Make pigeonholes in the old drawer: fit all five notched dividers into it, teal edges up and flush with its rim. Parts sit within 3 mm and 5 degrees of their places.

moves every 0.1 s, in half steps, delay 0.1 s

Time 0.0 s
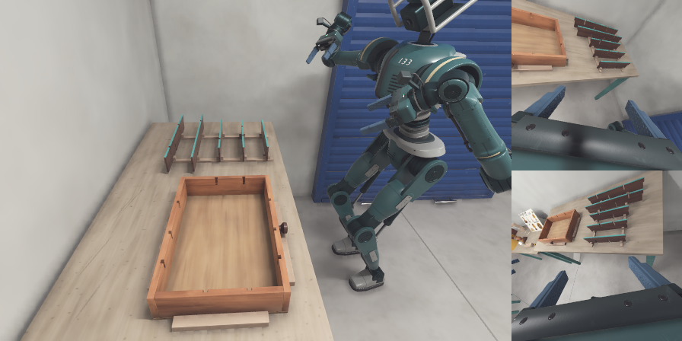C533 R568565567446566448457531585110e606577652 L583579440434559546539475588110e669601404

hold
B501501500
B503503501
B507507502
B511510503
B514513504
B517517505
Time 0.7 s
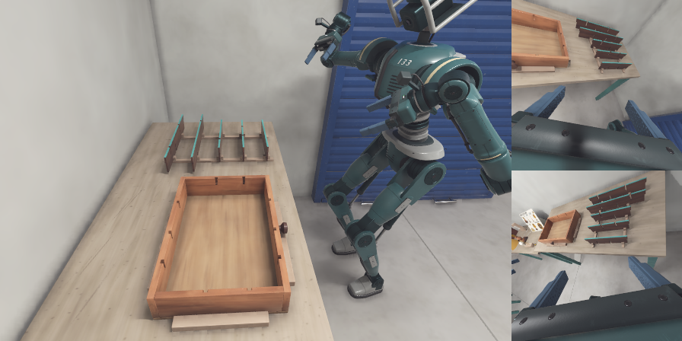C533 R566565564446566448457531585110e603577649 L582578437434559546539475589110e667601401

B520520505
B523522506
B526525507
B529527508
B531530508
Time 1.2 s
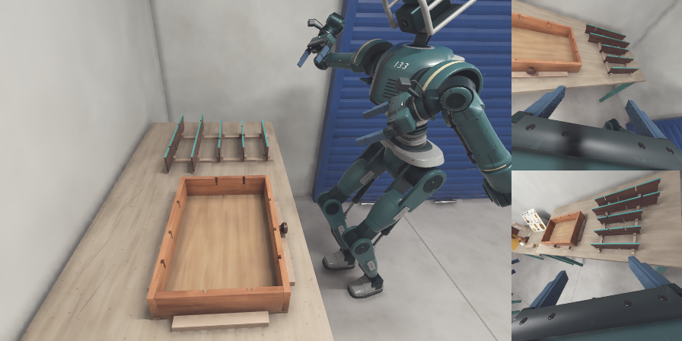C533 R555565548447566447455531584110e590577634 L574579421433559545537475589110e661601388

B533532509
B535533510
B536535510
B537536510
B538537510
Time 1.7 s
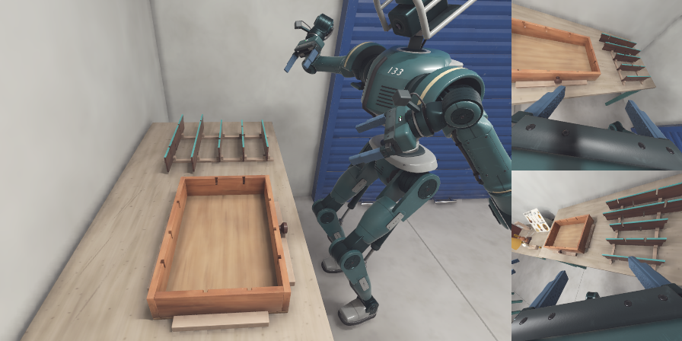C533 R538565523449566445452531582110e571577611 L562579397431559542534475591110e650601367

B539538511
B540539511
B540539511
B540538511
B539538511
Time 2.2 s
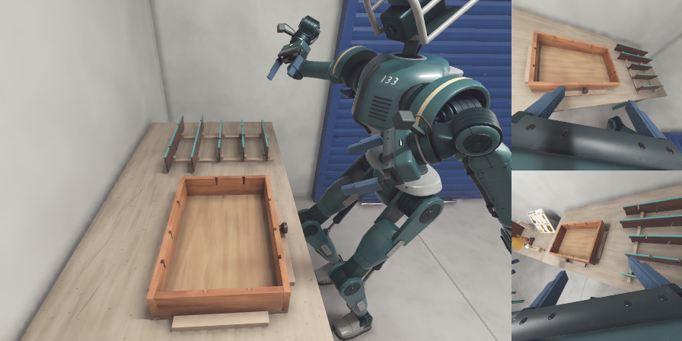C533 R521565493451566443449531580110e550577582 L550579368430559539530475592110e639601342

B538537510
B537536510
B536535510
B535533509
B533531509
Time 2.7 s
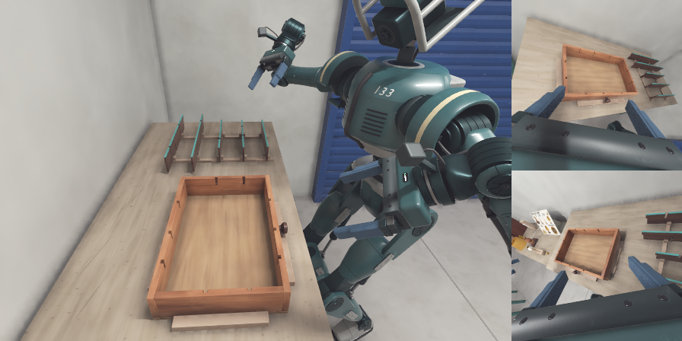C533 R507565466453566441446531578110e531577554 L540579343428559537527475593110e629601317

B530529508
B528527507
B525525507
B523522507
B520519505
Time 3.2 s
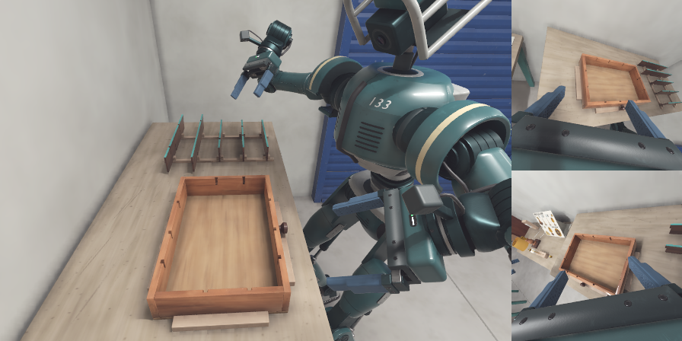C533 R494565440456566440443531576110e516577531 L531579318427559534523475594110e622601298

B517516504
B513513504
B510509503
B506506502
hold
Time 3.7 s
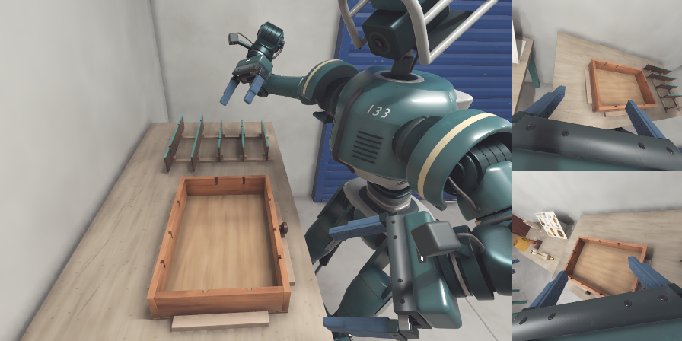C533 R488565428456566439442531575110e509577519 L528579306426559533522474594110e619601288

hold
hold
hold
hold
hold
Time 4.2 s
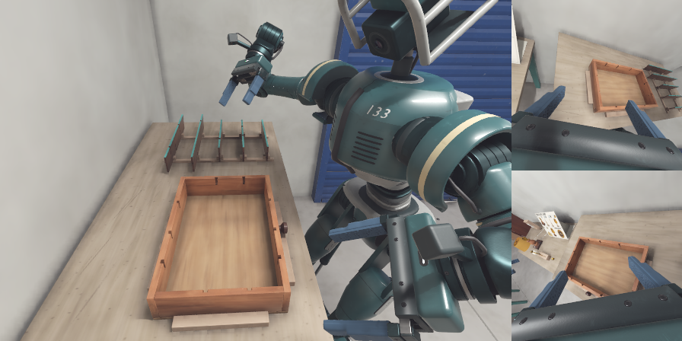C533 R488565427457566439442531575110e509577518 L528579306426559533522475594110e619601287

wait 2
R497502501502500501500
R493506506507498503500
R489512511515496506500e505490509
R485516515520494510500e511482511
R479520524525492513500e514480512
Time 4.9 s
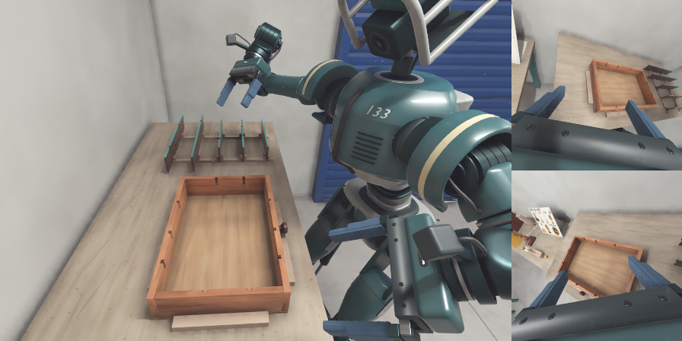C533 R486567429456569443439523576110e509575519 L528579306426559533522475594110e619601287

R473526532533492514500e515474515
R470530540538490514500e518470514
R468532550543488511500e522470520
R467536562546486510500e530472521
R467538573549486507500e531474524
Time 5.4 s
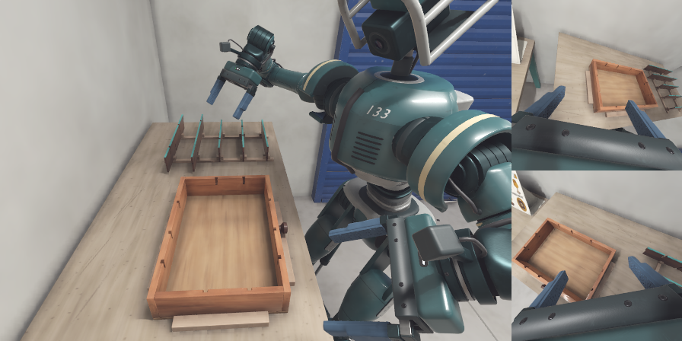C533 R478575440451580465430489571110e514568523 L528579306426559533522475594110e619601287

R471540585552486505500e538476523
R476542594552484500500
R482544601550482495500
R489544608548482490500e552482522
R501546611546482484500e551488519
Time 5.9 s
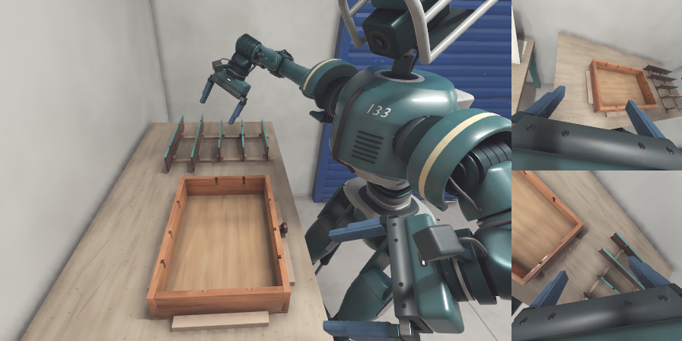C533 R471587465454589498420460545110e526561530 L528579306426559533522475594110e619601287

R510546610543482479500e548508516 Le498500499
R518546607538482477500e548510516
R529552606533480473500e552514515
R536552595526482470500e549516512
R540550582519482469500e544516508 Le502500501
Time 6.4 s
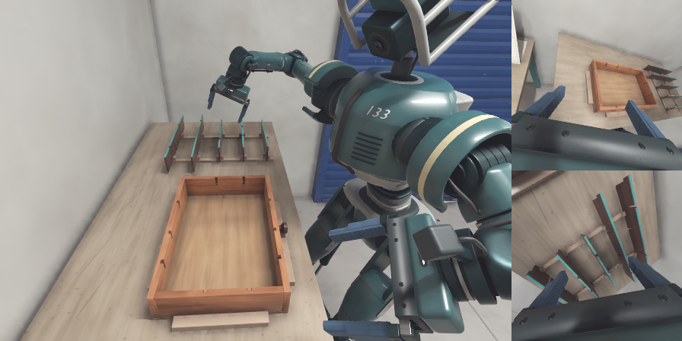C533 R476600495472593524406468516110e541562535 L528579306426559533522475594110e618602287

R540548569514482471500e543518507 Le502496501
R541546558511484474500e540516504
R541542547508486475500e532520501
R535534536505488478500e527518503
R529528525502490484500e520512500
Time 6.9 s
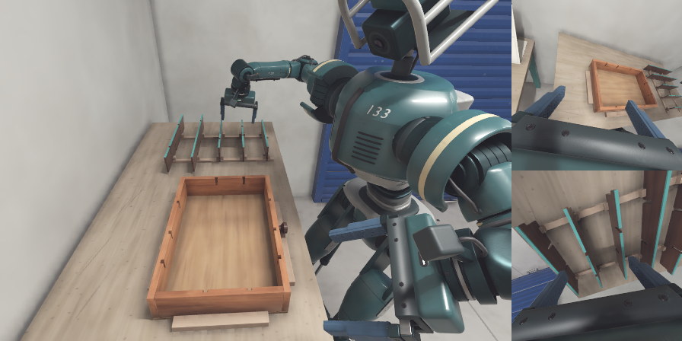C533 R487612512493595532400493498110e552567536 L528578306426559533522475594110e619601287

R523522518501494487500e517510501
R513512510500496494500e509504499
R505506504e503504499
hold
hold
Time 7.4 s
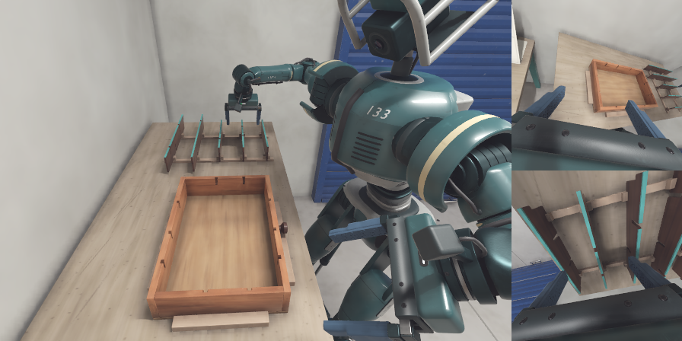C533 R491616515499595533400501493110e556569536 L528579306426559533522475594110e619601287

hold
R500516506500500500460
R499536513501500498460
R499552519501500498460
R498558521500498500460
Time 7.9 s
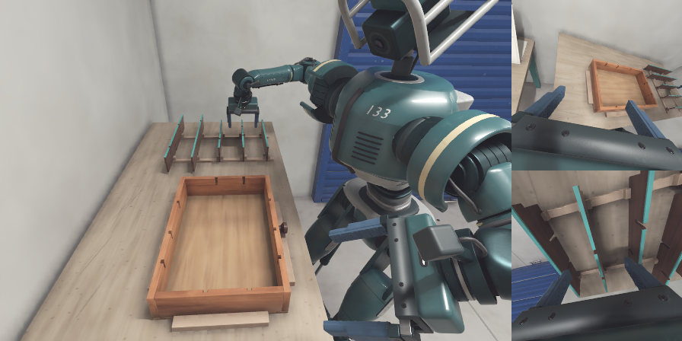C533 R491621517499594533400502493091e556569536 L528579306426559533522475594110e619601287

R498558521502498501460e504502500
R498554521502500501460
R499548517500500500460
R501540513500500500460
R500530511500500500467
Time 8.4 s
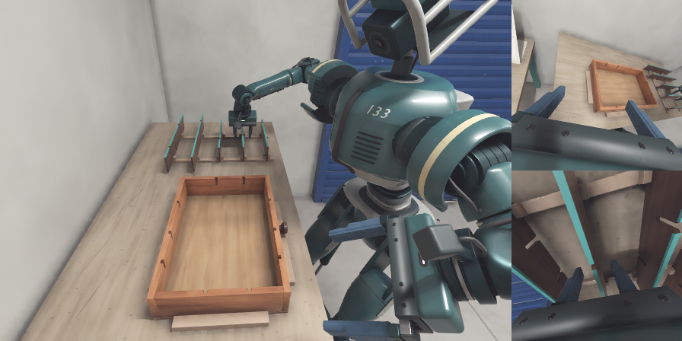C533 R490636523499594534400502493046e557568536 L528579306426559533522475594110e619601287

R499522508
R500512504
hold
R500500500
R498500499499500502482
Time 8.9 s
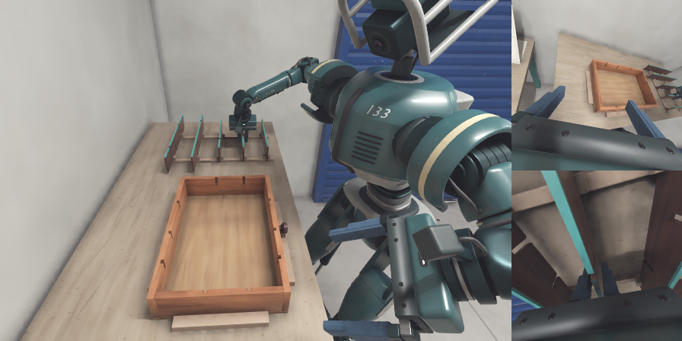C533 R490641524500594533400502493018e556568536 L528579306426559533522475594110e619601287

hold
R500500500500500500500
hold
R500496500
R500480500
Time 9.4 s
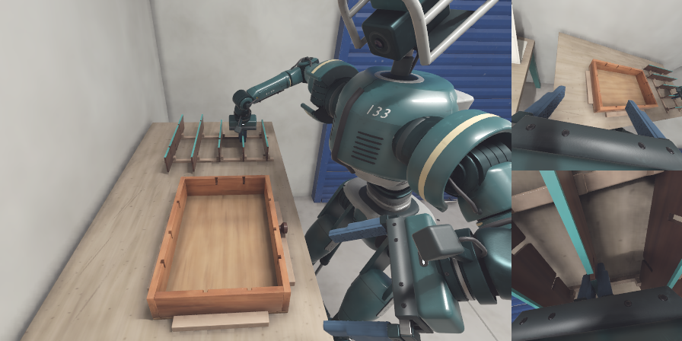C533 R490641524499594533400502493005e556568536 L528579306426559533522475594110e619601287

R500460500e515508500
R500442500
R500432500
R500432500
R500436500e506508500
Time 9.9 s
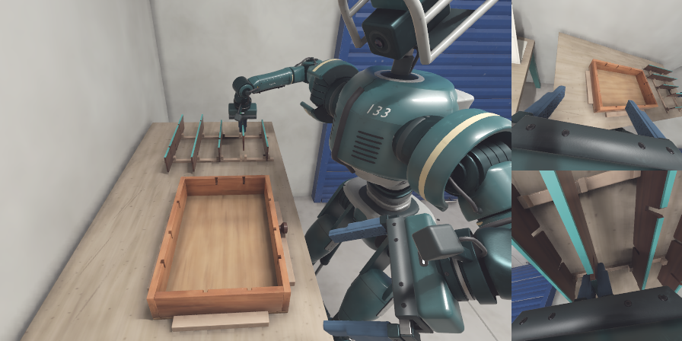C533 R490626524499594533400501493005e559568536 L528579306426559533522475594110e619601287

R500450500e500508500
R502470501
R502486501
hold
hold
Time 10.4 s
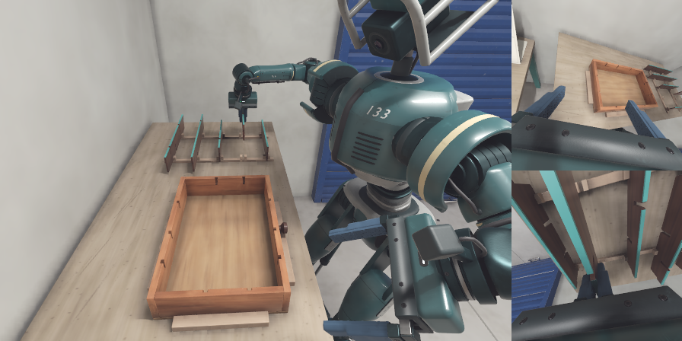C533 R490617524499594533400502493005e560569536 L528579306426559533522475594110e619601287

hold
R498498480500506500500 L500500500503502499500
R497494455500514500500 L501500503506504500500
R497490429500522500500e447480502 L501500503510506502500
R497490408498528499500 L503498503514510502500
R496490396498532499500 L502498505517512501500
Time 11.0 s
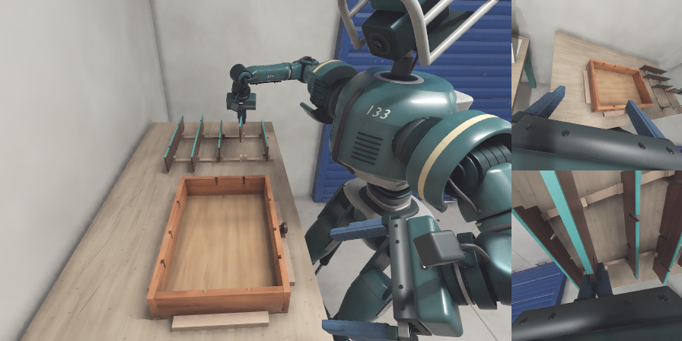C533 R490616517501594534400501500005e553567536 L528579306427558536524472593110e618603287

R495490392498534499500 L502498505517512501500
R496492390498534499500 L502498505520512500500
R496492390497534501500 L504498506520514500500
R496494390497536501500e401486456 L504498506519514501500
R496496390498536499500e402480448 L504496506519512501500e500504506
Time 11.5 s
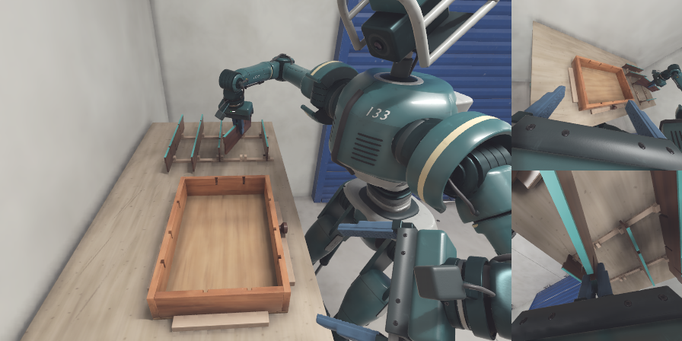C533 R489614488511595531405501530005e526565530 L528578307432550554534457583110e617605288

R496498390500534500500e408480440 L503496503519512501500e491510505
R494498389499534502500 L503498503519512501500
R494500389497536501500 L503498503515510500500
R494502389497536501500 L503498503513508499500
R494502389499534502500 L503498503511506500500
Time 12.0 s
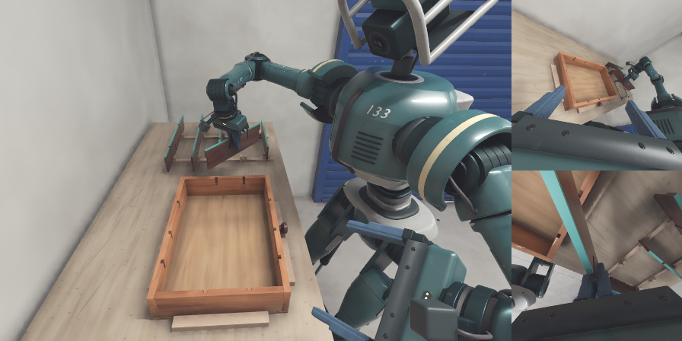C533 R489613454520595524422501562005e501560512 L530577309439537570545443569110e614608290

R494504389499534502500e442488415 L502498501508506501500
R494506389498534504500e452490419
R493506388498534504500 L500498500503502499500
R494508389499536502500
R492510390499536502500
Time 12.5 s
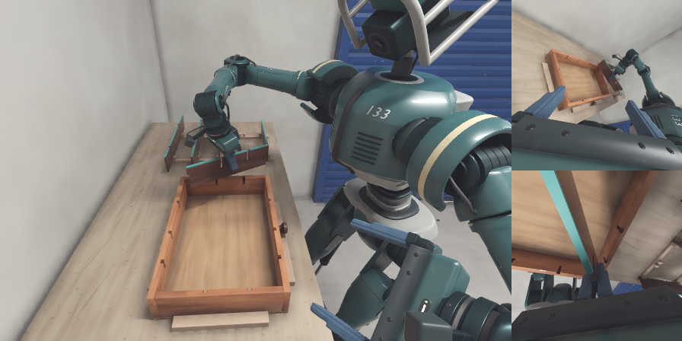C533 R488615423526595517446500584005e485559488 L530576309443532576548438562110e613608290

R492512390497534503500
R492512390497534503500
R493514393499532502500
R492514399499530502500
R493512419498526504500
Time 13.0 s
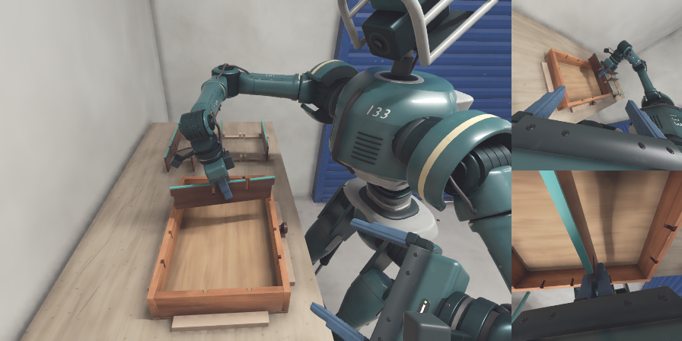C533 R487618393529595508476499597005e479561463 L530576309443532576548438562110e613608290

R493508439498520504500
R495506461499514502500
R496504479
R498502490499502502500
hold
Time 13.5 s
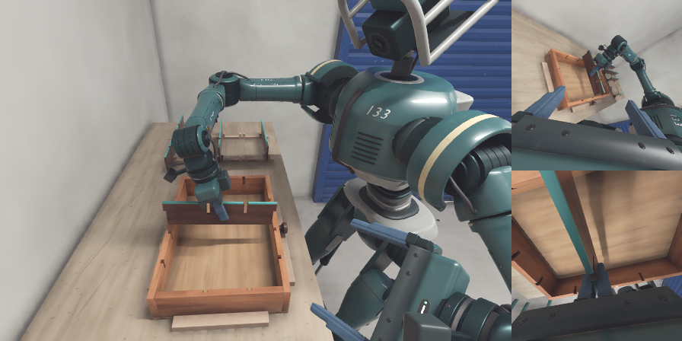C533 R486620378529596503492499600005e480562450 L530577309443532576548438562110e613608290

hold
hold
hold
R502504501499500497500
R503510499
R503514499499502497500
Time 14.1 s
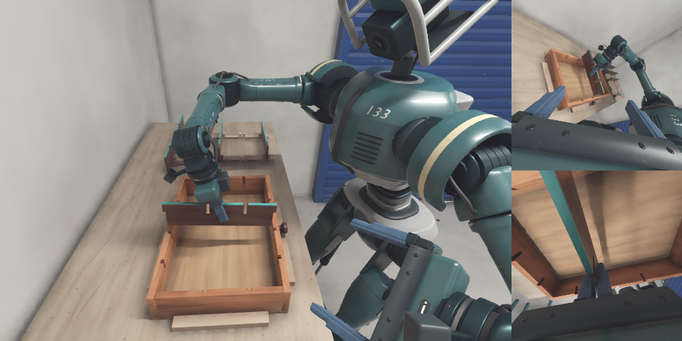C533 R486621377529596503492500600005e480563450 L530577309443532576548438562110e613608290

R503514499
R500520500
R500528500e500504500
R500530500e501508498
R500528500
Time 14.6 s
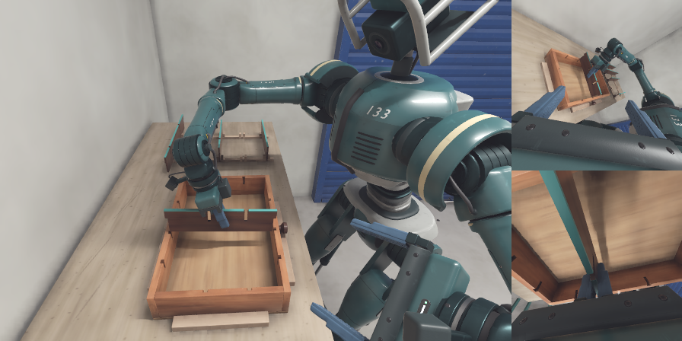C533 R487626377530595502493500600005e480565450 L530577309443532576548438562110e613608290

R500524500
R500518500
R502510501
R506504500
R504504502500500496500
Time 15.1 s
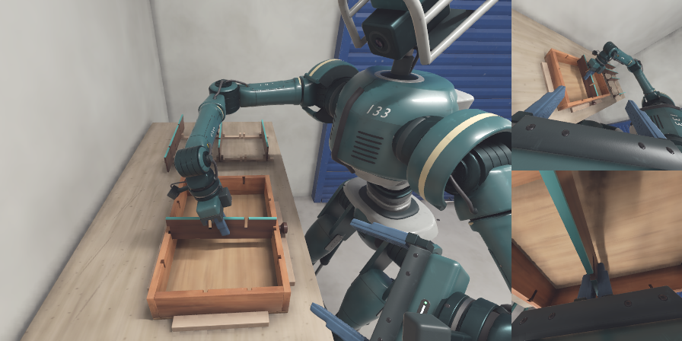C533 R487632377530595502493500600005e480568449 L530577309443532576548438562110e613608290

R500508500500500494500
R498512499
R498516499501498498500
R500522500
R500526500
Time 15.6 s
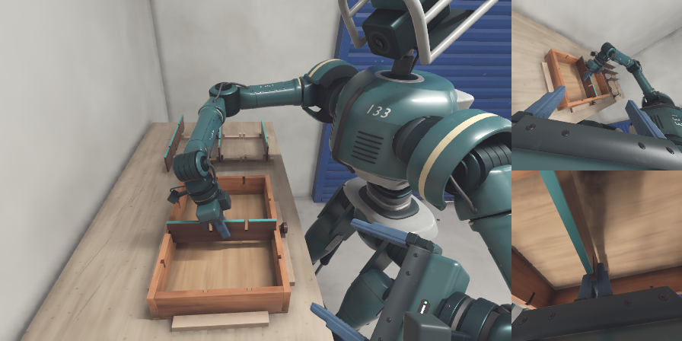C533 R487635377533594502492500600005e480570449 L530576309443532576548438562110e613608290

R500528500
R500526500
R500522500
R500516500
R500508500
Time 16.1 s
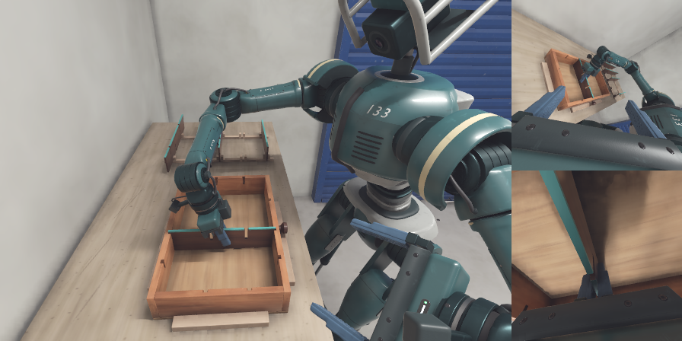C533 R487642377534594503492500600005e481573448 L530576309443532576548438562110e613608290

hold
hold
R500502500500502500531
hold
R500502500
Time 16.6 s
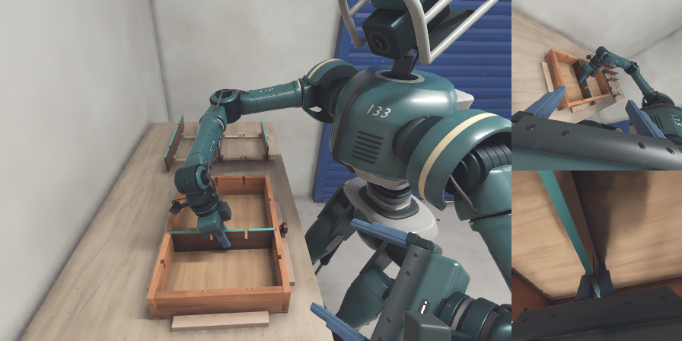C533 R487643377534594502493500600014e481574448 L530577309443532576548438562110e613608290

hold
hold
hold
R498490499
R496472500
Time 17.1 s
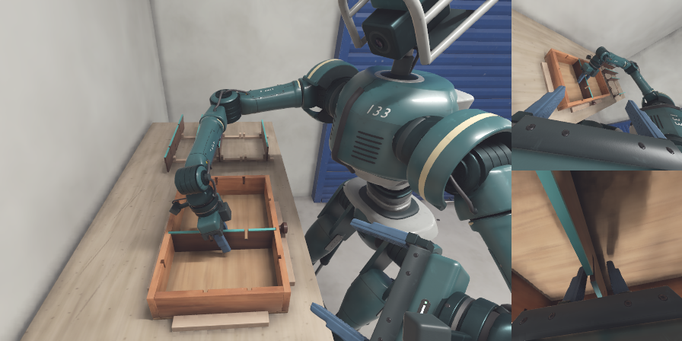C533 R487643377534594502493500600036e481574448 L530577309443532576548438562110e613608290

R491448501
R487422501500498500500
R479416515499490502500
R469426543498480504500
R461448573498472504500
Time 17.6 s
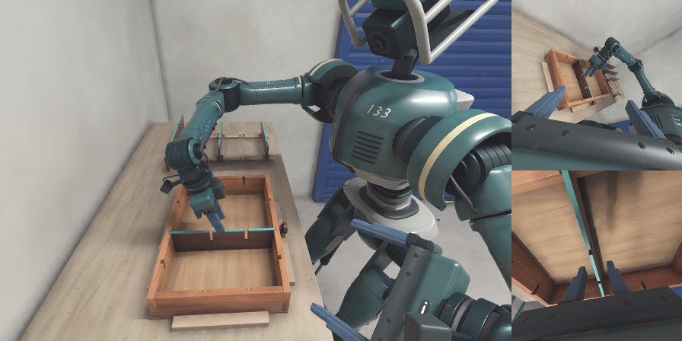C533 R483625379532595503488501599036e480566450 L530577309443532576548438562110e613608290

R456470590498468504500
R455484596498466504500
R455488598500468504500
R455490598500468504500
R455492598500468504500
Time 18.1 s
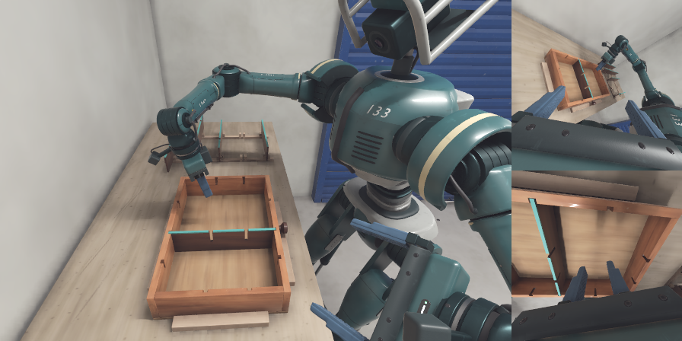C533 R470618404526596510459501591036e480561468 L530576309443532576548438562110e613608290

R455494598501468503500
R455494598501466503500
R454494600502466501500
R454496600502468501500e521488552
R455498598504468502500
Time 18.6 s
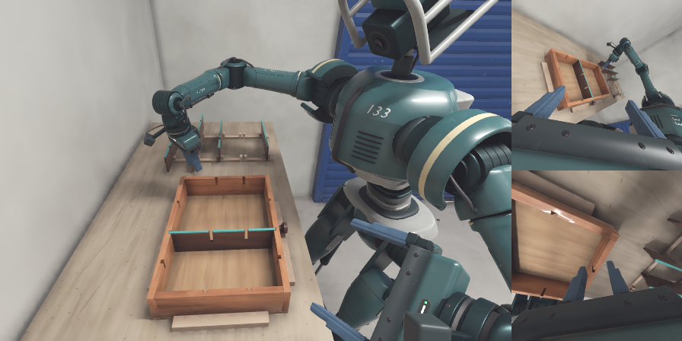C533 R458617429520597517435500576036e484560486 L530576309443532576548438562110e613608290

R453498597504466502500 L500500500
R452500599504466502500
R454502600504468500500
R455502598504468500500
R455504598504466500500
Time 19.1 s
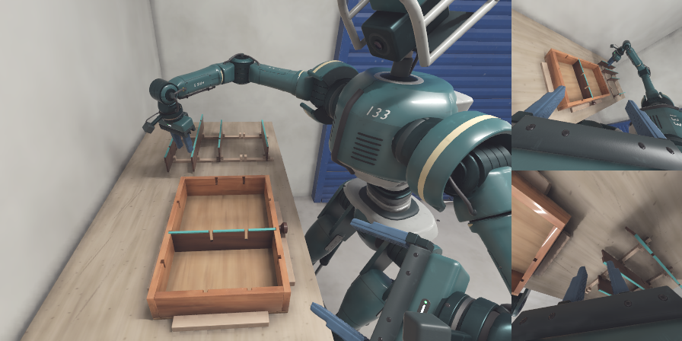C533 R445617457513596524414498552036e490559498 L530576309443532576548438562110e613608290

R455504598505466498500
R455506598505468498500
R454508600507468499500
R454508600508466497500e507498509
R456508594508468497500e501494503
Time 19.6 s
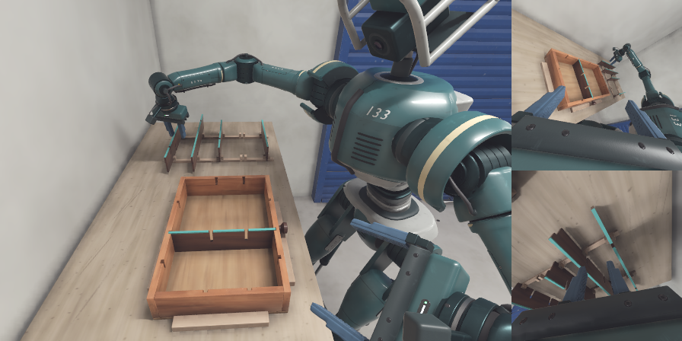C533 R431619487506595532402499520036e494560504 L530577309443532576548438562110e613609290

R457508588507470499500e499504502
R463508578507474499500e500510500
R473508560505480498500e495506496
R479504539503486497500e497502492
R486502522503490499500
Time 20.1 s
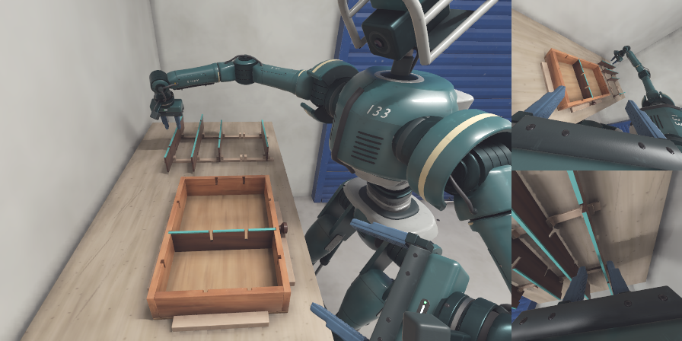C533 R421621508500593537400502496036e494561504 L530576309443532576548438562110e613608290

R494502510
hold
R500500500
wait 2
R499520508
R499542519
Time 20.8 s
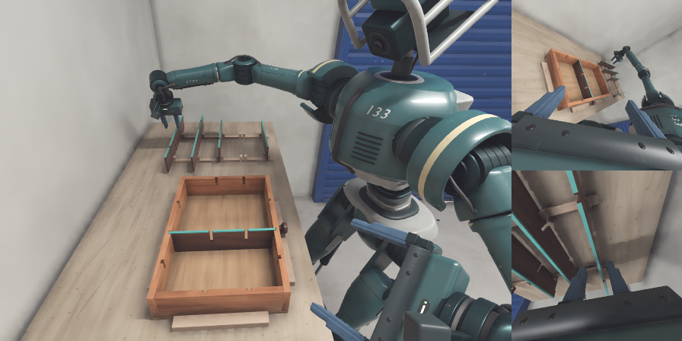C533 R420622510499593538400502493036e493561503 L530577309443532576548438562110e613608290

R498558525
R499564528502500501490
R499558523
R499548519499500502485
R498538514
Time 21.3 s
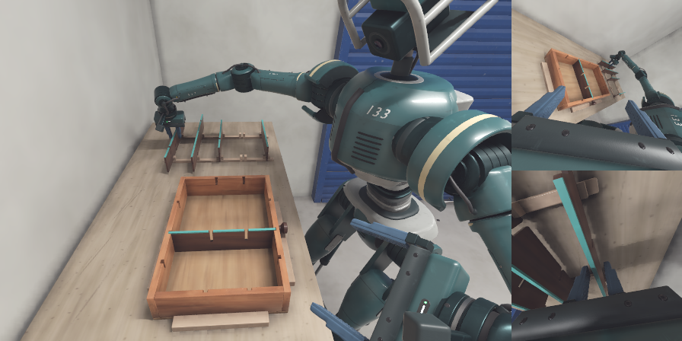C533 R419637517500592539400502493022e493567502 L530577309443532576548438562110e613608290

R499528513
R500514506
hold
R500500500
R500500500500500500482
hold
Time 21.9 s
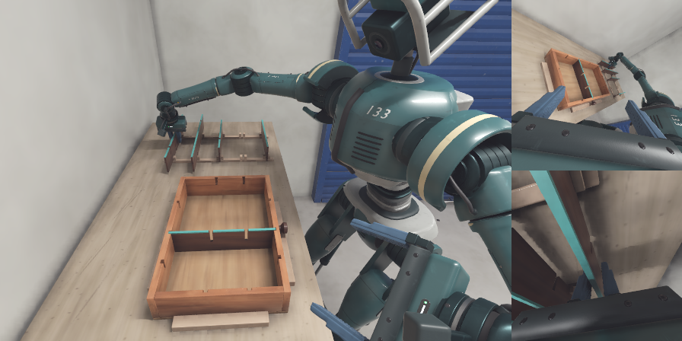C533 R419642519499592538400502493018e492570501 L530577309443532576548438562110e613608290

hold
hold
R500496500
R500480500
R502460501
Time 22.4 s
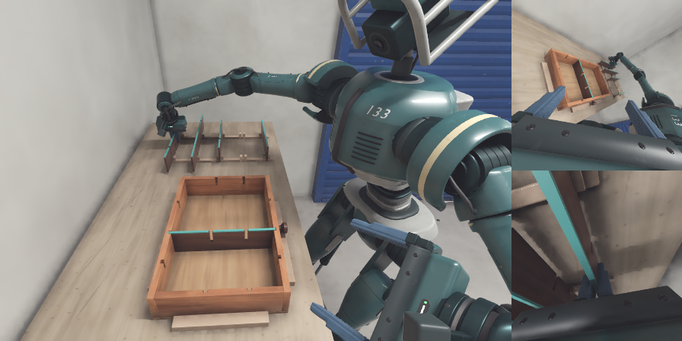C533 R419642519499592538400502493006e492570501 L530577309443532576548438562110e613608290

R502442501
R500432500
R502430501
R503434499
R500450500
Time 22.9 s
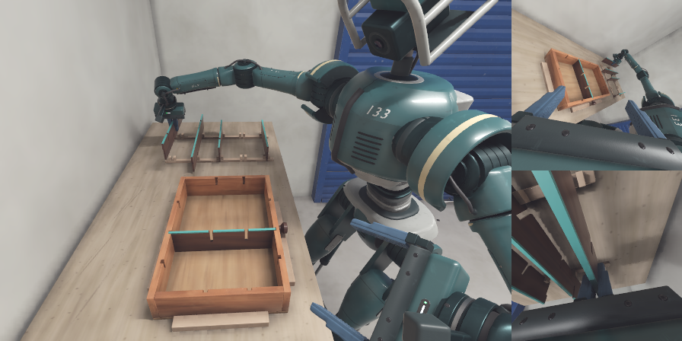C533 R419627519499592538400501493006e494564505 L530577309443532576548438562110e613608290

R500470500
R500486500
hold
hold
hold
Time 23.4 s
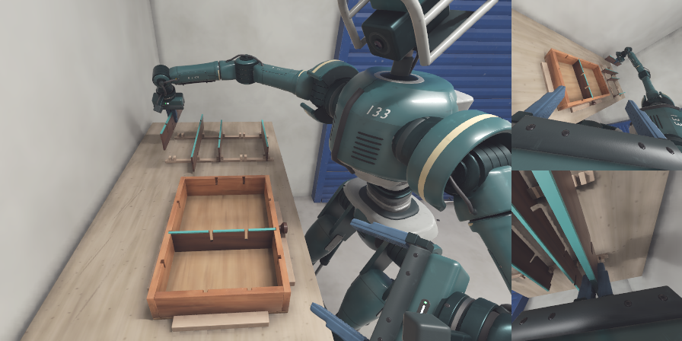C533 R419619519499592538400502493006e495561505 L530577309443532576548438562110e613608290

R508498482
R517496459
R525492435
R534490414498500499500
R540490404e503486503
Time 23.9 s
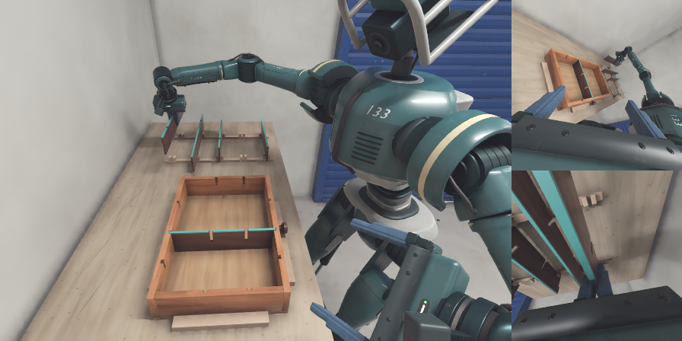C533 R424618508498592538400501493006e497560507 L530577309443532576548438562110e613608290

R542490400
R543490399
R541492398
R541496398
R543496399
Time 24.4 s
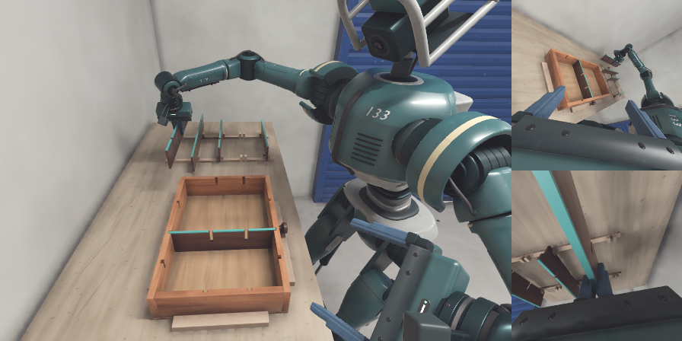C533 R435615481498592538400501493006e496558507 L530576309443532576548438562110e613609289

R543496399498500499500
R543498399
R543500399
R542502400498500499500
R542502400e471494445
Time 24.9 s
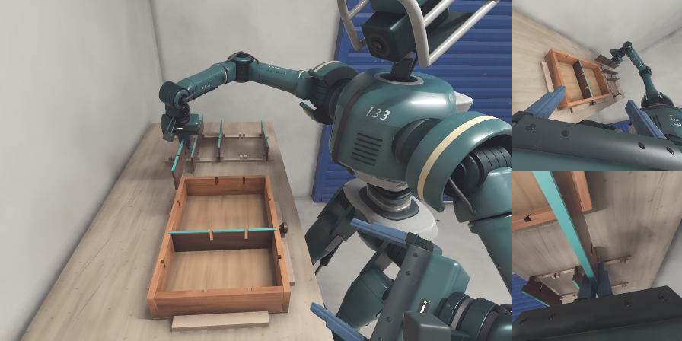C533 R448614453498593538400501493006e490557497 L530577309443532576548438562110e613609289

R542504400e472486436
R543506399e474482428
R542506400e477486425
R540506400498500499500e480492422
R541508402e484500420
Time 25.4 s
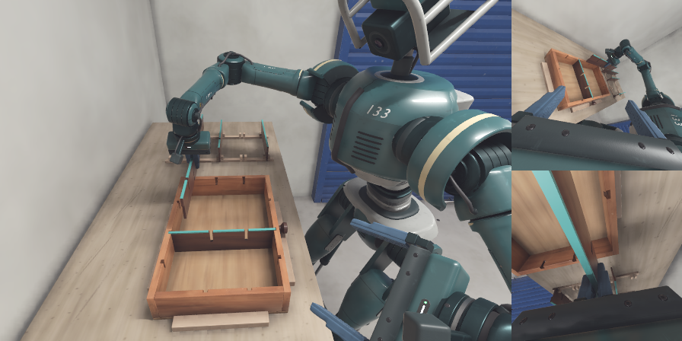C533 R458616428499593537400501493006e482554479 L530577309443532576548438562110e613608290

R542510400
R541512402
R539512406
R537510411
R533510427
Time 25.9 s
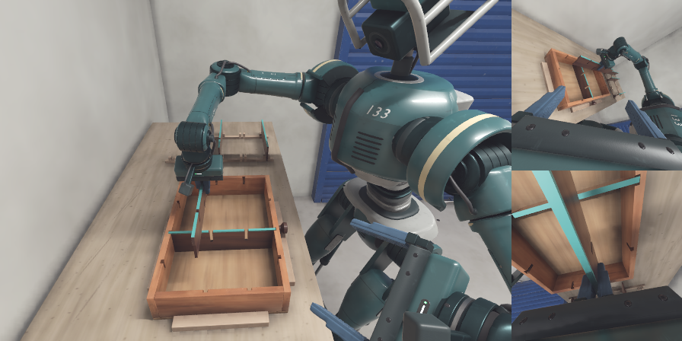C533 R471619398499593537400502493006e480556455 L530577309443532576548438562110e613608290

R523510445
R515506465
R509502480
R503500493498500499500
R501500498
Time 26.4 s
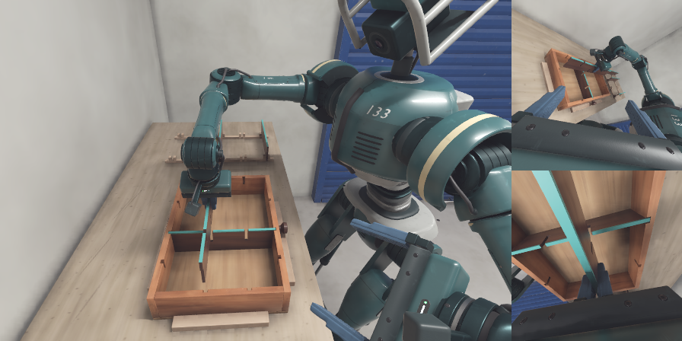C533 R476621387499593536400502493006e481558442 L530577309443532576548438562110e613608290

hold
hold
R500510500
R499522502
R499528502
R500530500
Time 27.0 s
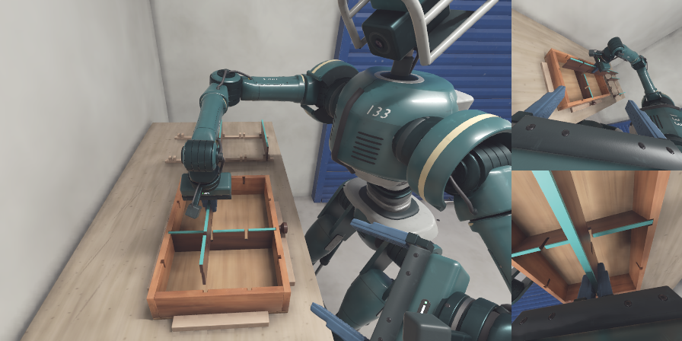C533 R477622387500593536400503493006e481559442 L530577309443532576548438562110e613608290

R500530500
R500528500
R500522500
R500518500
R500510504
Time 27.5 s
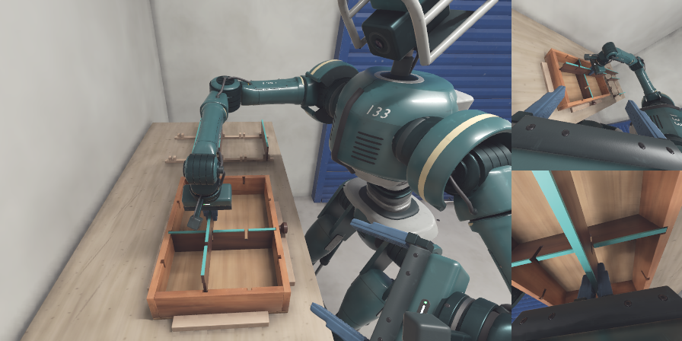C533 R477631387500593536400503493006e481563441 L530577309443532576548438562110e613608290

R500504506
R498504504502500501500
R500508500504500502500
R501512498
R501516498502498501500
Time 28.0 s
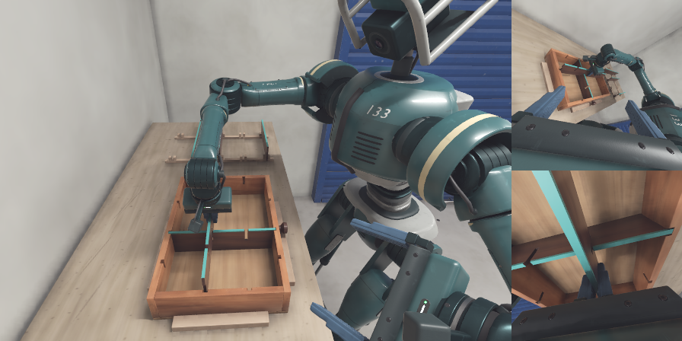C533 R477633388499593537400502493006e481564441 L530577309443532576548438562110e613608290

R500522500
R500526500
R500526500
R500526500
R500522500
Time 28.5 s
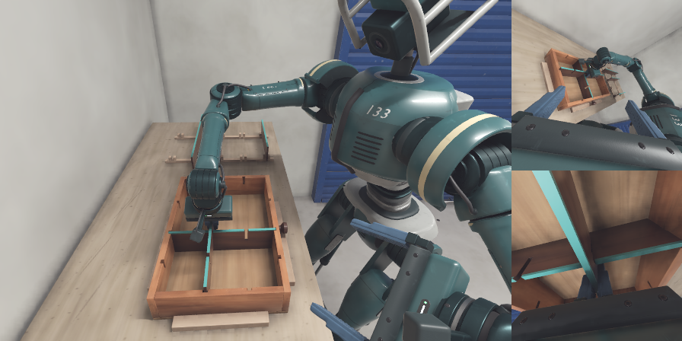C533 R477639388499592538400502492006e482567439 L530577309443532576548438562110e613608290

R500516500
R500508500
hold
hold
R501502498500500500530
hold
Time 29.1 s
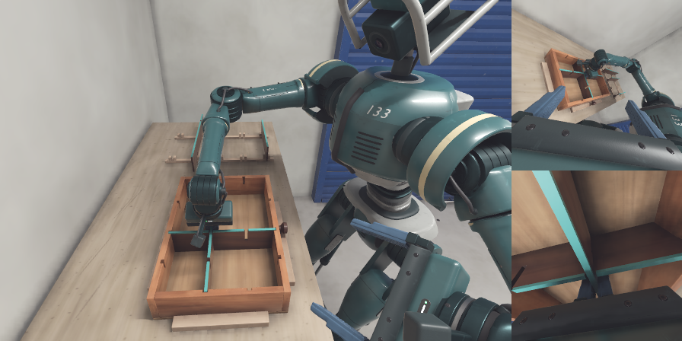C533 R477643388499592538400502492006e482569439 L530577309443532576548438562110e613608290

R500502500
hold
hold
hold
R501490498
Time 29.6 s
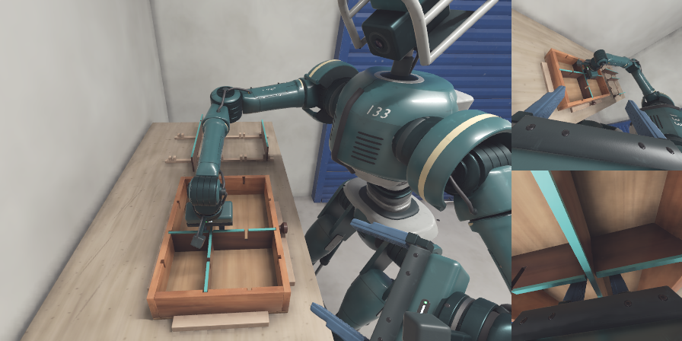C533 R477643388499592538400502492036e482570439 L530577309443532576548438562110e613608290

R500472494
R500446489500502500500
R502422486500504500500
R503418499500514504500
R499430523499532513500e496448531
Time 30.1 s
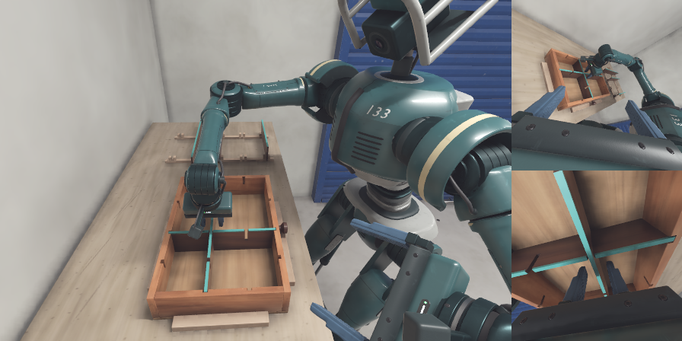C533 R477632386499592538400502494036e482564438 L530577309443532576548438562110e613608290

R496452550497546518500e494442552
R496472568499550519500e494456567
R494486576499550519500e495474569
R494490576499550519500
R496490576499548519500
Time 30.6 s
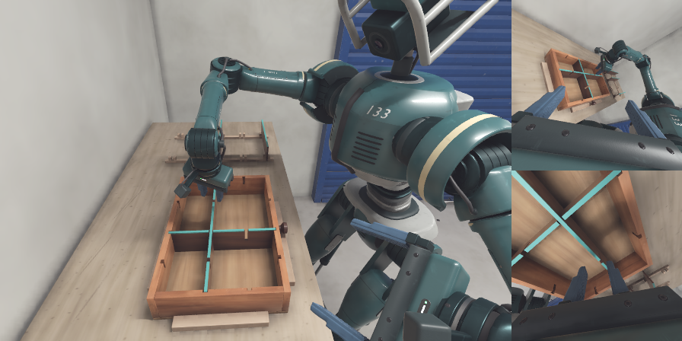C533 R476620399499593537407486533036e480552453 L530577309443532576548438562110e613608290

R495492578499548519500
R495492578499550519500
R496492576501550518500
R496494576501548518500
R496494576499548519500
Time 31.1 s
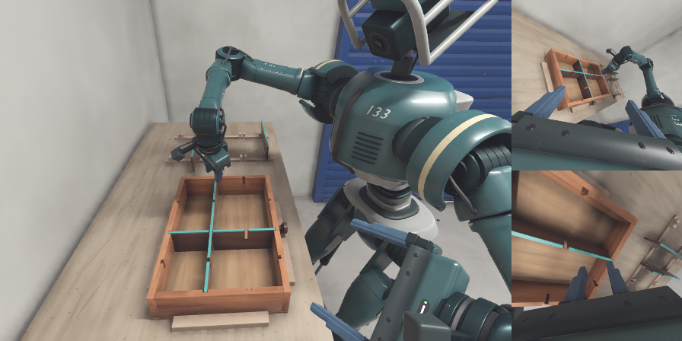C533 R474617421499593537436471572036e482549474 L530577309443532576548438562110e613608290

R494494578499550519500
R495496578499550519500
R496498576499548519500
R496498576499548517500
R496498576499548517500e539502562
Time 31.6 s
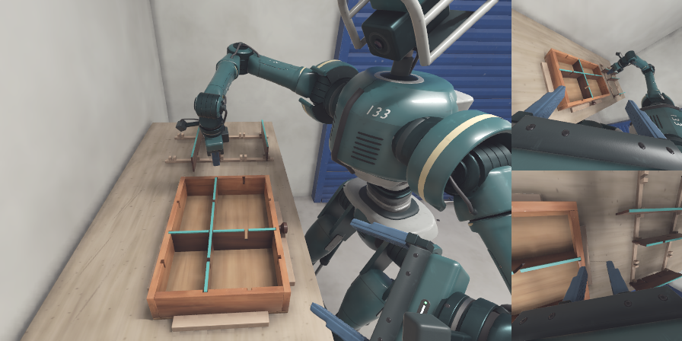C533 R472616443498593536482465592036e490550495 L530577309443532576548438562110e613608290

R494500576499548519500
R494500576499550519500
R495502578499550517500
R495502578499548517500
R495502578501548518500
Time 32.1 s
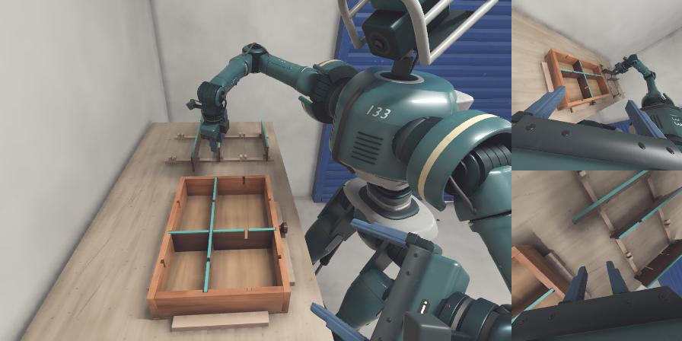C533 R471616464499594535533467589036e502553513 L530577309443532576548438562110e613608290

R496504576500548520500
R494504576499548519500
R494504576499550519500
R494506576499550517500
R496508576499548517500
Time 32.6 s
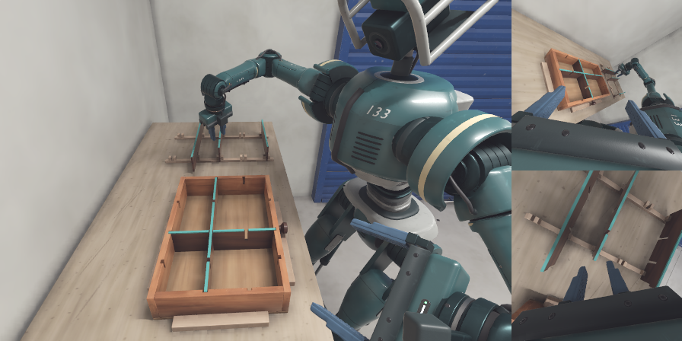C533 R469617484498594535571477566036e517560525 L530577309443532576548438562110e613608290

R495508578499548519500
R495508574499546517500
R496508568500544515500
R496506555499536513500
R498504540500526511500
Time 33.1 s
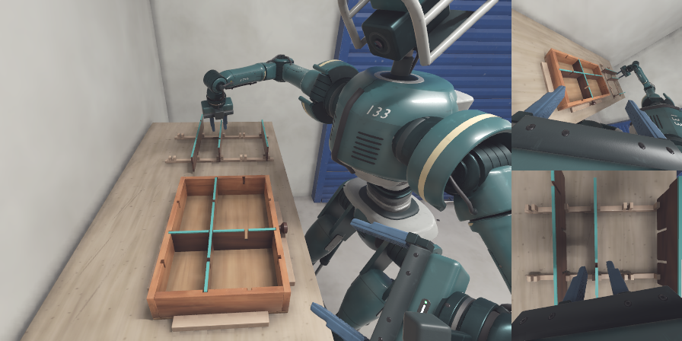C533 R468618505499594534596491527036e529566531 L530577309443532576548438562110e613608290

R497504527501516507500
R498502516500510504500
R499500508499506502500
hold
hold
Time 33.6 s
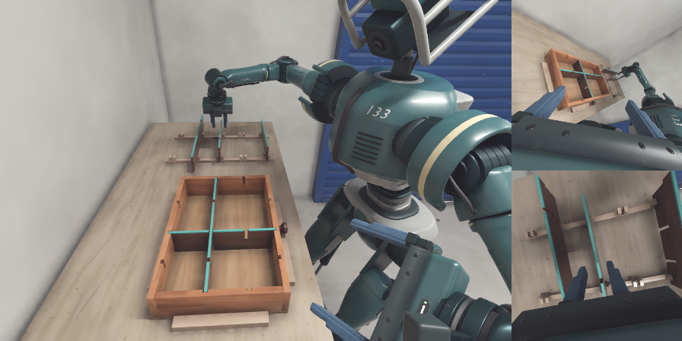C533 R467619514498594534600499507036e533567533 L530577309443532576548438562110e613608290

hold
R500522506
R498544514
R500560522
R499564523500500500491
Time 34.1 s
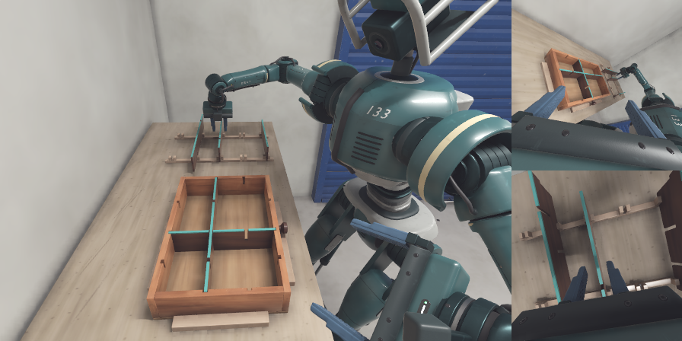C533 R467626516499594534600499507036e533567533 L530577309443532576548438562110e613608290

R500560522
R499550519500500500488
R500538515
R500528511
R500514506
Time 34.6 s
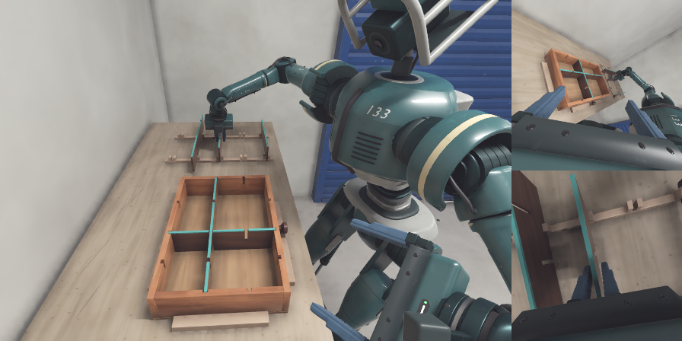C533 R467640521499594534600498507018e533567532 L530577309443532576548438562110e613608290

hold
hold
R501500498500500500482
hold
hold
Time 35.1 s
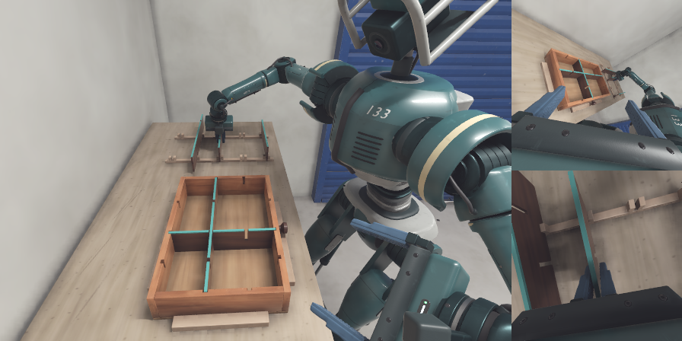C533 R467641521499594534600499507012e533567532 L530577309443532576548438562110e613608290

R500500500
R500496500
R500480500
R500460500e514508502
R500442500e516512504
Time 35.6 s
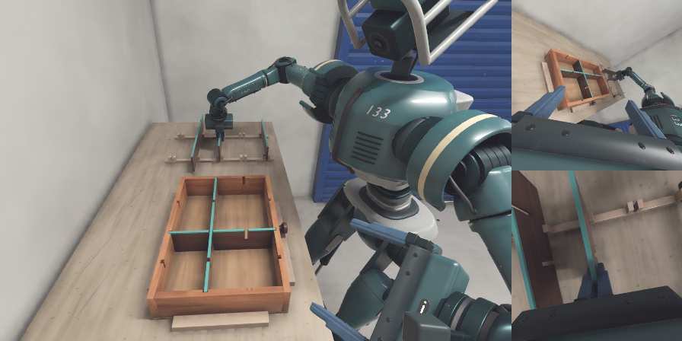C533 R467638521499594534600499507005e533567533 L530577309443532576548438562110e613608290

R500432500
R500432500
R500436500
R500452500
R500470500
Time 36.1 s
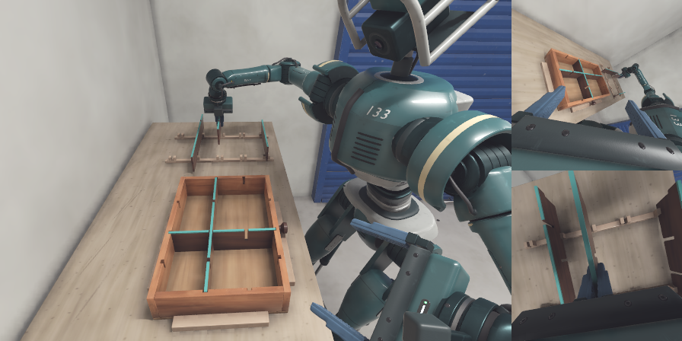C533 R467620521499594534600499507005e536569533 L530577309443532576548438562110e613608290

R500486500
R500494500500498500500
hold
R500500500
R499500497
R499498482500494500500
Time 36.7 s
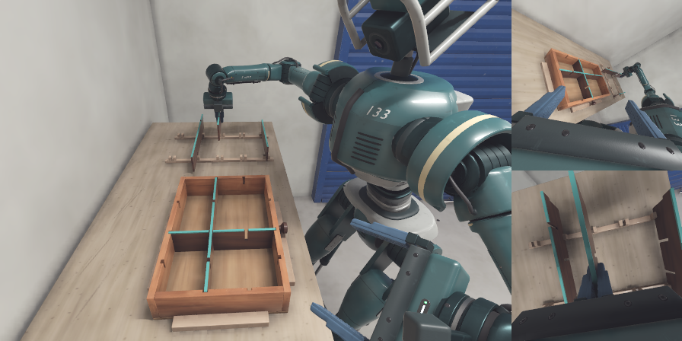C533 R467617521499594534600499507005e536569533 L530577309443532576548438562110e613608290

R498496462500486500500
R500492439500476500500
R498488421499468502500
R499488410497464501500
R502490408498464499500
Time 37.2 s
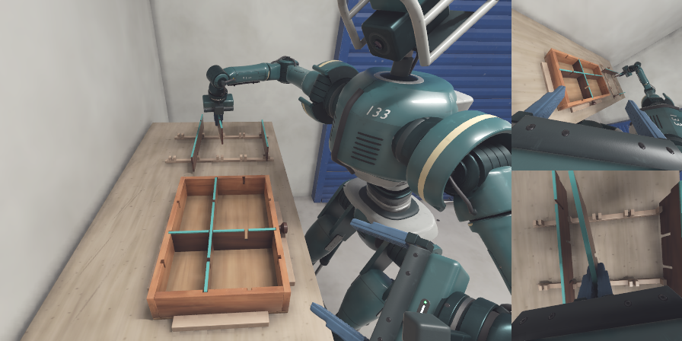C533 R466616509492594534597499525005e533567533 L530577309443532576548438562110e613608290

R503492406498464499500
R503494404498464499500
R505494405498464499500
R506496407498464499500e452474475 Le500498500
R507498405498462499500
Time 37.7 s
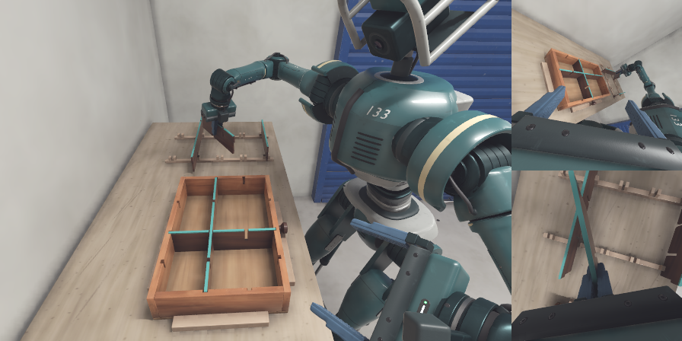C533 R467614482482594528582499557005e522563528 L530577309443532576548438562110e613608290

R507498405500462500500
R512502405500464500500
R512502405498464499500
R513504406498464499500
R513506406498464499500e447476445
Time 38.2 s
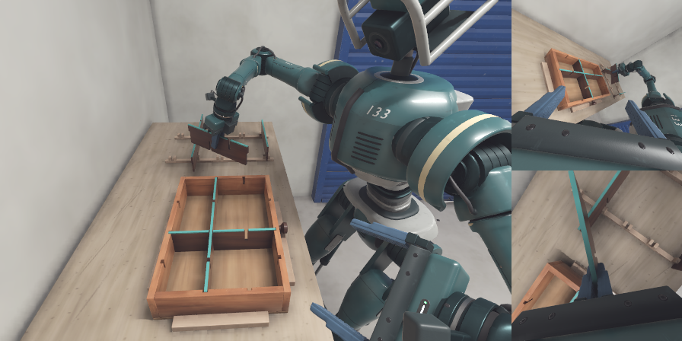C533 R470614458475595520560499580005e506556517 L530577309443532576548438562110e613608290

R515508407499462497500e449474440
R517508407499462497500e452480434
R517510407498464499500e454486429
R519512408498464499500
R520512411498464499500
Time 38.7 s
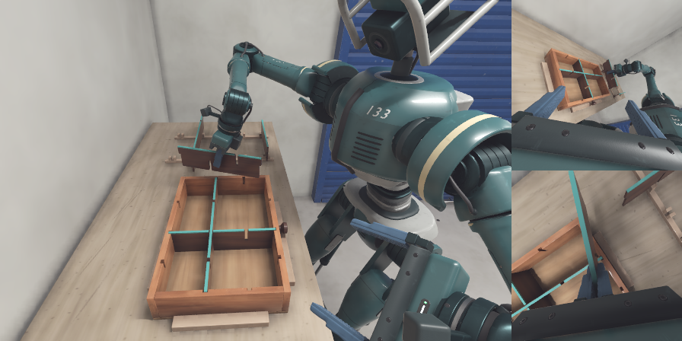C533 R475616432471595509528499596005e492550499 L530577309443532576548438562110e613608290

R520512417498466499500
R518512432498472499500
R514510447500480500500
R508506464500486500500
R506504481498492499500
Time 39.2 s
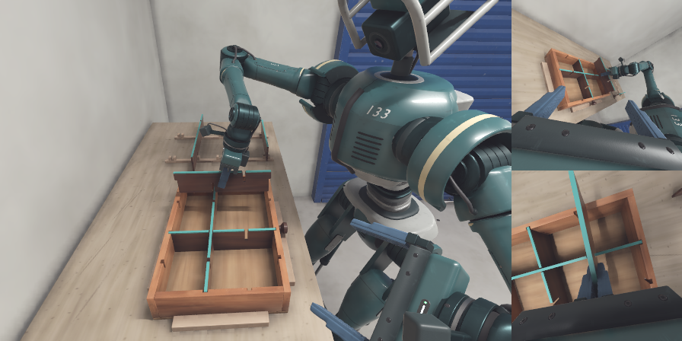C533 R481620409471596499497500600005e484550482 L530577309443532576548438562110e613608290

R501500492498496499500
hold
hold
hold
R500510500e500498496
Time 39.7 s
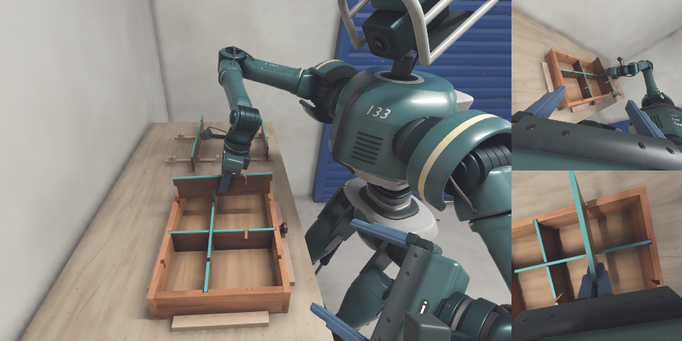C533 R481620406471596497493501600005e483551480 L530577309443532576548438562110e613608290

R500522500502500501500
R500528500
R501530503
R501530503
R500528500
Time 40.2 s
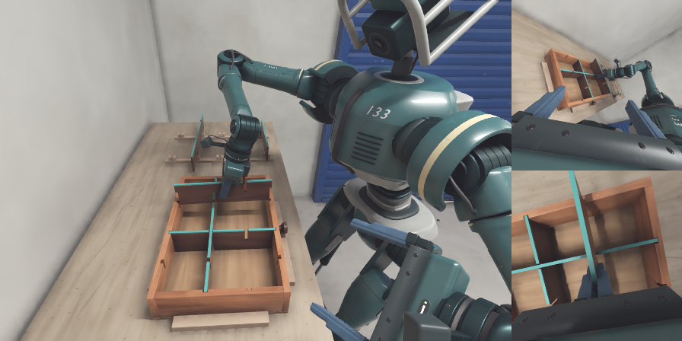C533 R481627406471596498493500600005e483553478 L530577309443532576548438562110e613608290

R501524498
R500518500
R497510501
R494506500
R496506500498500504500
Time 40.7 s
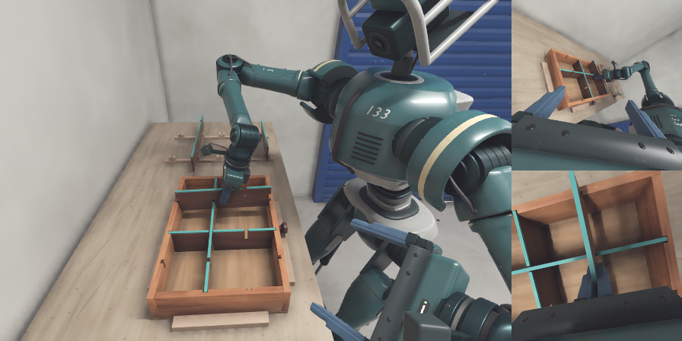C533 R481632406471596498493500600005e482556478 L530577309443532576548438562110e613608290

R500508500500500506500
R502512501500500504500
R503516499
R501520498
R500526500
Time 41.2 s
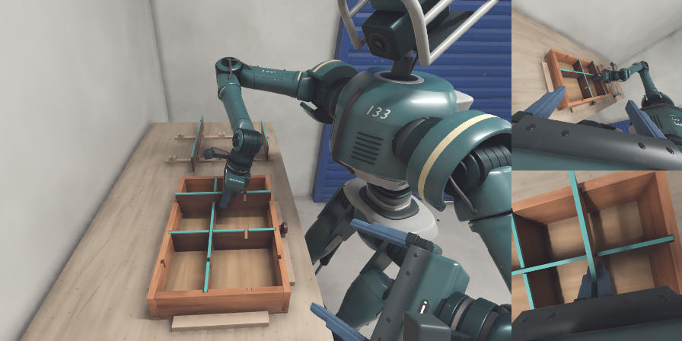C533 R481635406468595498493500600005e482558477 L530577309443532576548438562110e613608290

R500528500e498512495
R500526500499500502500e498506490
R502520501e499508493
R502516501
R500510500
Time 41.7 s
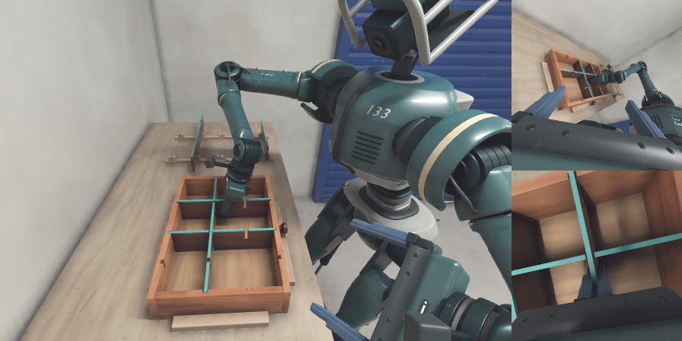C533 R481642406467595497493500600005e481561475 L530577309443532576548438562110e614608290

hold
hold
R500504500500500500531
hold
hold
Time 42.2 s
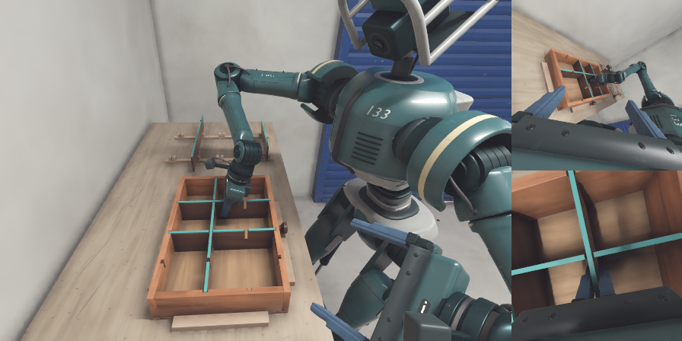C533 R481643406468595497493500600014e481561475 L530577309443532576548438562110e613608290

hold
R500498500
hold
R500496500
R503482499
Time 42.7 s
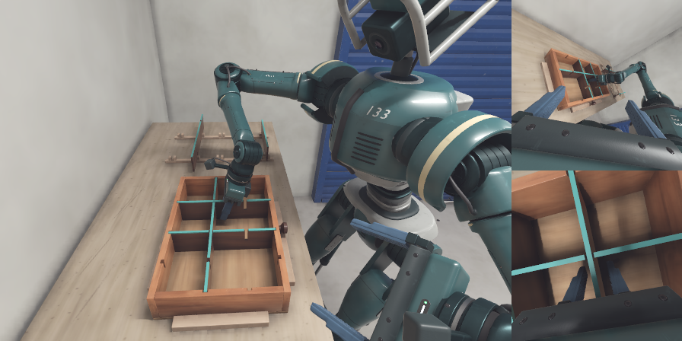C533 R481643406467595497493500600036e481562475 L530577309443532576548438562110e613608290

R506462500
R513436501
R513418505501504498500
R504420526500516496500e515454532
R493436549499528493500
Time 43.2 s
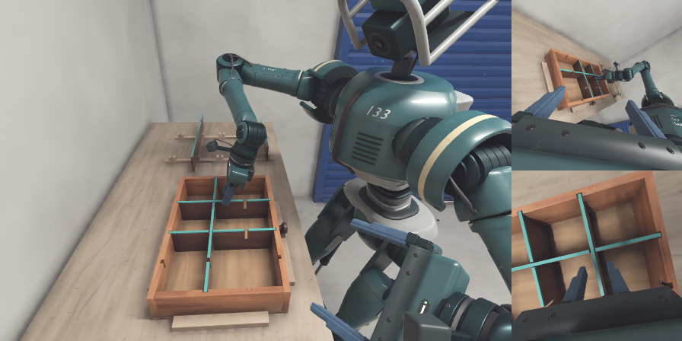C533 R483630407468595498494500600036e482555478 L530577309443532576548438562110e613608290

R480460568497534492500
R471478579498536495500
R467486584500536496500
R466488586500536494500
R468490586500536496500e543502563
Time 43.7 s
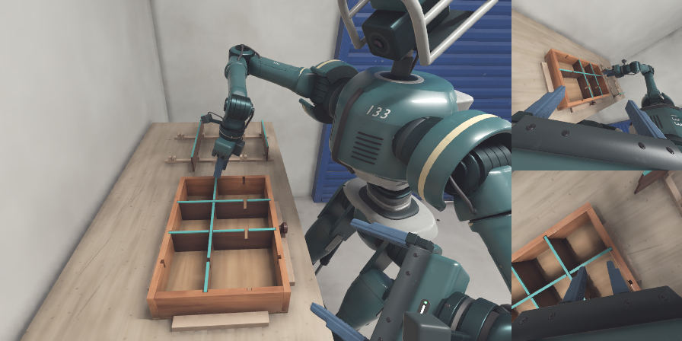C533 R476618428474596506528501596036e490552496 L530577309443532576548438562110e613608290

R469492585500534496500
R467494584502534496500
R467494584501536498500
R469496585503536499500
R468498586503536499500
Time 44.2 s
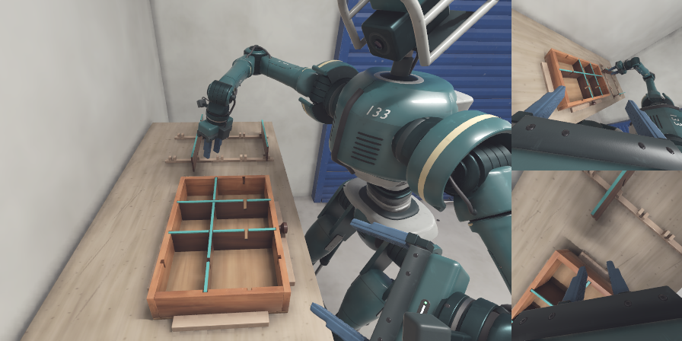C533 R468617449481597513556500583036e502554513 L530577309443532576548438562110e613608290

R466500586503536499500
R467500584504534500500
R469500585506534500500
R468502586506536502500
R466504586506536502500e517500511
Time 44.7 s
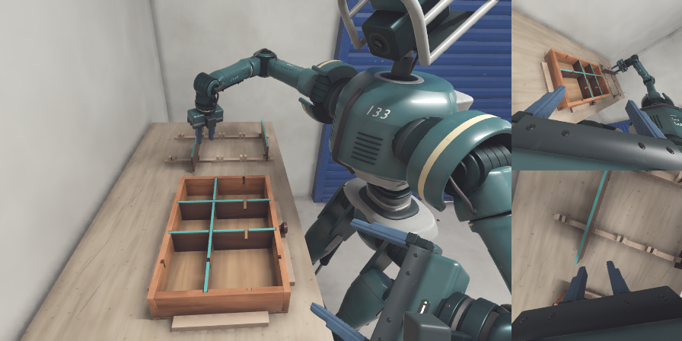C533 R458616475488597523582497557036e511559521 L530577309443532576548438562110e613608290

R469506585506534502500
R469506585506534502500
R469510585507534503500
R469510580508532506500
R472510573507530505500
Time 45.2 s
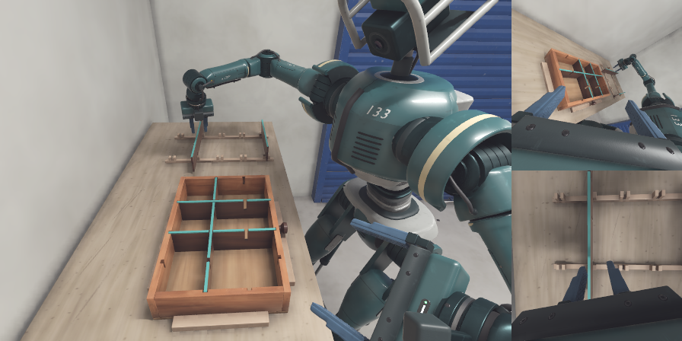C533 R449618499495595531596497526036e514560523 L530577309443532576548438562110e613608290

R477506560505524504500
R483506545506518502500
R488504528504512502500
R494502515503506503500
R497500507
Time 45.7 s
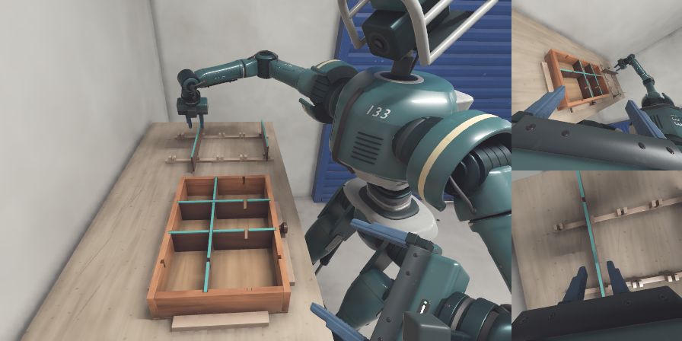C533 R444620511499593536600498508036e513560522 L530577309443532576548438562110e613608290

R499500502500500500500
hold
hold
R500520506
R498544516
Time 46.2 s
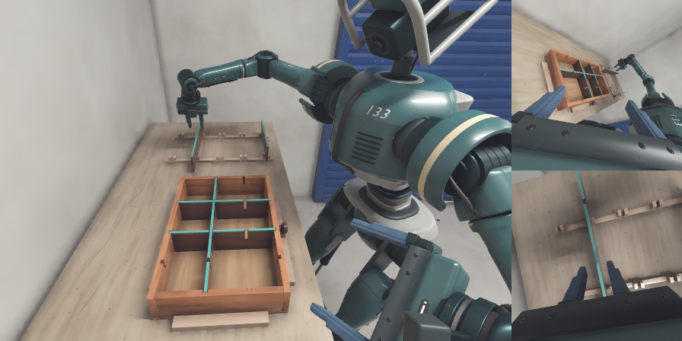C533 R443621512498593536600499507036e513560523 L530577309443532576548438562110e613608290

R499560523
R498564525500500500490
R499558523
R500548520500500500486
R500538515e494502493
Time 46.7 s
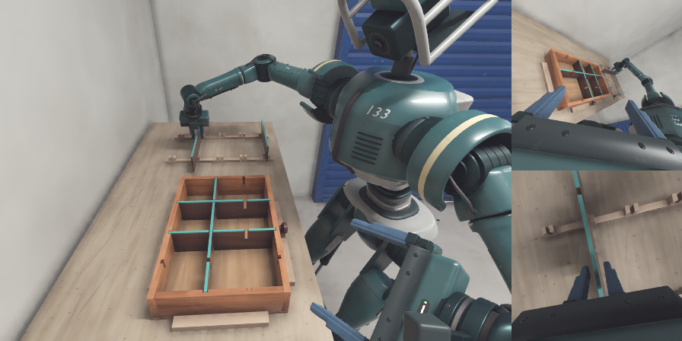C533 R443635518499593536600499507026e512563522 L530577309443532576548438562110e613608290

R500528511e494500493
R500514506e497500497
hold
hold
R501500498500500500482
hold
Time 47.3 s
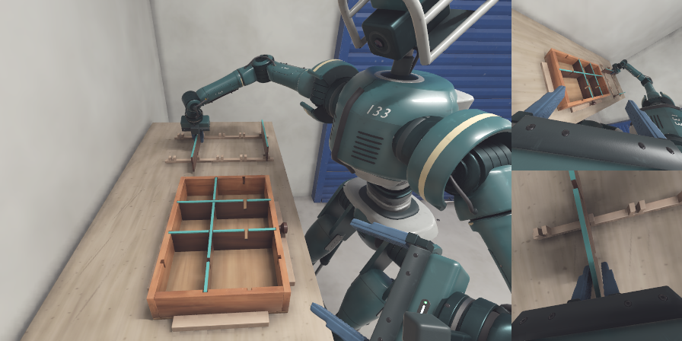C533 R443642520499593536600498507018e511563521 L530577309443532576548438562110e614608290

hold
hold
hold
hold
hold
hold
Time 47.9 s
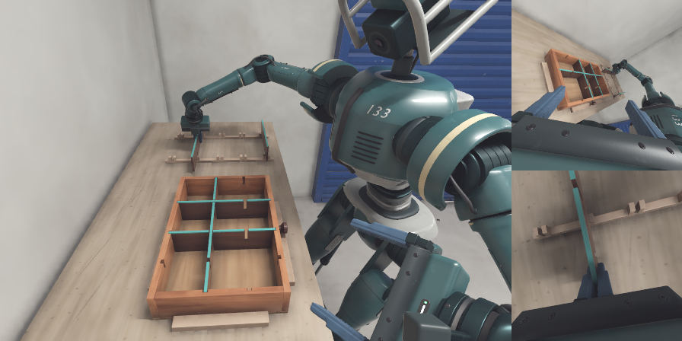C533 R443642520499593536600499507006e511563521 L530577309443532576548438562110e614608290

R500496500
R500480500
R500460500
R500442500
R502432501
R500430500
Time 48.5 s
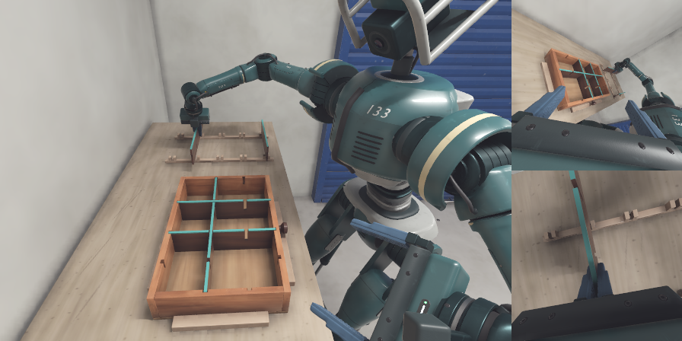C533 R443632520499593536600499507006e513562523 L530577309443532576548438562110e614608290

R500436500
R500452500
R500468500
hold
R500496500
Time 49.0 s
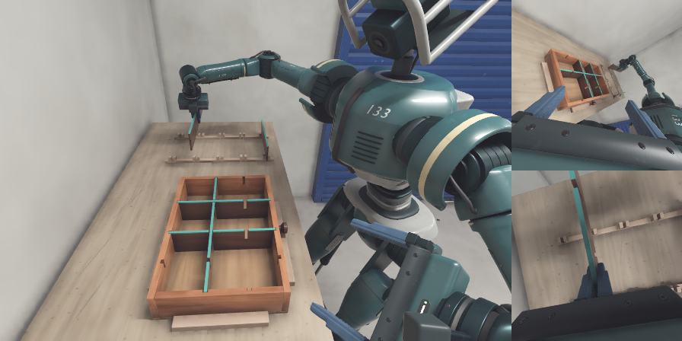C533 R443618520499593536600499507006e515561524 L530577309443532576548438562110e614608290

hold
hold
R502498486500492500500
R504496469500482500500
R506494450500468500500
R508492434500458500500
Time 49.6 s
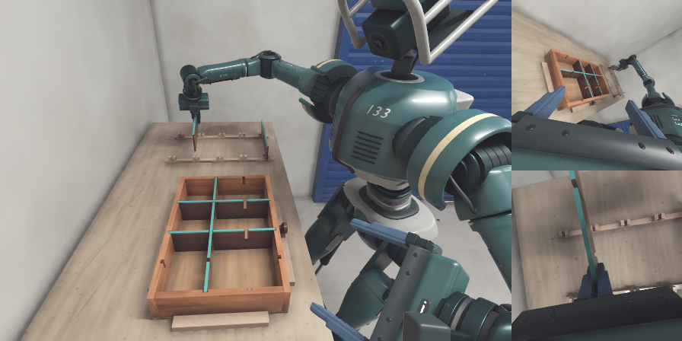C533 R443618517496593536599499514006e516561524 L530577309443532576548438562110e614608290

R513492423498452499500
R514492419498450499500
R514492419500450500500
R517494418500448500500
R518494416498448499500
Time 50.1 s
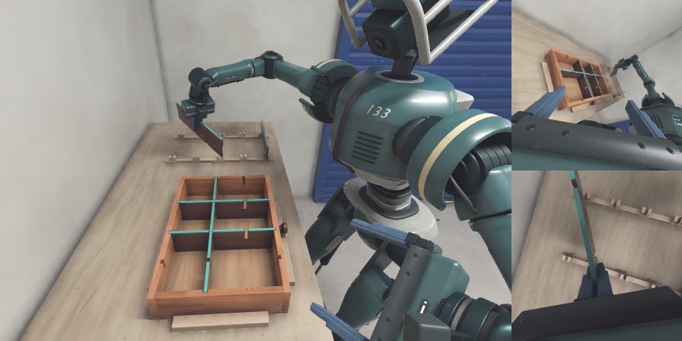C533 R447615496481593531583499556006e517561525 L530577309443532576548438562110e614608290

R520494417498448499500e495490496 Le501500498
R521496418500448500500
R521494418500450500500
R523498419498450499500
R523498419498448499500
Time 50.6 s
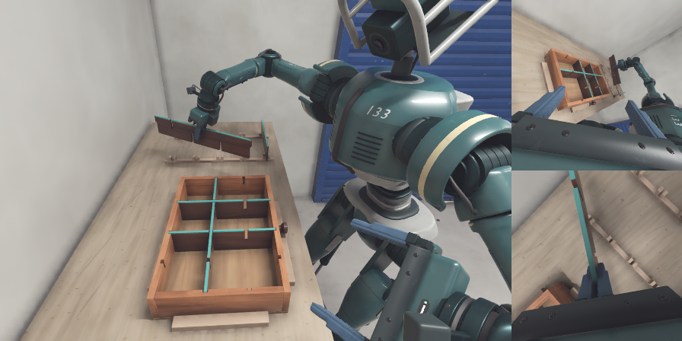C533 R453614471468593516541499591006e515559524 L530577309443532576548438562110e614608290

R528498418500448500500
R528498418500448500500
R530500419498450499500
R531500420499450497500e475484481
R533502421501448498500e471480475
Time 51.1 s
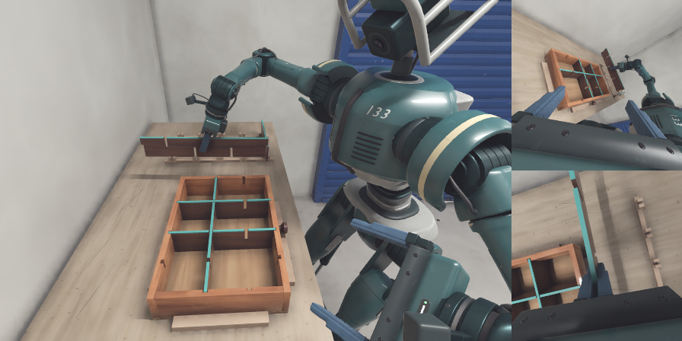C533 R461614449465594498492499600006e510558520 L530577309443532576548438562110e614608290

R533502421500448500500
R536504420500448500500
R537502422498448499500
R539504423498448499500
R541504424500450500500e466486457
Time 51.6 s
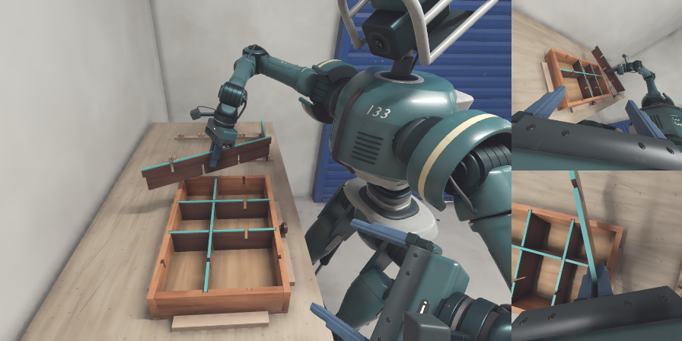C533 R471615427471594481445500583006e501554512 L530577309443532576548438562110e614608290

R541506424500450500500e464484450
R542506426501448498500e465490449
R544508427501448498500e466492447
R545508428498448499500
R545508428498450499500
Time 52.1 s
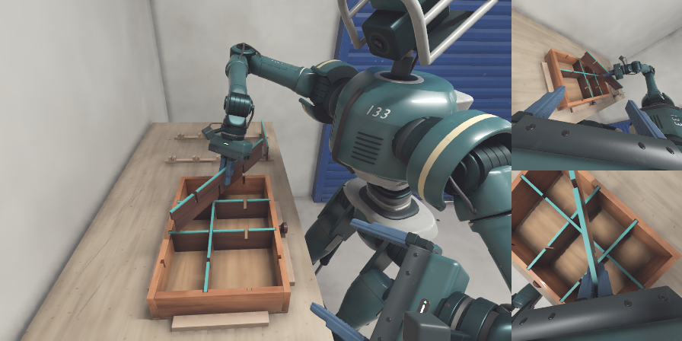C533 R484617406485594470411500546006e491551498 L530577309443532576548438562110e614608290

R546508431500450500500
R544510436500452500500
R539508443500458500500e479500441
R532508455500466500500e485498448
R524506469500476500500
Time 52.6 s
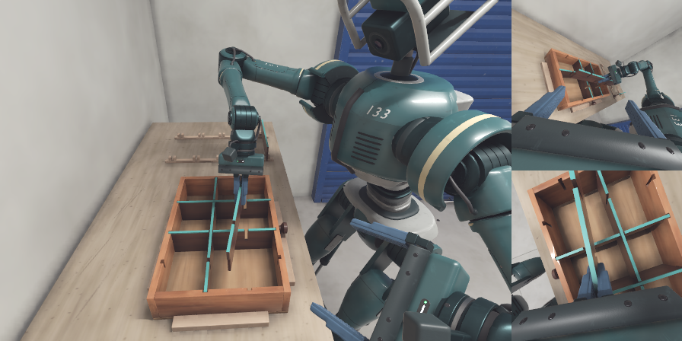C533 R495619389499594466400501506006e484551481 L530577309443532576548438562110e614608290

R514504482498486499500
R508502490498492499500
R504500495
hold
hold
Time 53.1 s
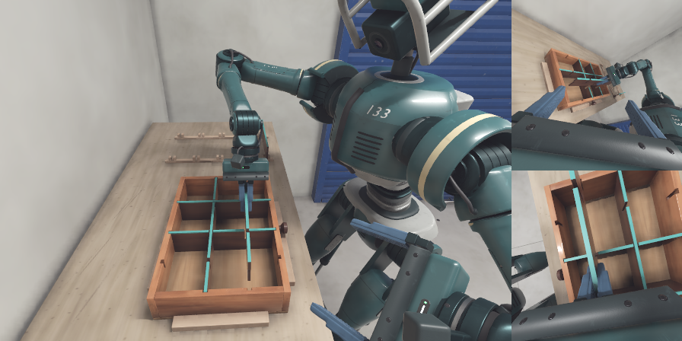C533 R499620384504594466400501493006e482552475 L530577309443532576548438562110e614608290

hold
R500510500
R500522500
R500528500
R500530500
R500530500
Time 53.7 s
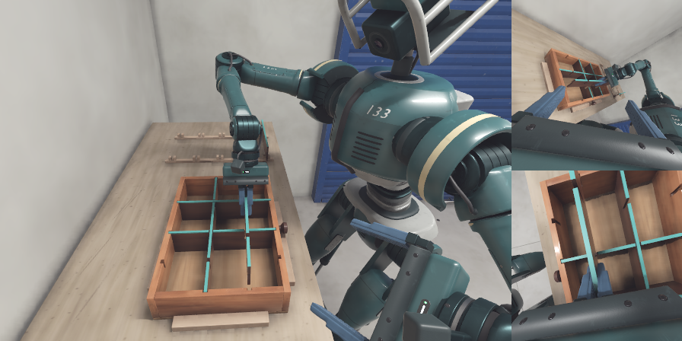C533 R499624384504594466400501493006e482554475 L530577309443532576548438562110e614608290

R500528500
R500522500
R500518500
R501510498
R500504494
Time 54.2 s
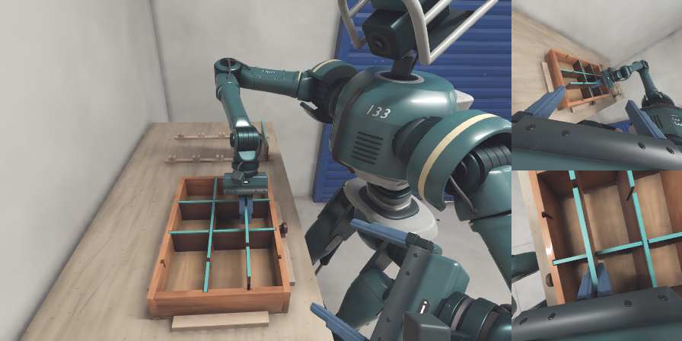C533 R499631384504594466400501493006e481558474 L530577309443532576548438562110e614608290

R500504496
R501508498498500499500
R500512500496500498500
R502518501
R502524501e499504493
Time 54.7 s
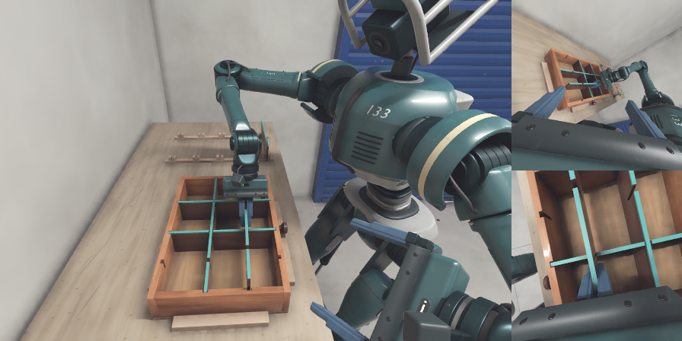C533 R499633384504593464400502493006e481560474 L530577309443532576548438562110e614608290

R500526500e498504495
R498526499e499512493
R500526500
R500522500
R500516500
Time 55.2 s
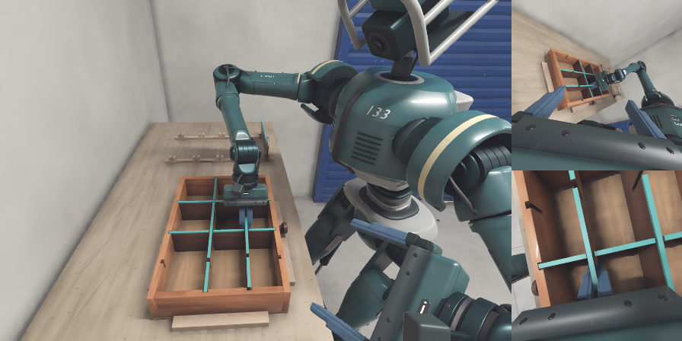C533 R499640383504593464400502493006e480563472 L530577309443532576548438562110e614608290

hold
hold
R499504502500500500530
hold
R500502500
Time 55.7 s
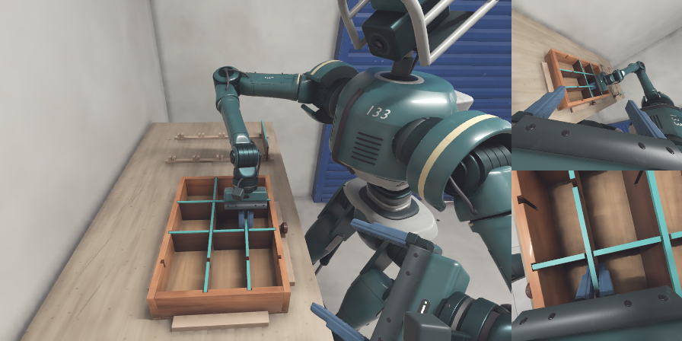C533 R499643384504593464400502493013e480564472 L530577309443532576548438562110e614608290

hold
hold
hold
R500498500
R500482504
R499460508
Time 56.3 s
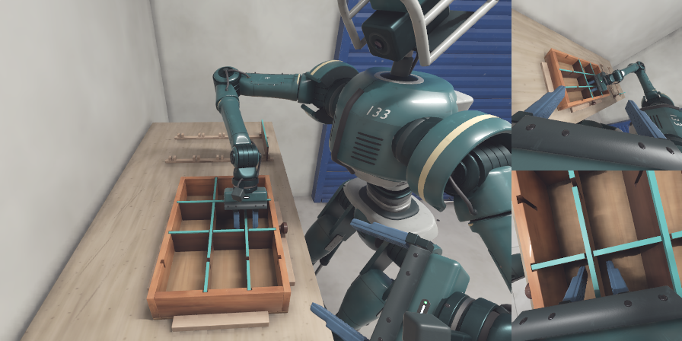C533 R499643384504593464400502493036e480564472 L530577309443532576548438562110e614608290

R499434513
R496416520501500503500
R480420543506502511500
R463438567510504517500e525452560
R450462583512504518500e531466571
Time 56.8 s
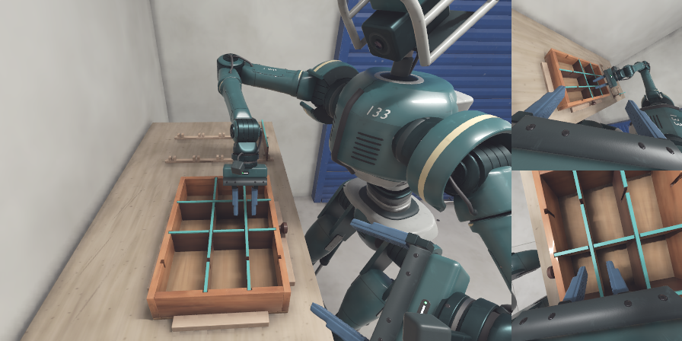C533 R497625390500594466400497493036e483554480 L530577309443532576548438562110e614608290

R444480592512502518500e536484574
R445488596513502516500
R447488599513504516500
R457490603514504514500
R463490604512502512500
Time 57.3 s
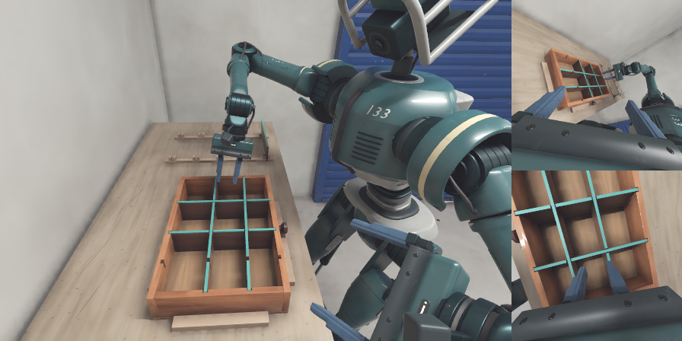C533 R482618415483596476402481495036e494550502 L530577309443532576548438562110e614608290

R471492605514502508500
R479492608515502506500
R487494609513502505500
R495496611513502505500
R506498611514502502500
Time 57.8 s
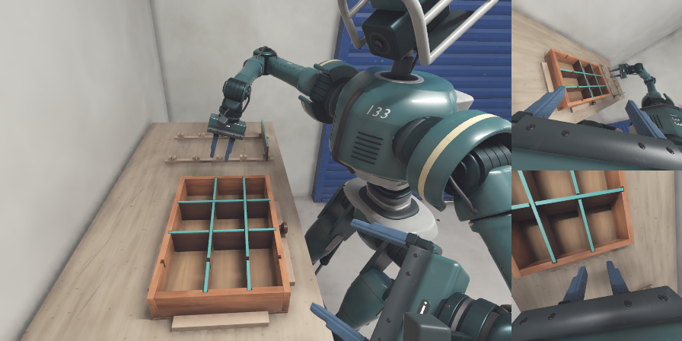C533 R475615444474596488404474494036e513558522 L530577309443532576548438562110e614608290

R513498608513502499500
R523500605513502499500e594550535
R533502607514502497500e594556524
R542504602514502493500e594554518
R550506599513502490500e592546508
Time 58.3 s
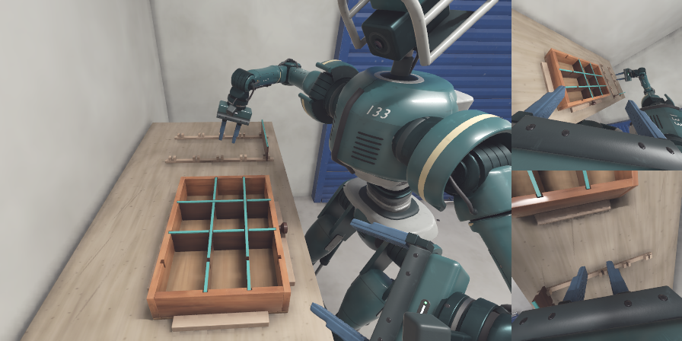C533 R479615475474597500404474493036e539571534 L530577309443532576548438562110e614608290

R555506597513502490500e594538503
R563506594514502488500e592522497
R569508590514502486500e593492496
R572510587515502485500e596466495
R573508580513502484500e589458490
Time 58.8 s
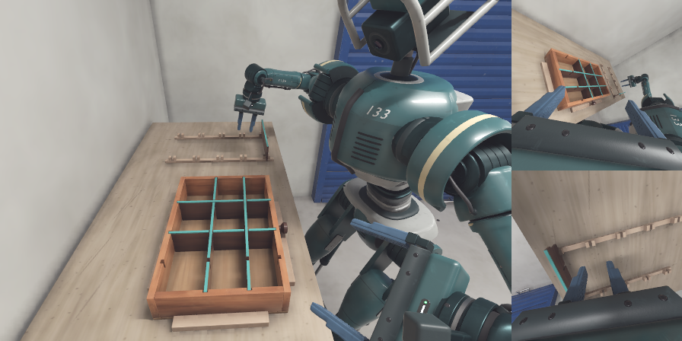C533 R495616501484598512401485492036e565579535 L530577309443532576548438562110e614608290

R570506571513504484500e577458487
R557506554511504485500e557462489
R544504540509502489500e537472489
R528502527506500492500
R515502515
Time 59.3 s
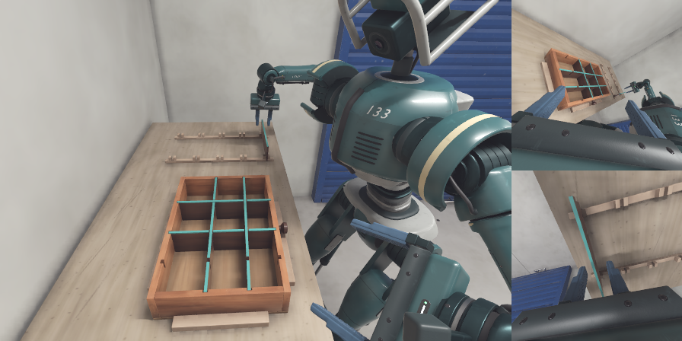C533 R512618518498597523400499493036e584569531 L530577309443532576548438562110e614608290

hold
hold
R500500500
hold
R500504500
R498522504
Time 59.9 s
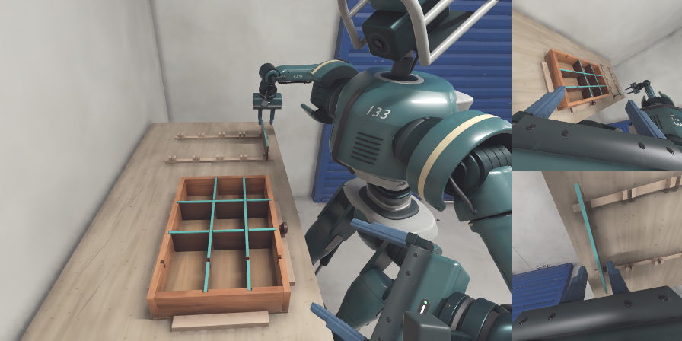C533 R514618520499597524400501493036e586568531 L530577309443532576548438562110e614608290

R499544508501500498500
R499560513e496506500
R498566514500500500491
R498560514
R502552512500500500486
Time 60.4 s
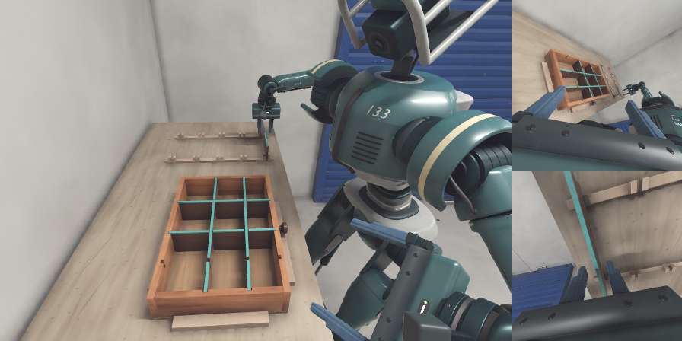C533 R514630523500597524400502493032e585569531 L530577309443532576548438562110e614608290

R501540509e496510500
R500530506e496510500
R499516502
hold
hold
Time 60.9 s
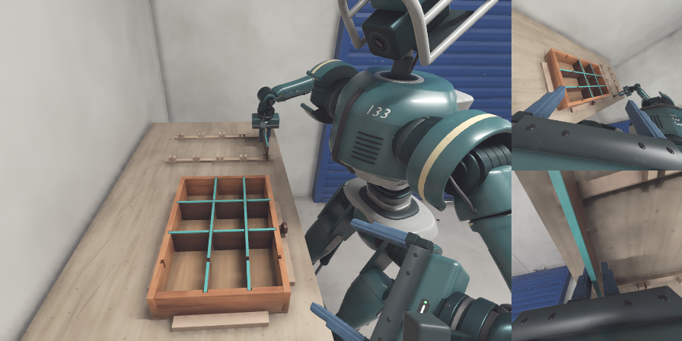C533 R514640525500597524400502493018e584570531 L530577309443532576548438562110e614608290

R499498502500500500482
hold
R500500500
hold
hold
hold
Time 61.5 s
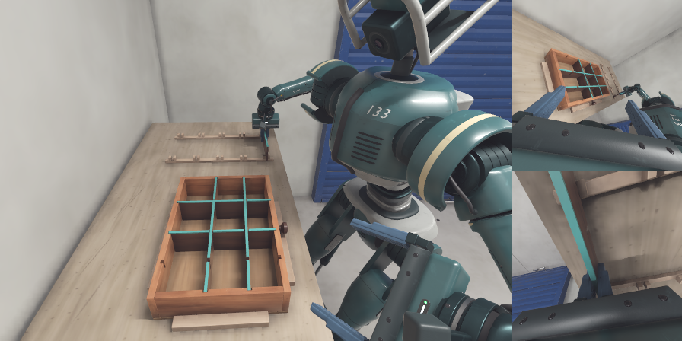C533 R514640525500597524400502493005e584570531 L530577309443532576548438562110e614608290

R500498500
R500480500
R500460500
R502442501e515498495
R500432500
R500430500
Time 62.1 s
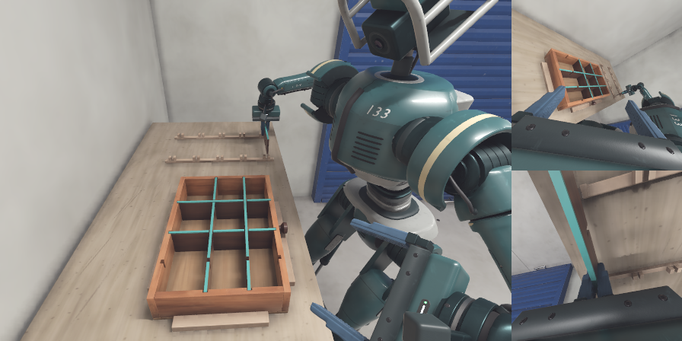C533 R514630525500597524400502493005e586569531 L530577309443532576548438562110e614608290

R500436500500500500500
R500452500e504500500
R500470500e502504501
R499486502
hold
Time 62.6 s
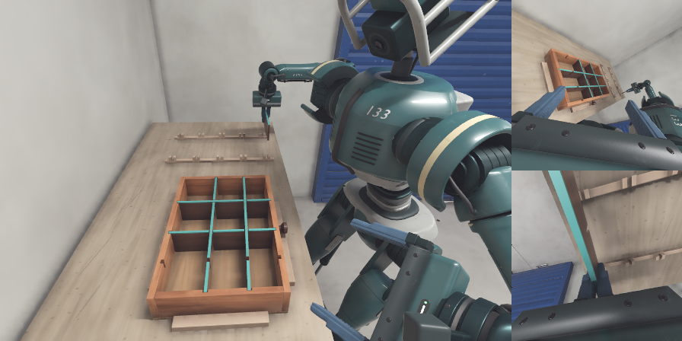C533 R514617525500597524400502493005e587568530 L530577309443532576548438562110e614608290

R500500500
hold
R499500497
R488498488500496500500
R472496473500490500500
R455494453500484500500e441498521
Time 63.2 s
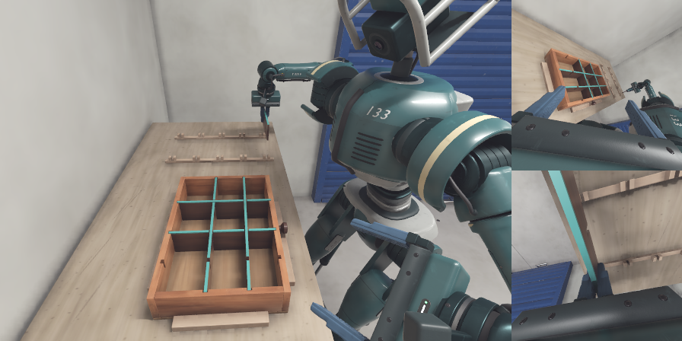C533 R512616523500597524400502491005e586567531 L530577309443532576548438562110e614608289

R442492437499480502500e417502522
R434490425499476502500e400498521
R432492419500474500500e391492517
R433492416500474500500e385496506
R437492413498474499500
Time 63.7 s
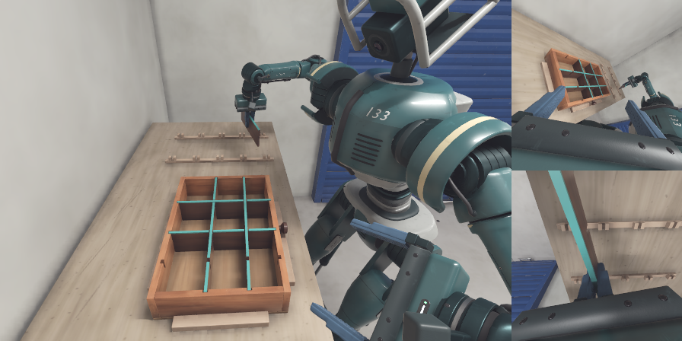C533 R497615506495597523404502472005e562566536 L530577309443532576548438562110e613609289

R441492412497474501500
R445494410499474502500
R448494407500474500500
R451496406498474499500
R454496403497474501500
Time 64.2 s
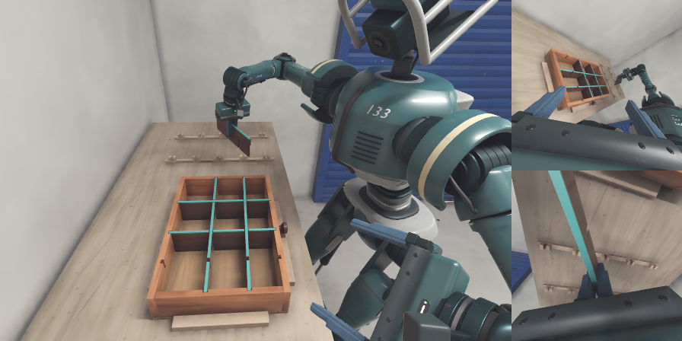C533 R480613478490597520415502447005e530564532 L530577309443532576548438562110e614608290

R459496401499474502500
R466498399500474500500
R469500398498474499500e418490431
R474500396497474501500
R479500396499474502500
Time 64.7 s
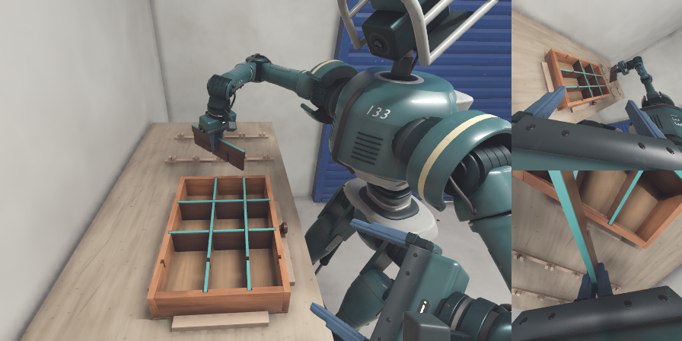C533 R470613450486598515431501427005e503562515 L530577309443532576548438562110e614608290

R486502394500474500500
R490502394498474499500
R495504394498474499500
R499506393498474499500
R505506394498474499500
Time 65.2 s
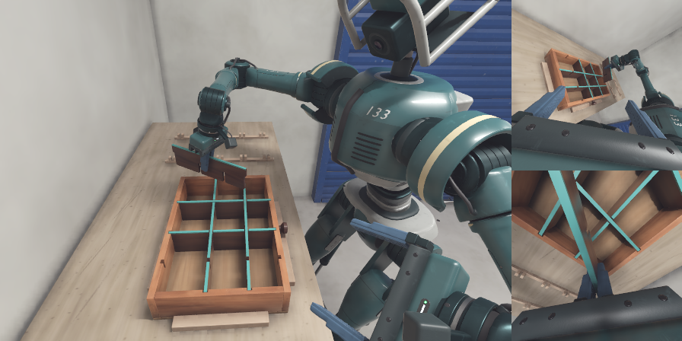C533 R467615420483598511451501413005e487561492 L530577309443532576548438562110e614608289

R510506394498474499500
R514506395499474502500e479498406
R516508394499474502500e486494405
R522510396498474499500
R526508396498474499500
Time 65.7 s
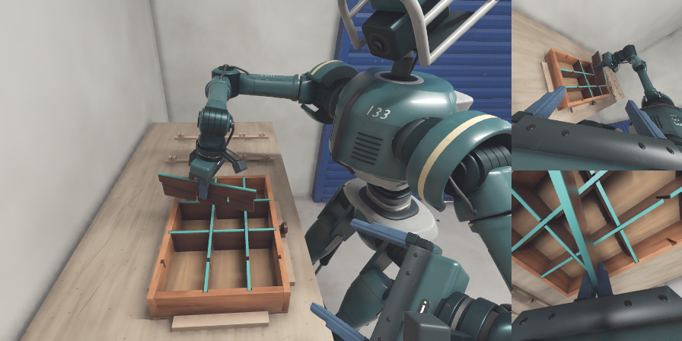C533 R471616394482598506472501404005e480561465 L530577309443532576548438562110e614608290

R530508398498474499500
R533510401498474499500
R532510407498476499500
R532510418498480499500
R527508435498484499500
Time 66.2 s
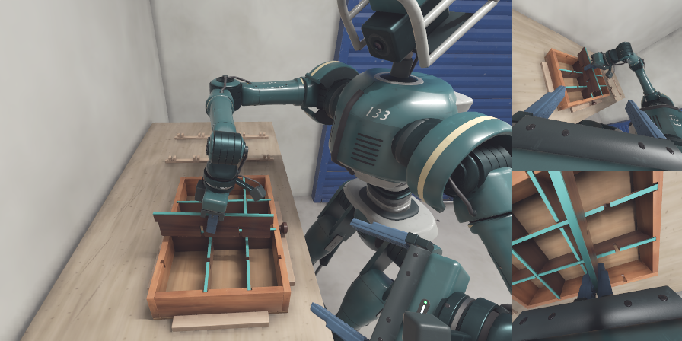C533 R481619364483599500498500400005e481563440 L530577309443532576548438562110e613608289

R519506454500488500500
R512504470500492500500
R507502483
R502500494498498499500
hold
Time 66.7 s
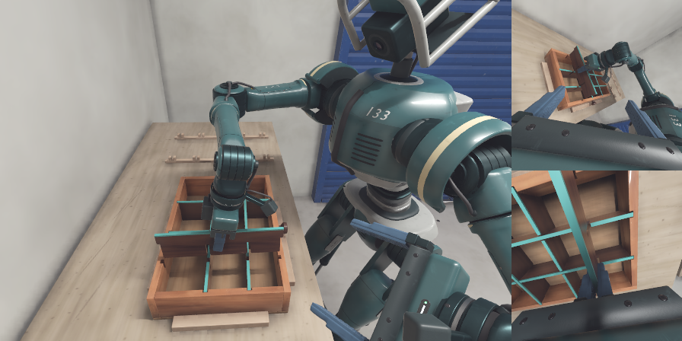C533 R485621354484599499507500400005e485564429 L530577309443532576548438562110e613608289

hold
R500510500
R500520500501498503500
R500526500
R500530500500500500500
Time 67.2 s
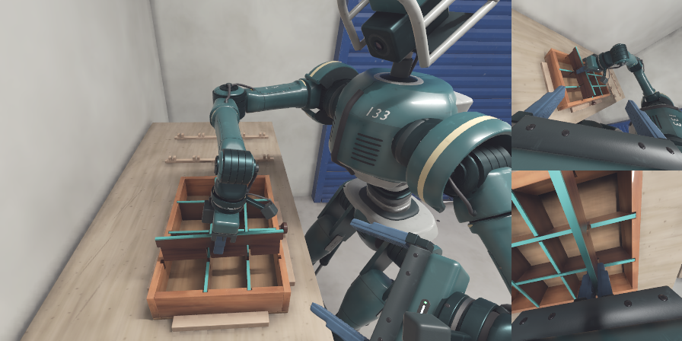C533 R485624354483598498508500400005e485565430 L530577309443532576548438562110e613608289

R500530500
R500528500
R500524500
R500518500
R496510498
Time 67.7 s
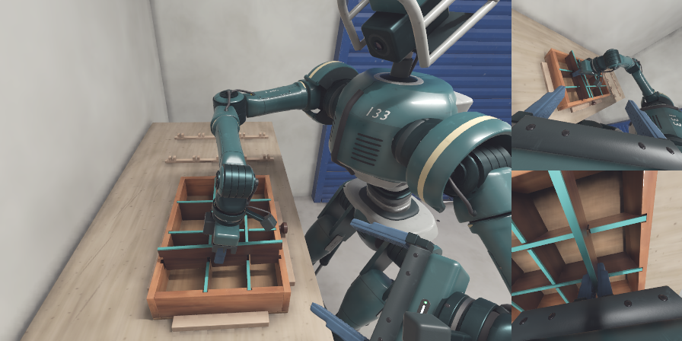C533 R485631354483599498508500400005e485569429 L530577309443532576548438562110e613608289

R494504500499500502500
R496504500498500504500
R500506500500500506500
R500512500
R502518501
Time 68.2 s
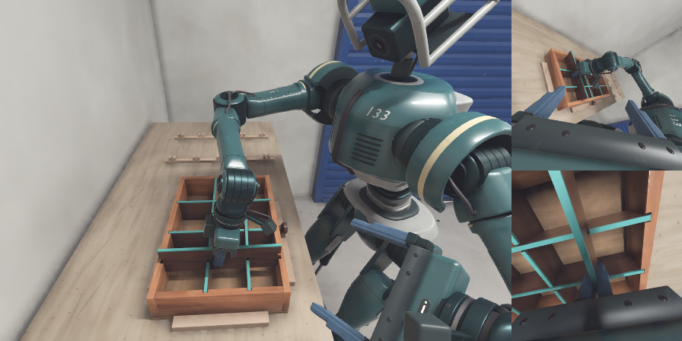C533 R484633354480598498508499400005e485570429 L530577309443532576548438562110e613608289

R502522501
R500526500
R500526500
R502526501
R500522500
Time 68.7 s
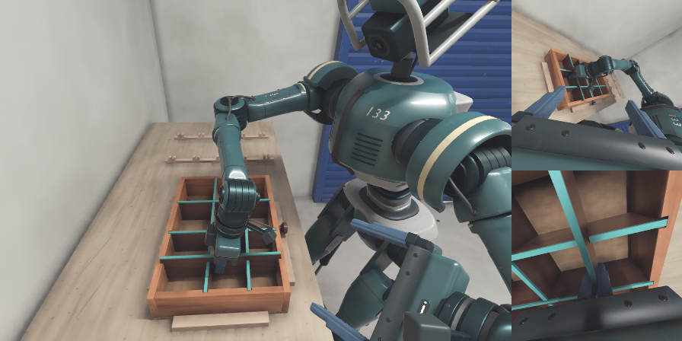C533 R485639354480598498508499400005e486573429 L530577309443532576548438562110e613608289

R500516500
R500508500499500502500
hold
hold
R500502500500500500531
hold
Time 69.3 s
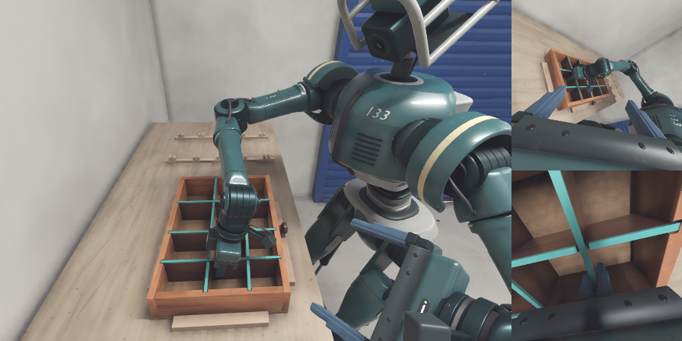C533 R485643354480598498507499400005e486575429 L530577309443532576548438562110e613608289

hold
hold
hold
hold
R500496500
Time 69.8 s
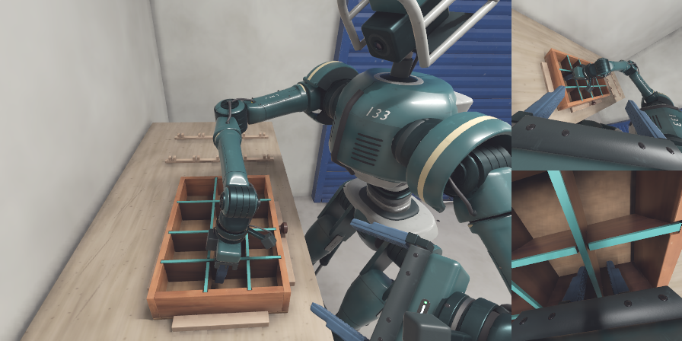C533 R485643354480598498507499400036e486575429 L530577309443532576548438562110e613608289

R502478501
R504454500
R508428501
R513410505500500500539
R523408518
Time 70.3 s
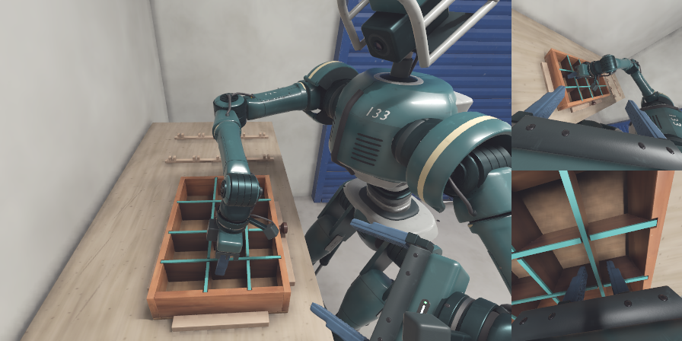C533 R486633354480598497508499400036e485570429 L530577309443532576548438562110e613608289

R530414532
R528428538
R526444537
R519462527
R512476518
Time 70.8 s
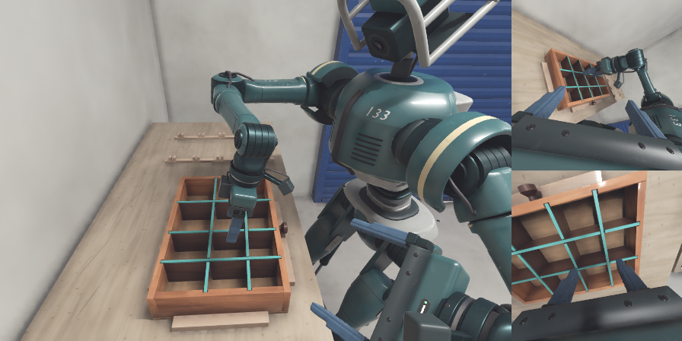C533 R492612362479598497508499400073e483558436 L530577309443532576548438562110e613608289

R507488509
hold
hold
hold
hold
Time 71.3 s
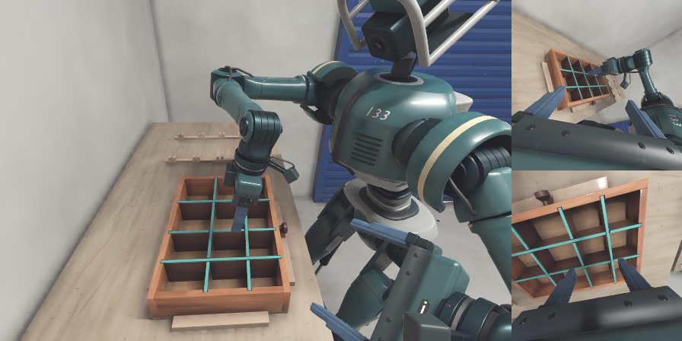C533 R494608365479598497508499400075e483556438 L530577309443532576548438562110e613608289

hold
hold
hold
hold
hold
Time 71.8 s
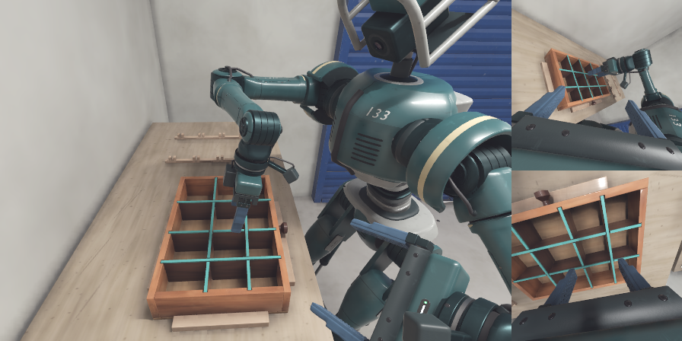C533 R494608364479598497508499400075e483556438 L530577309443532576548438562110e613608289

done
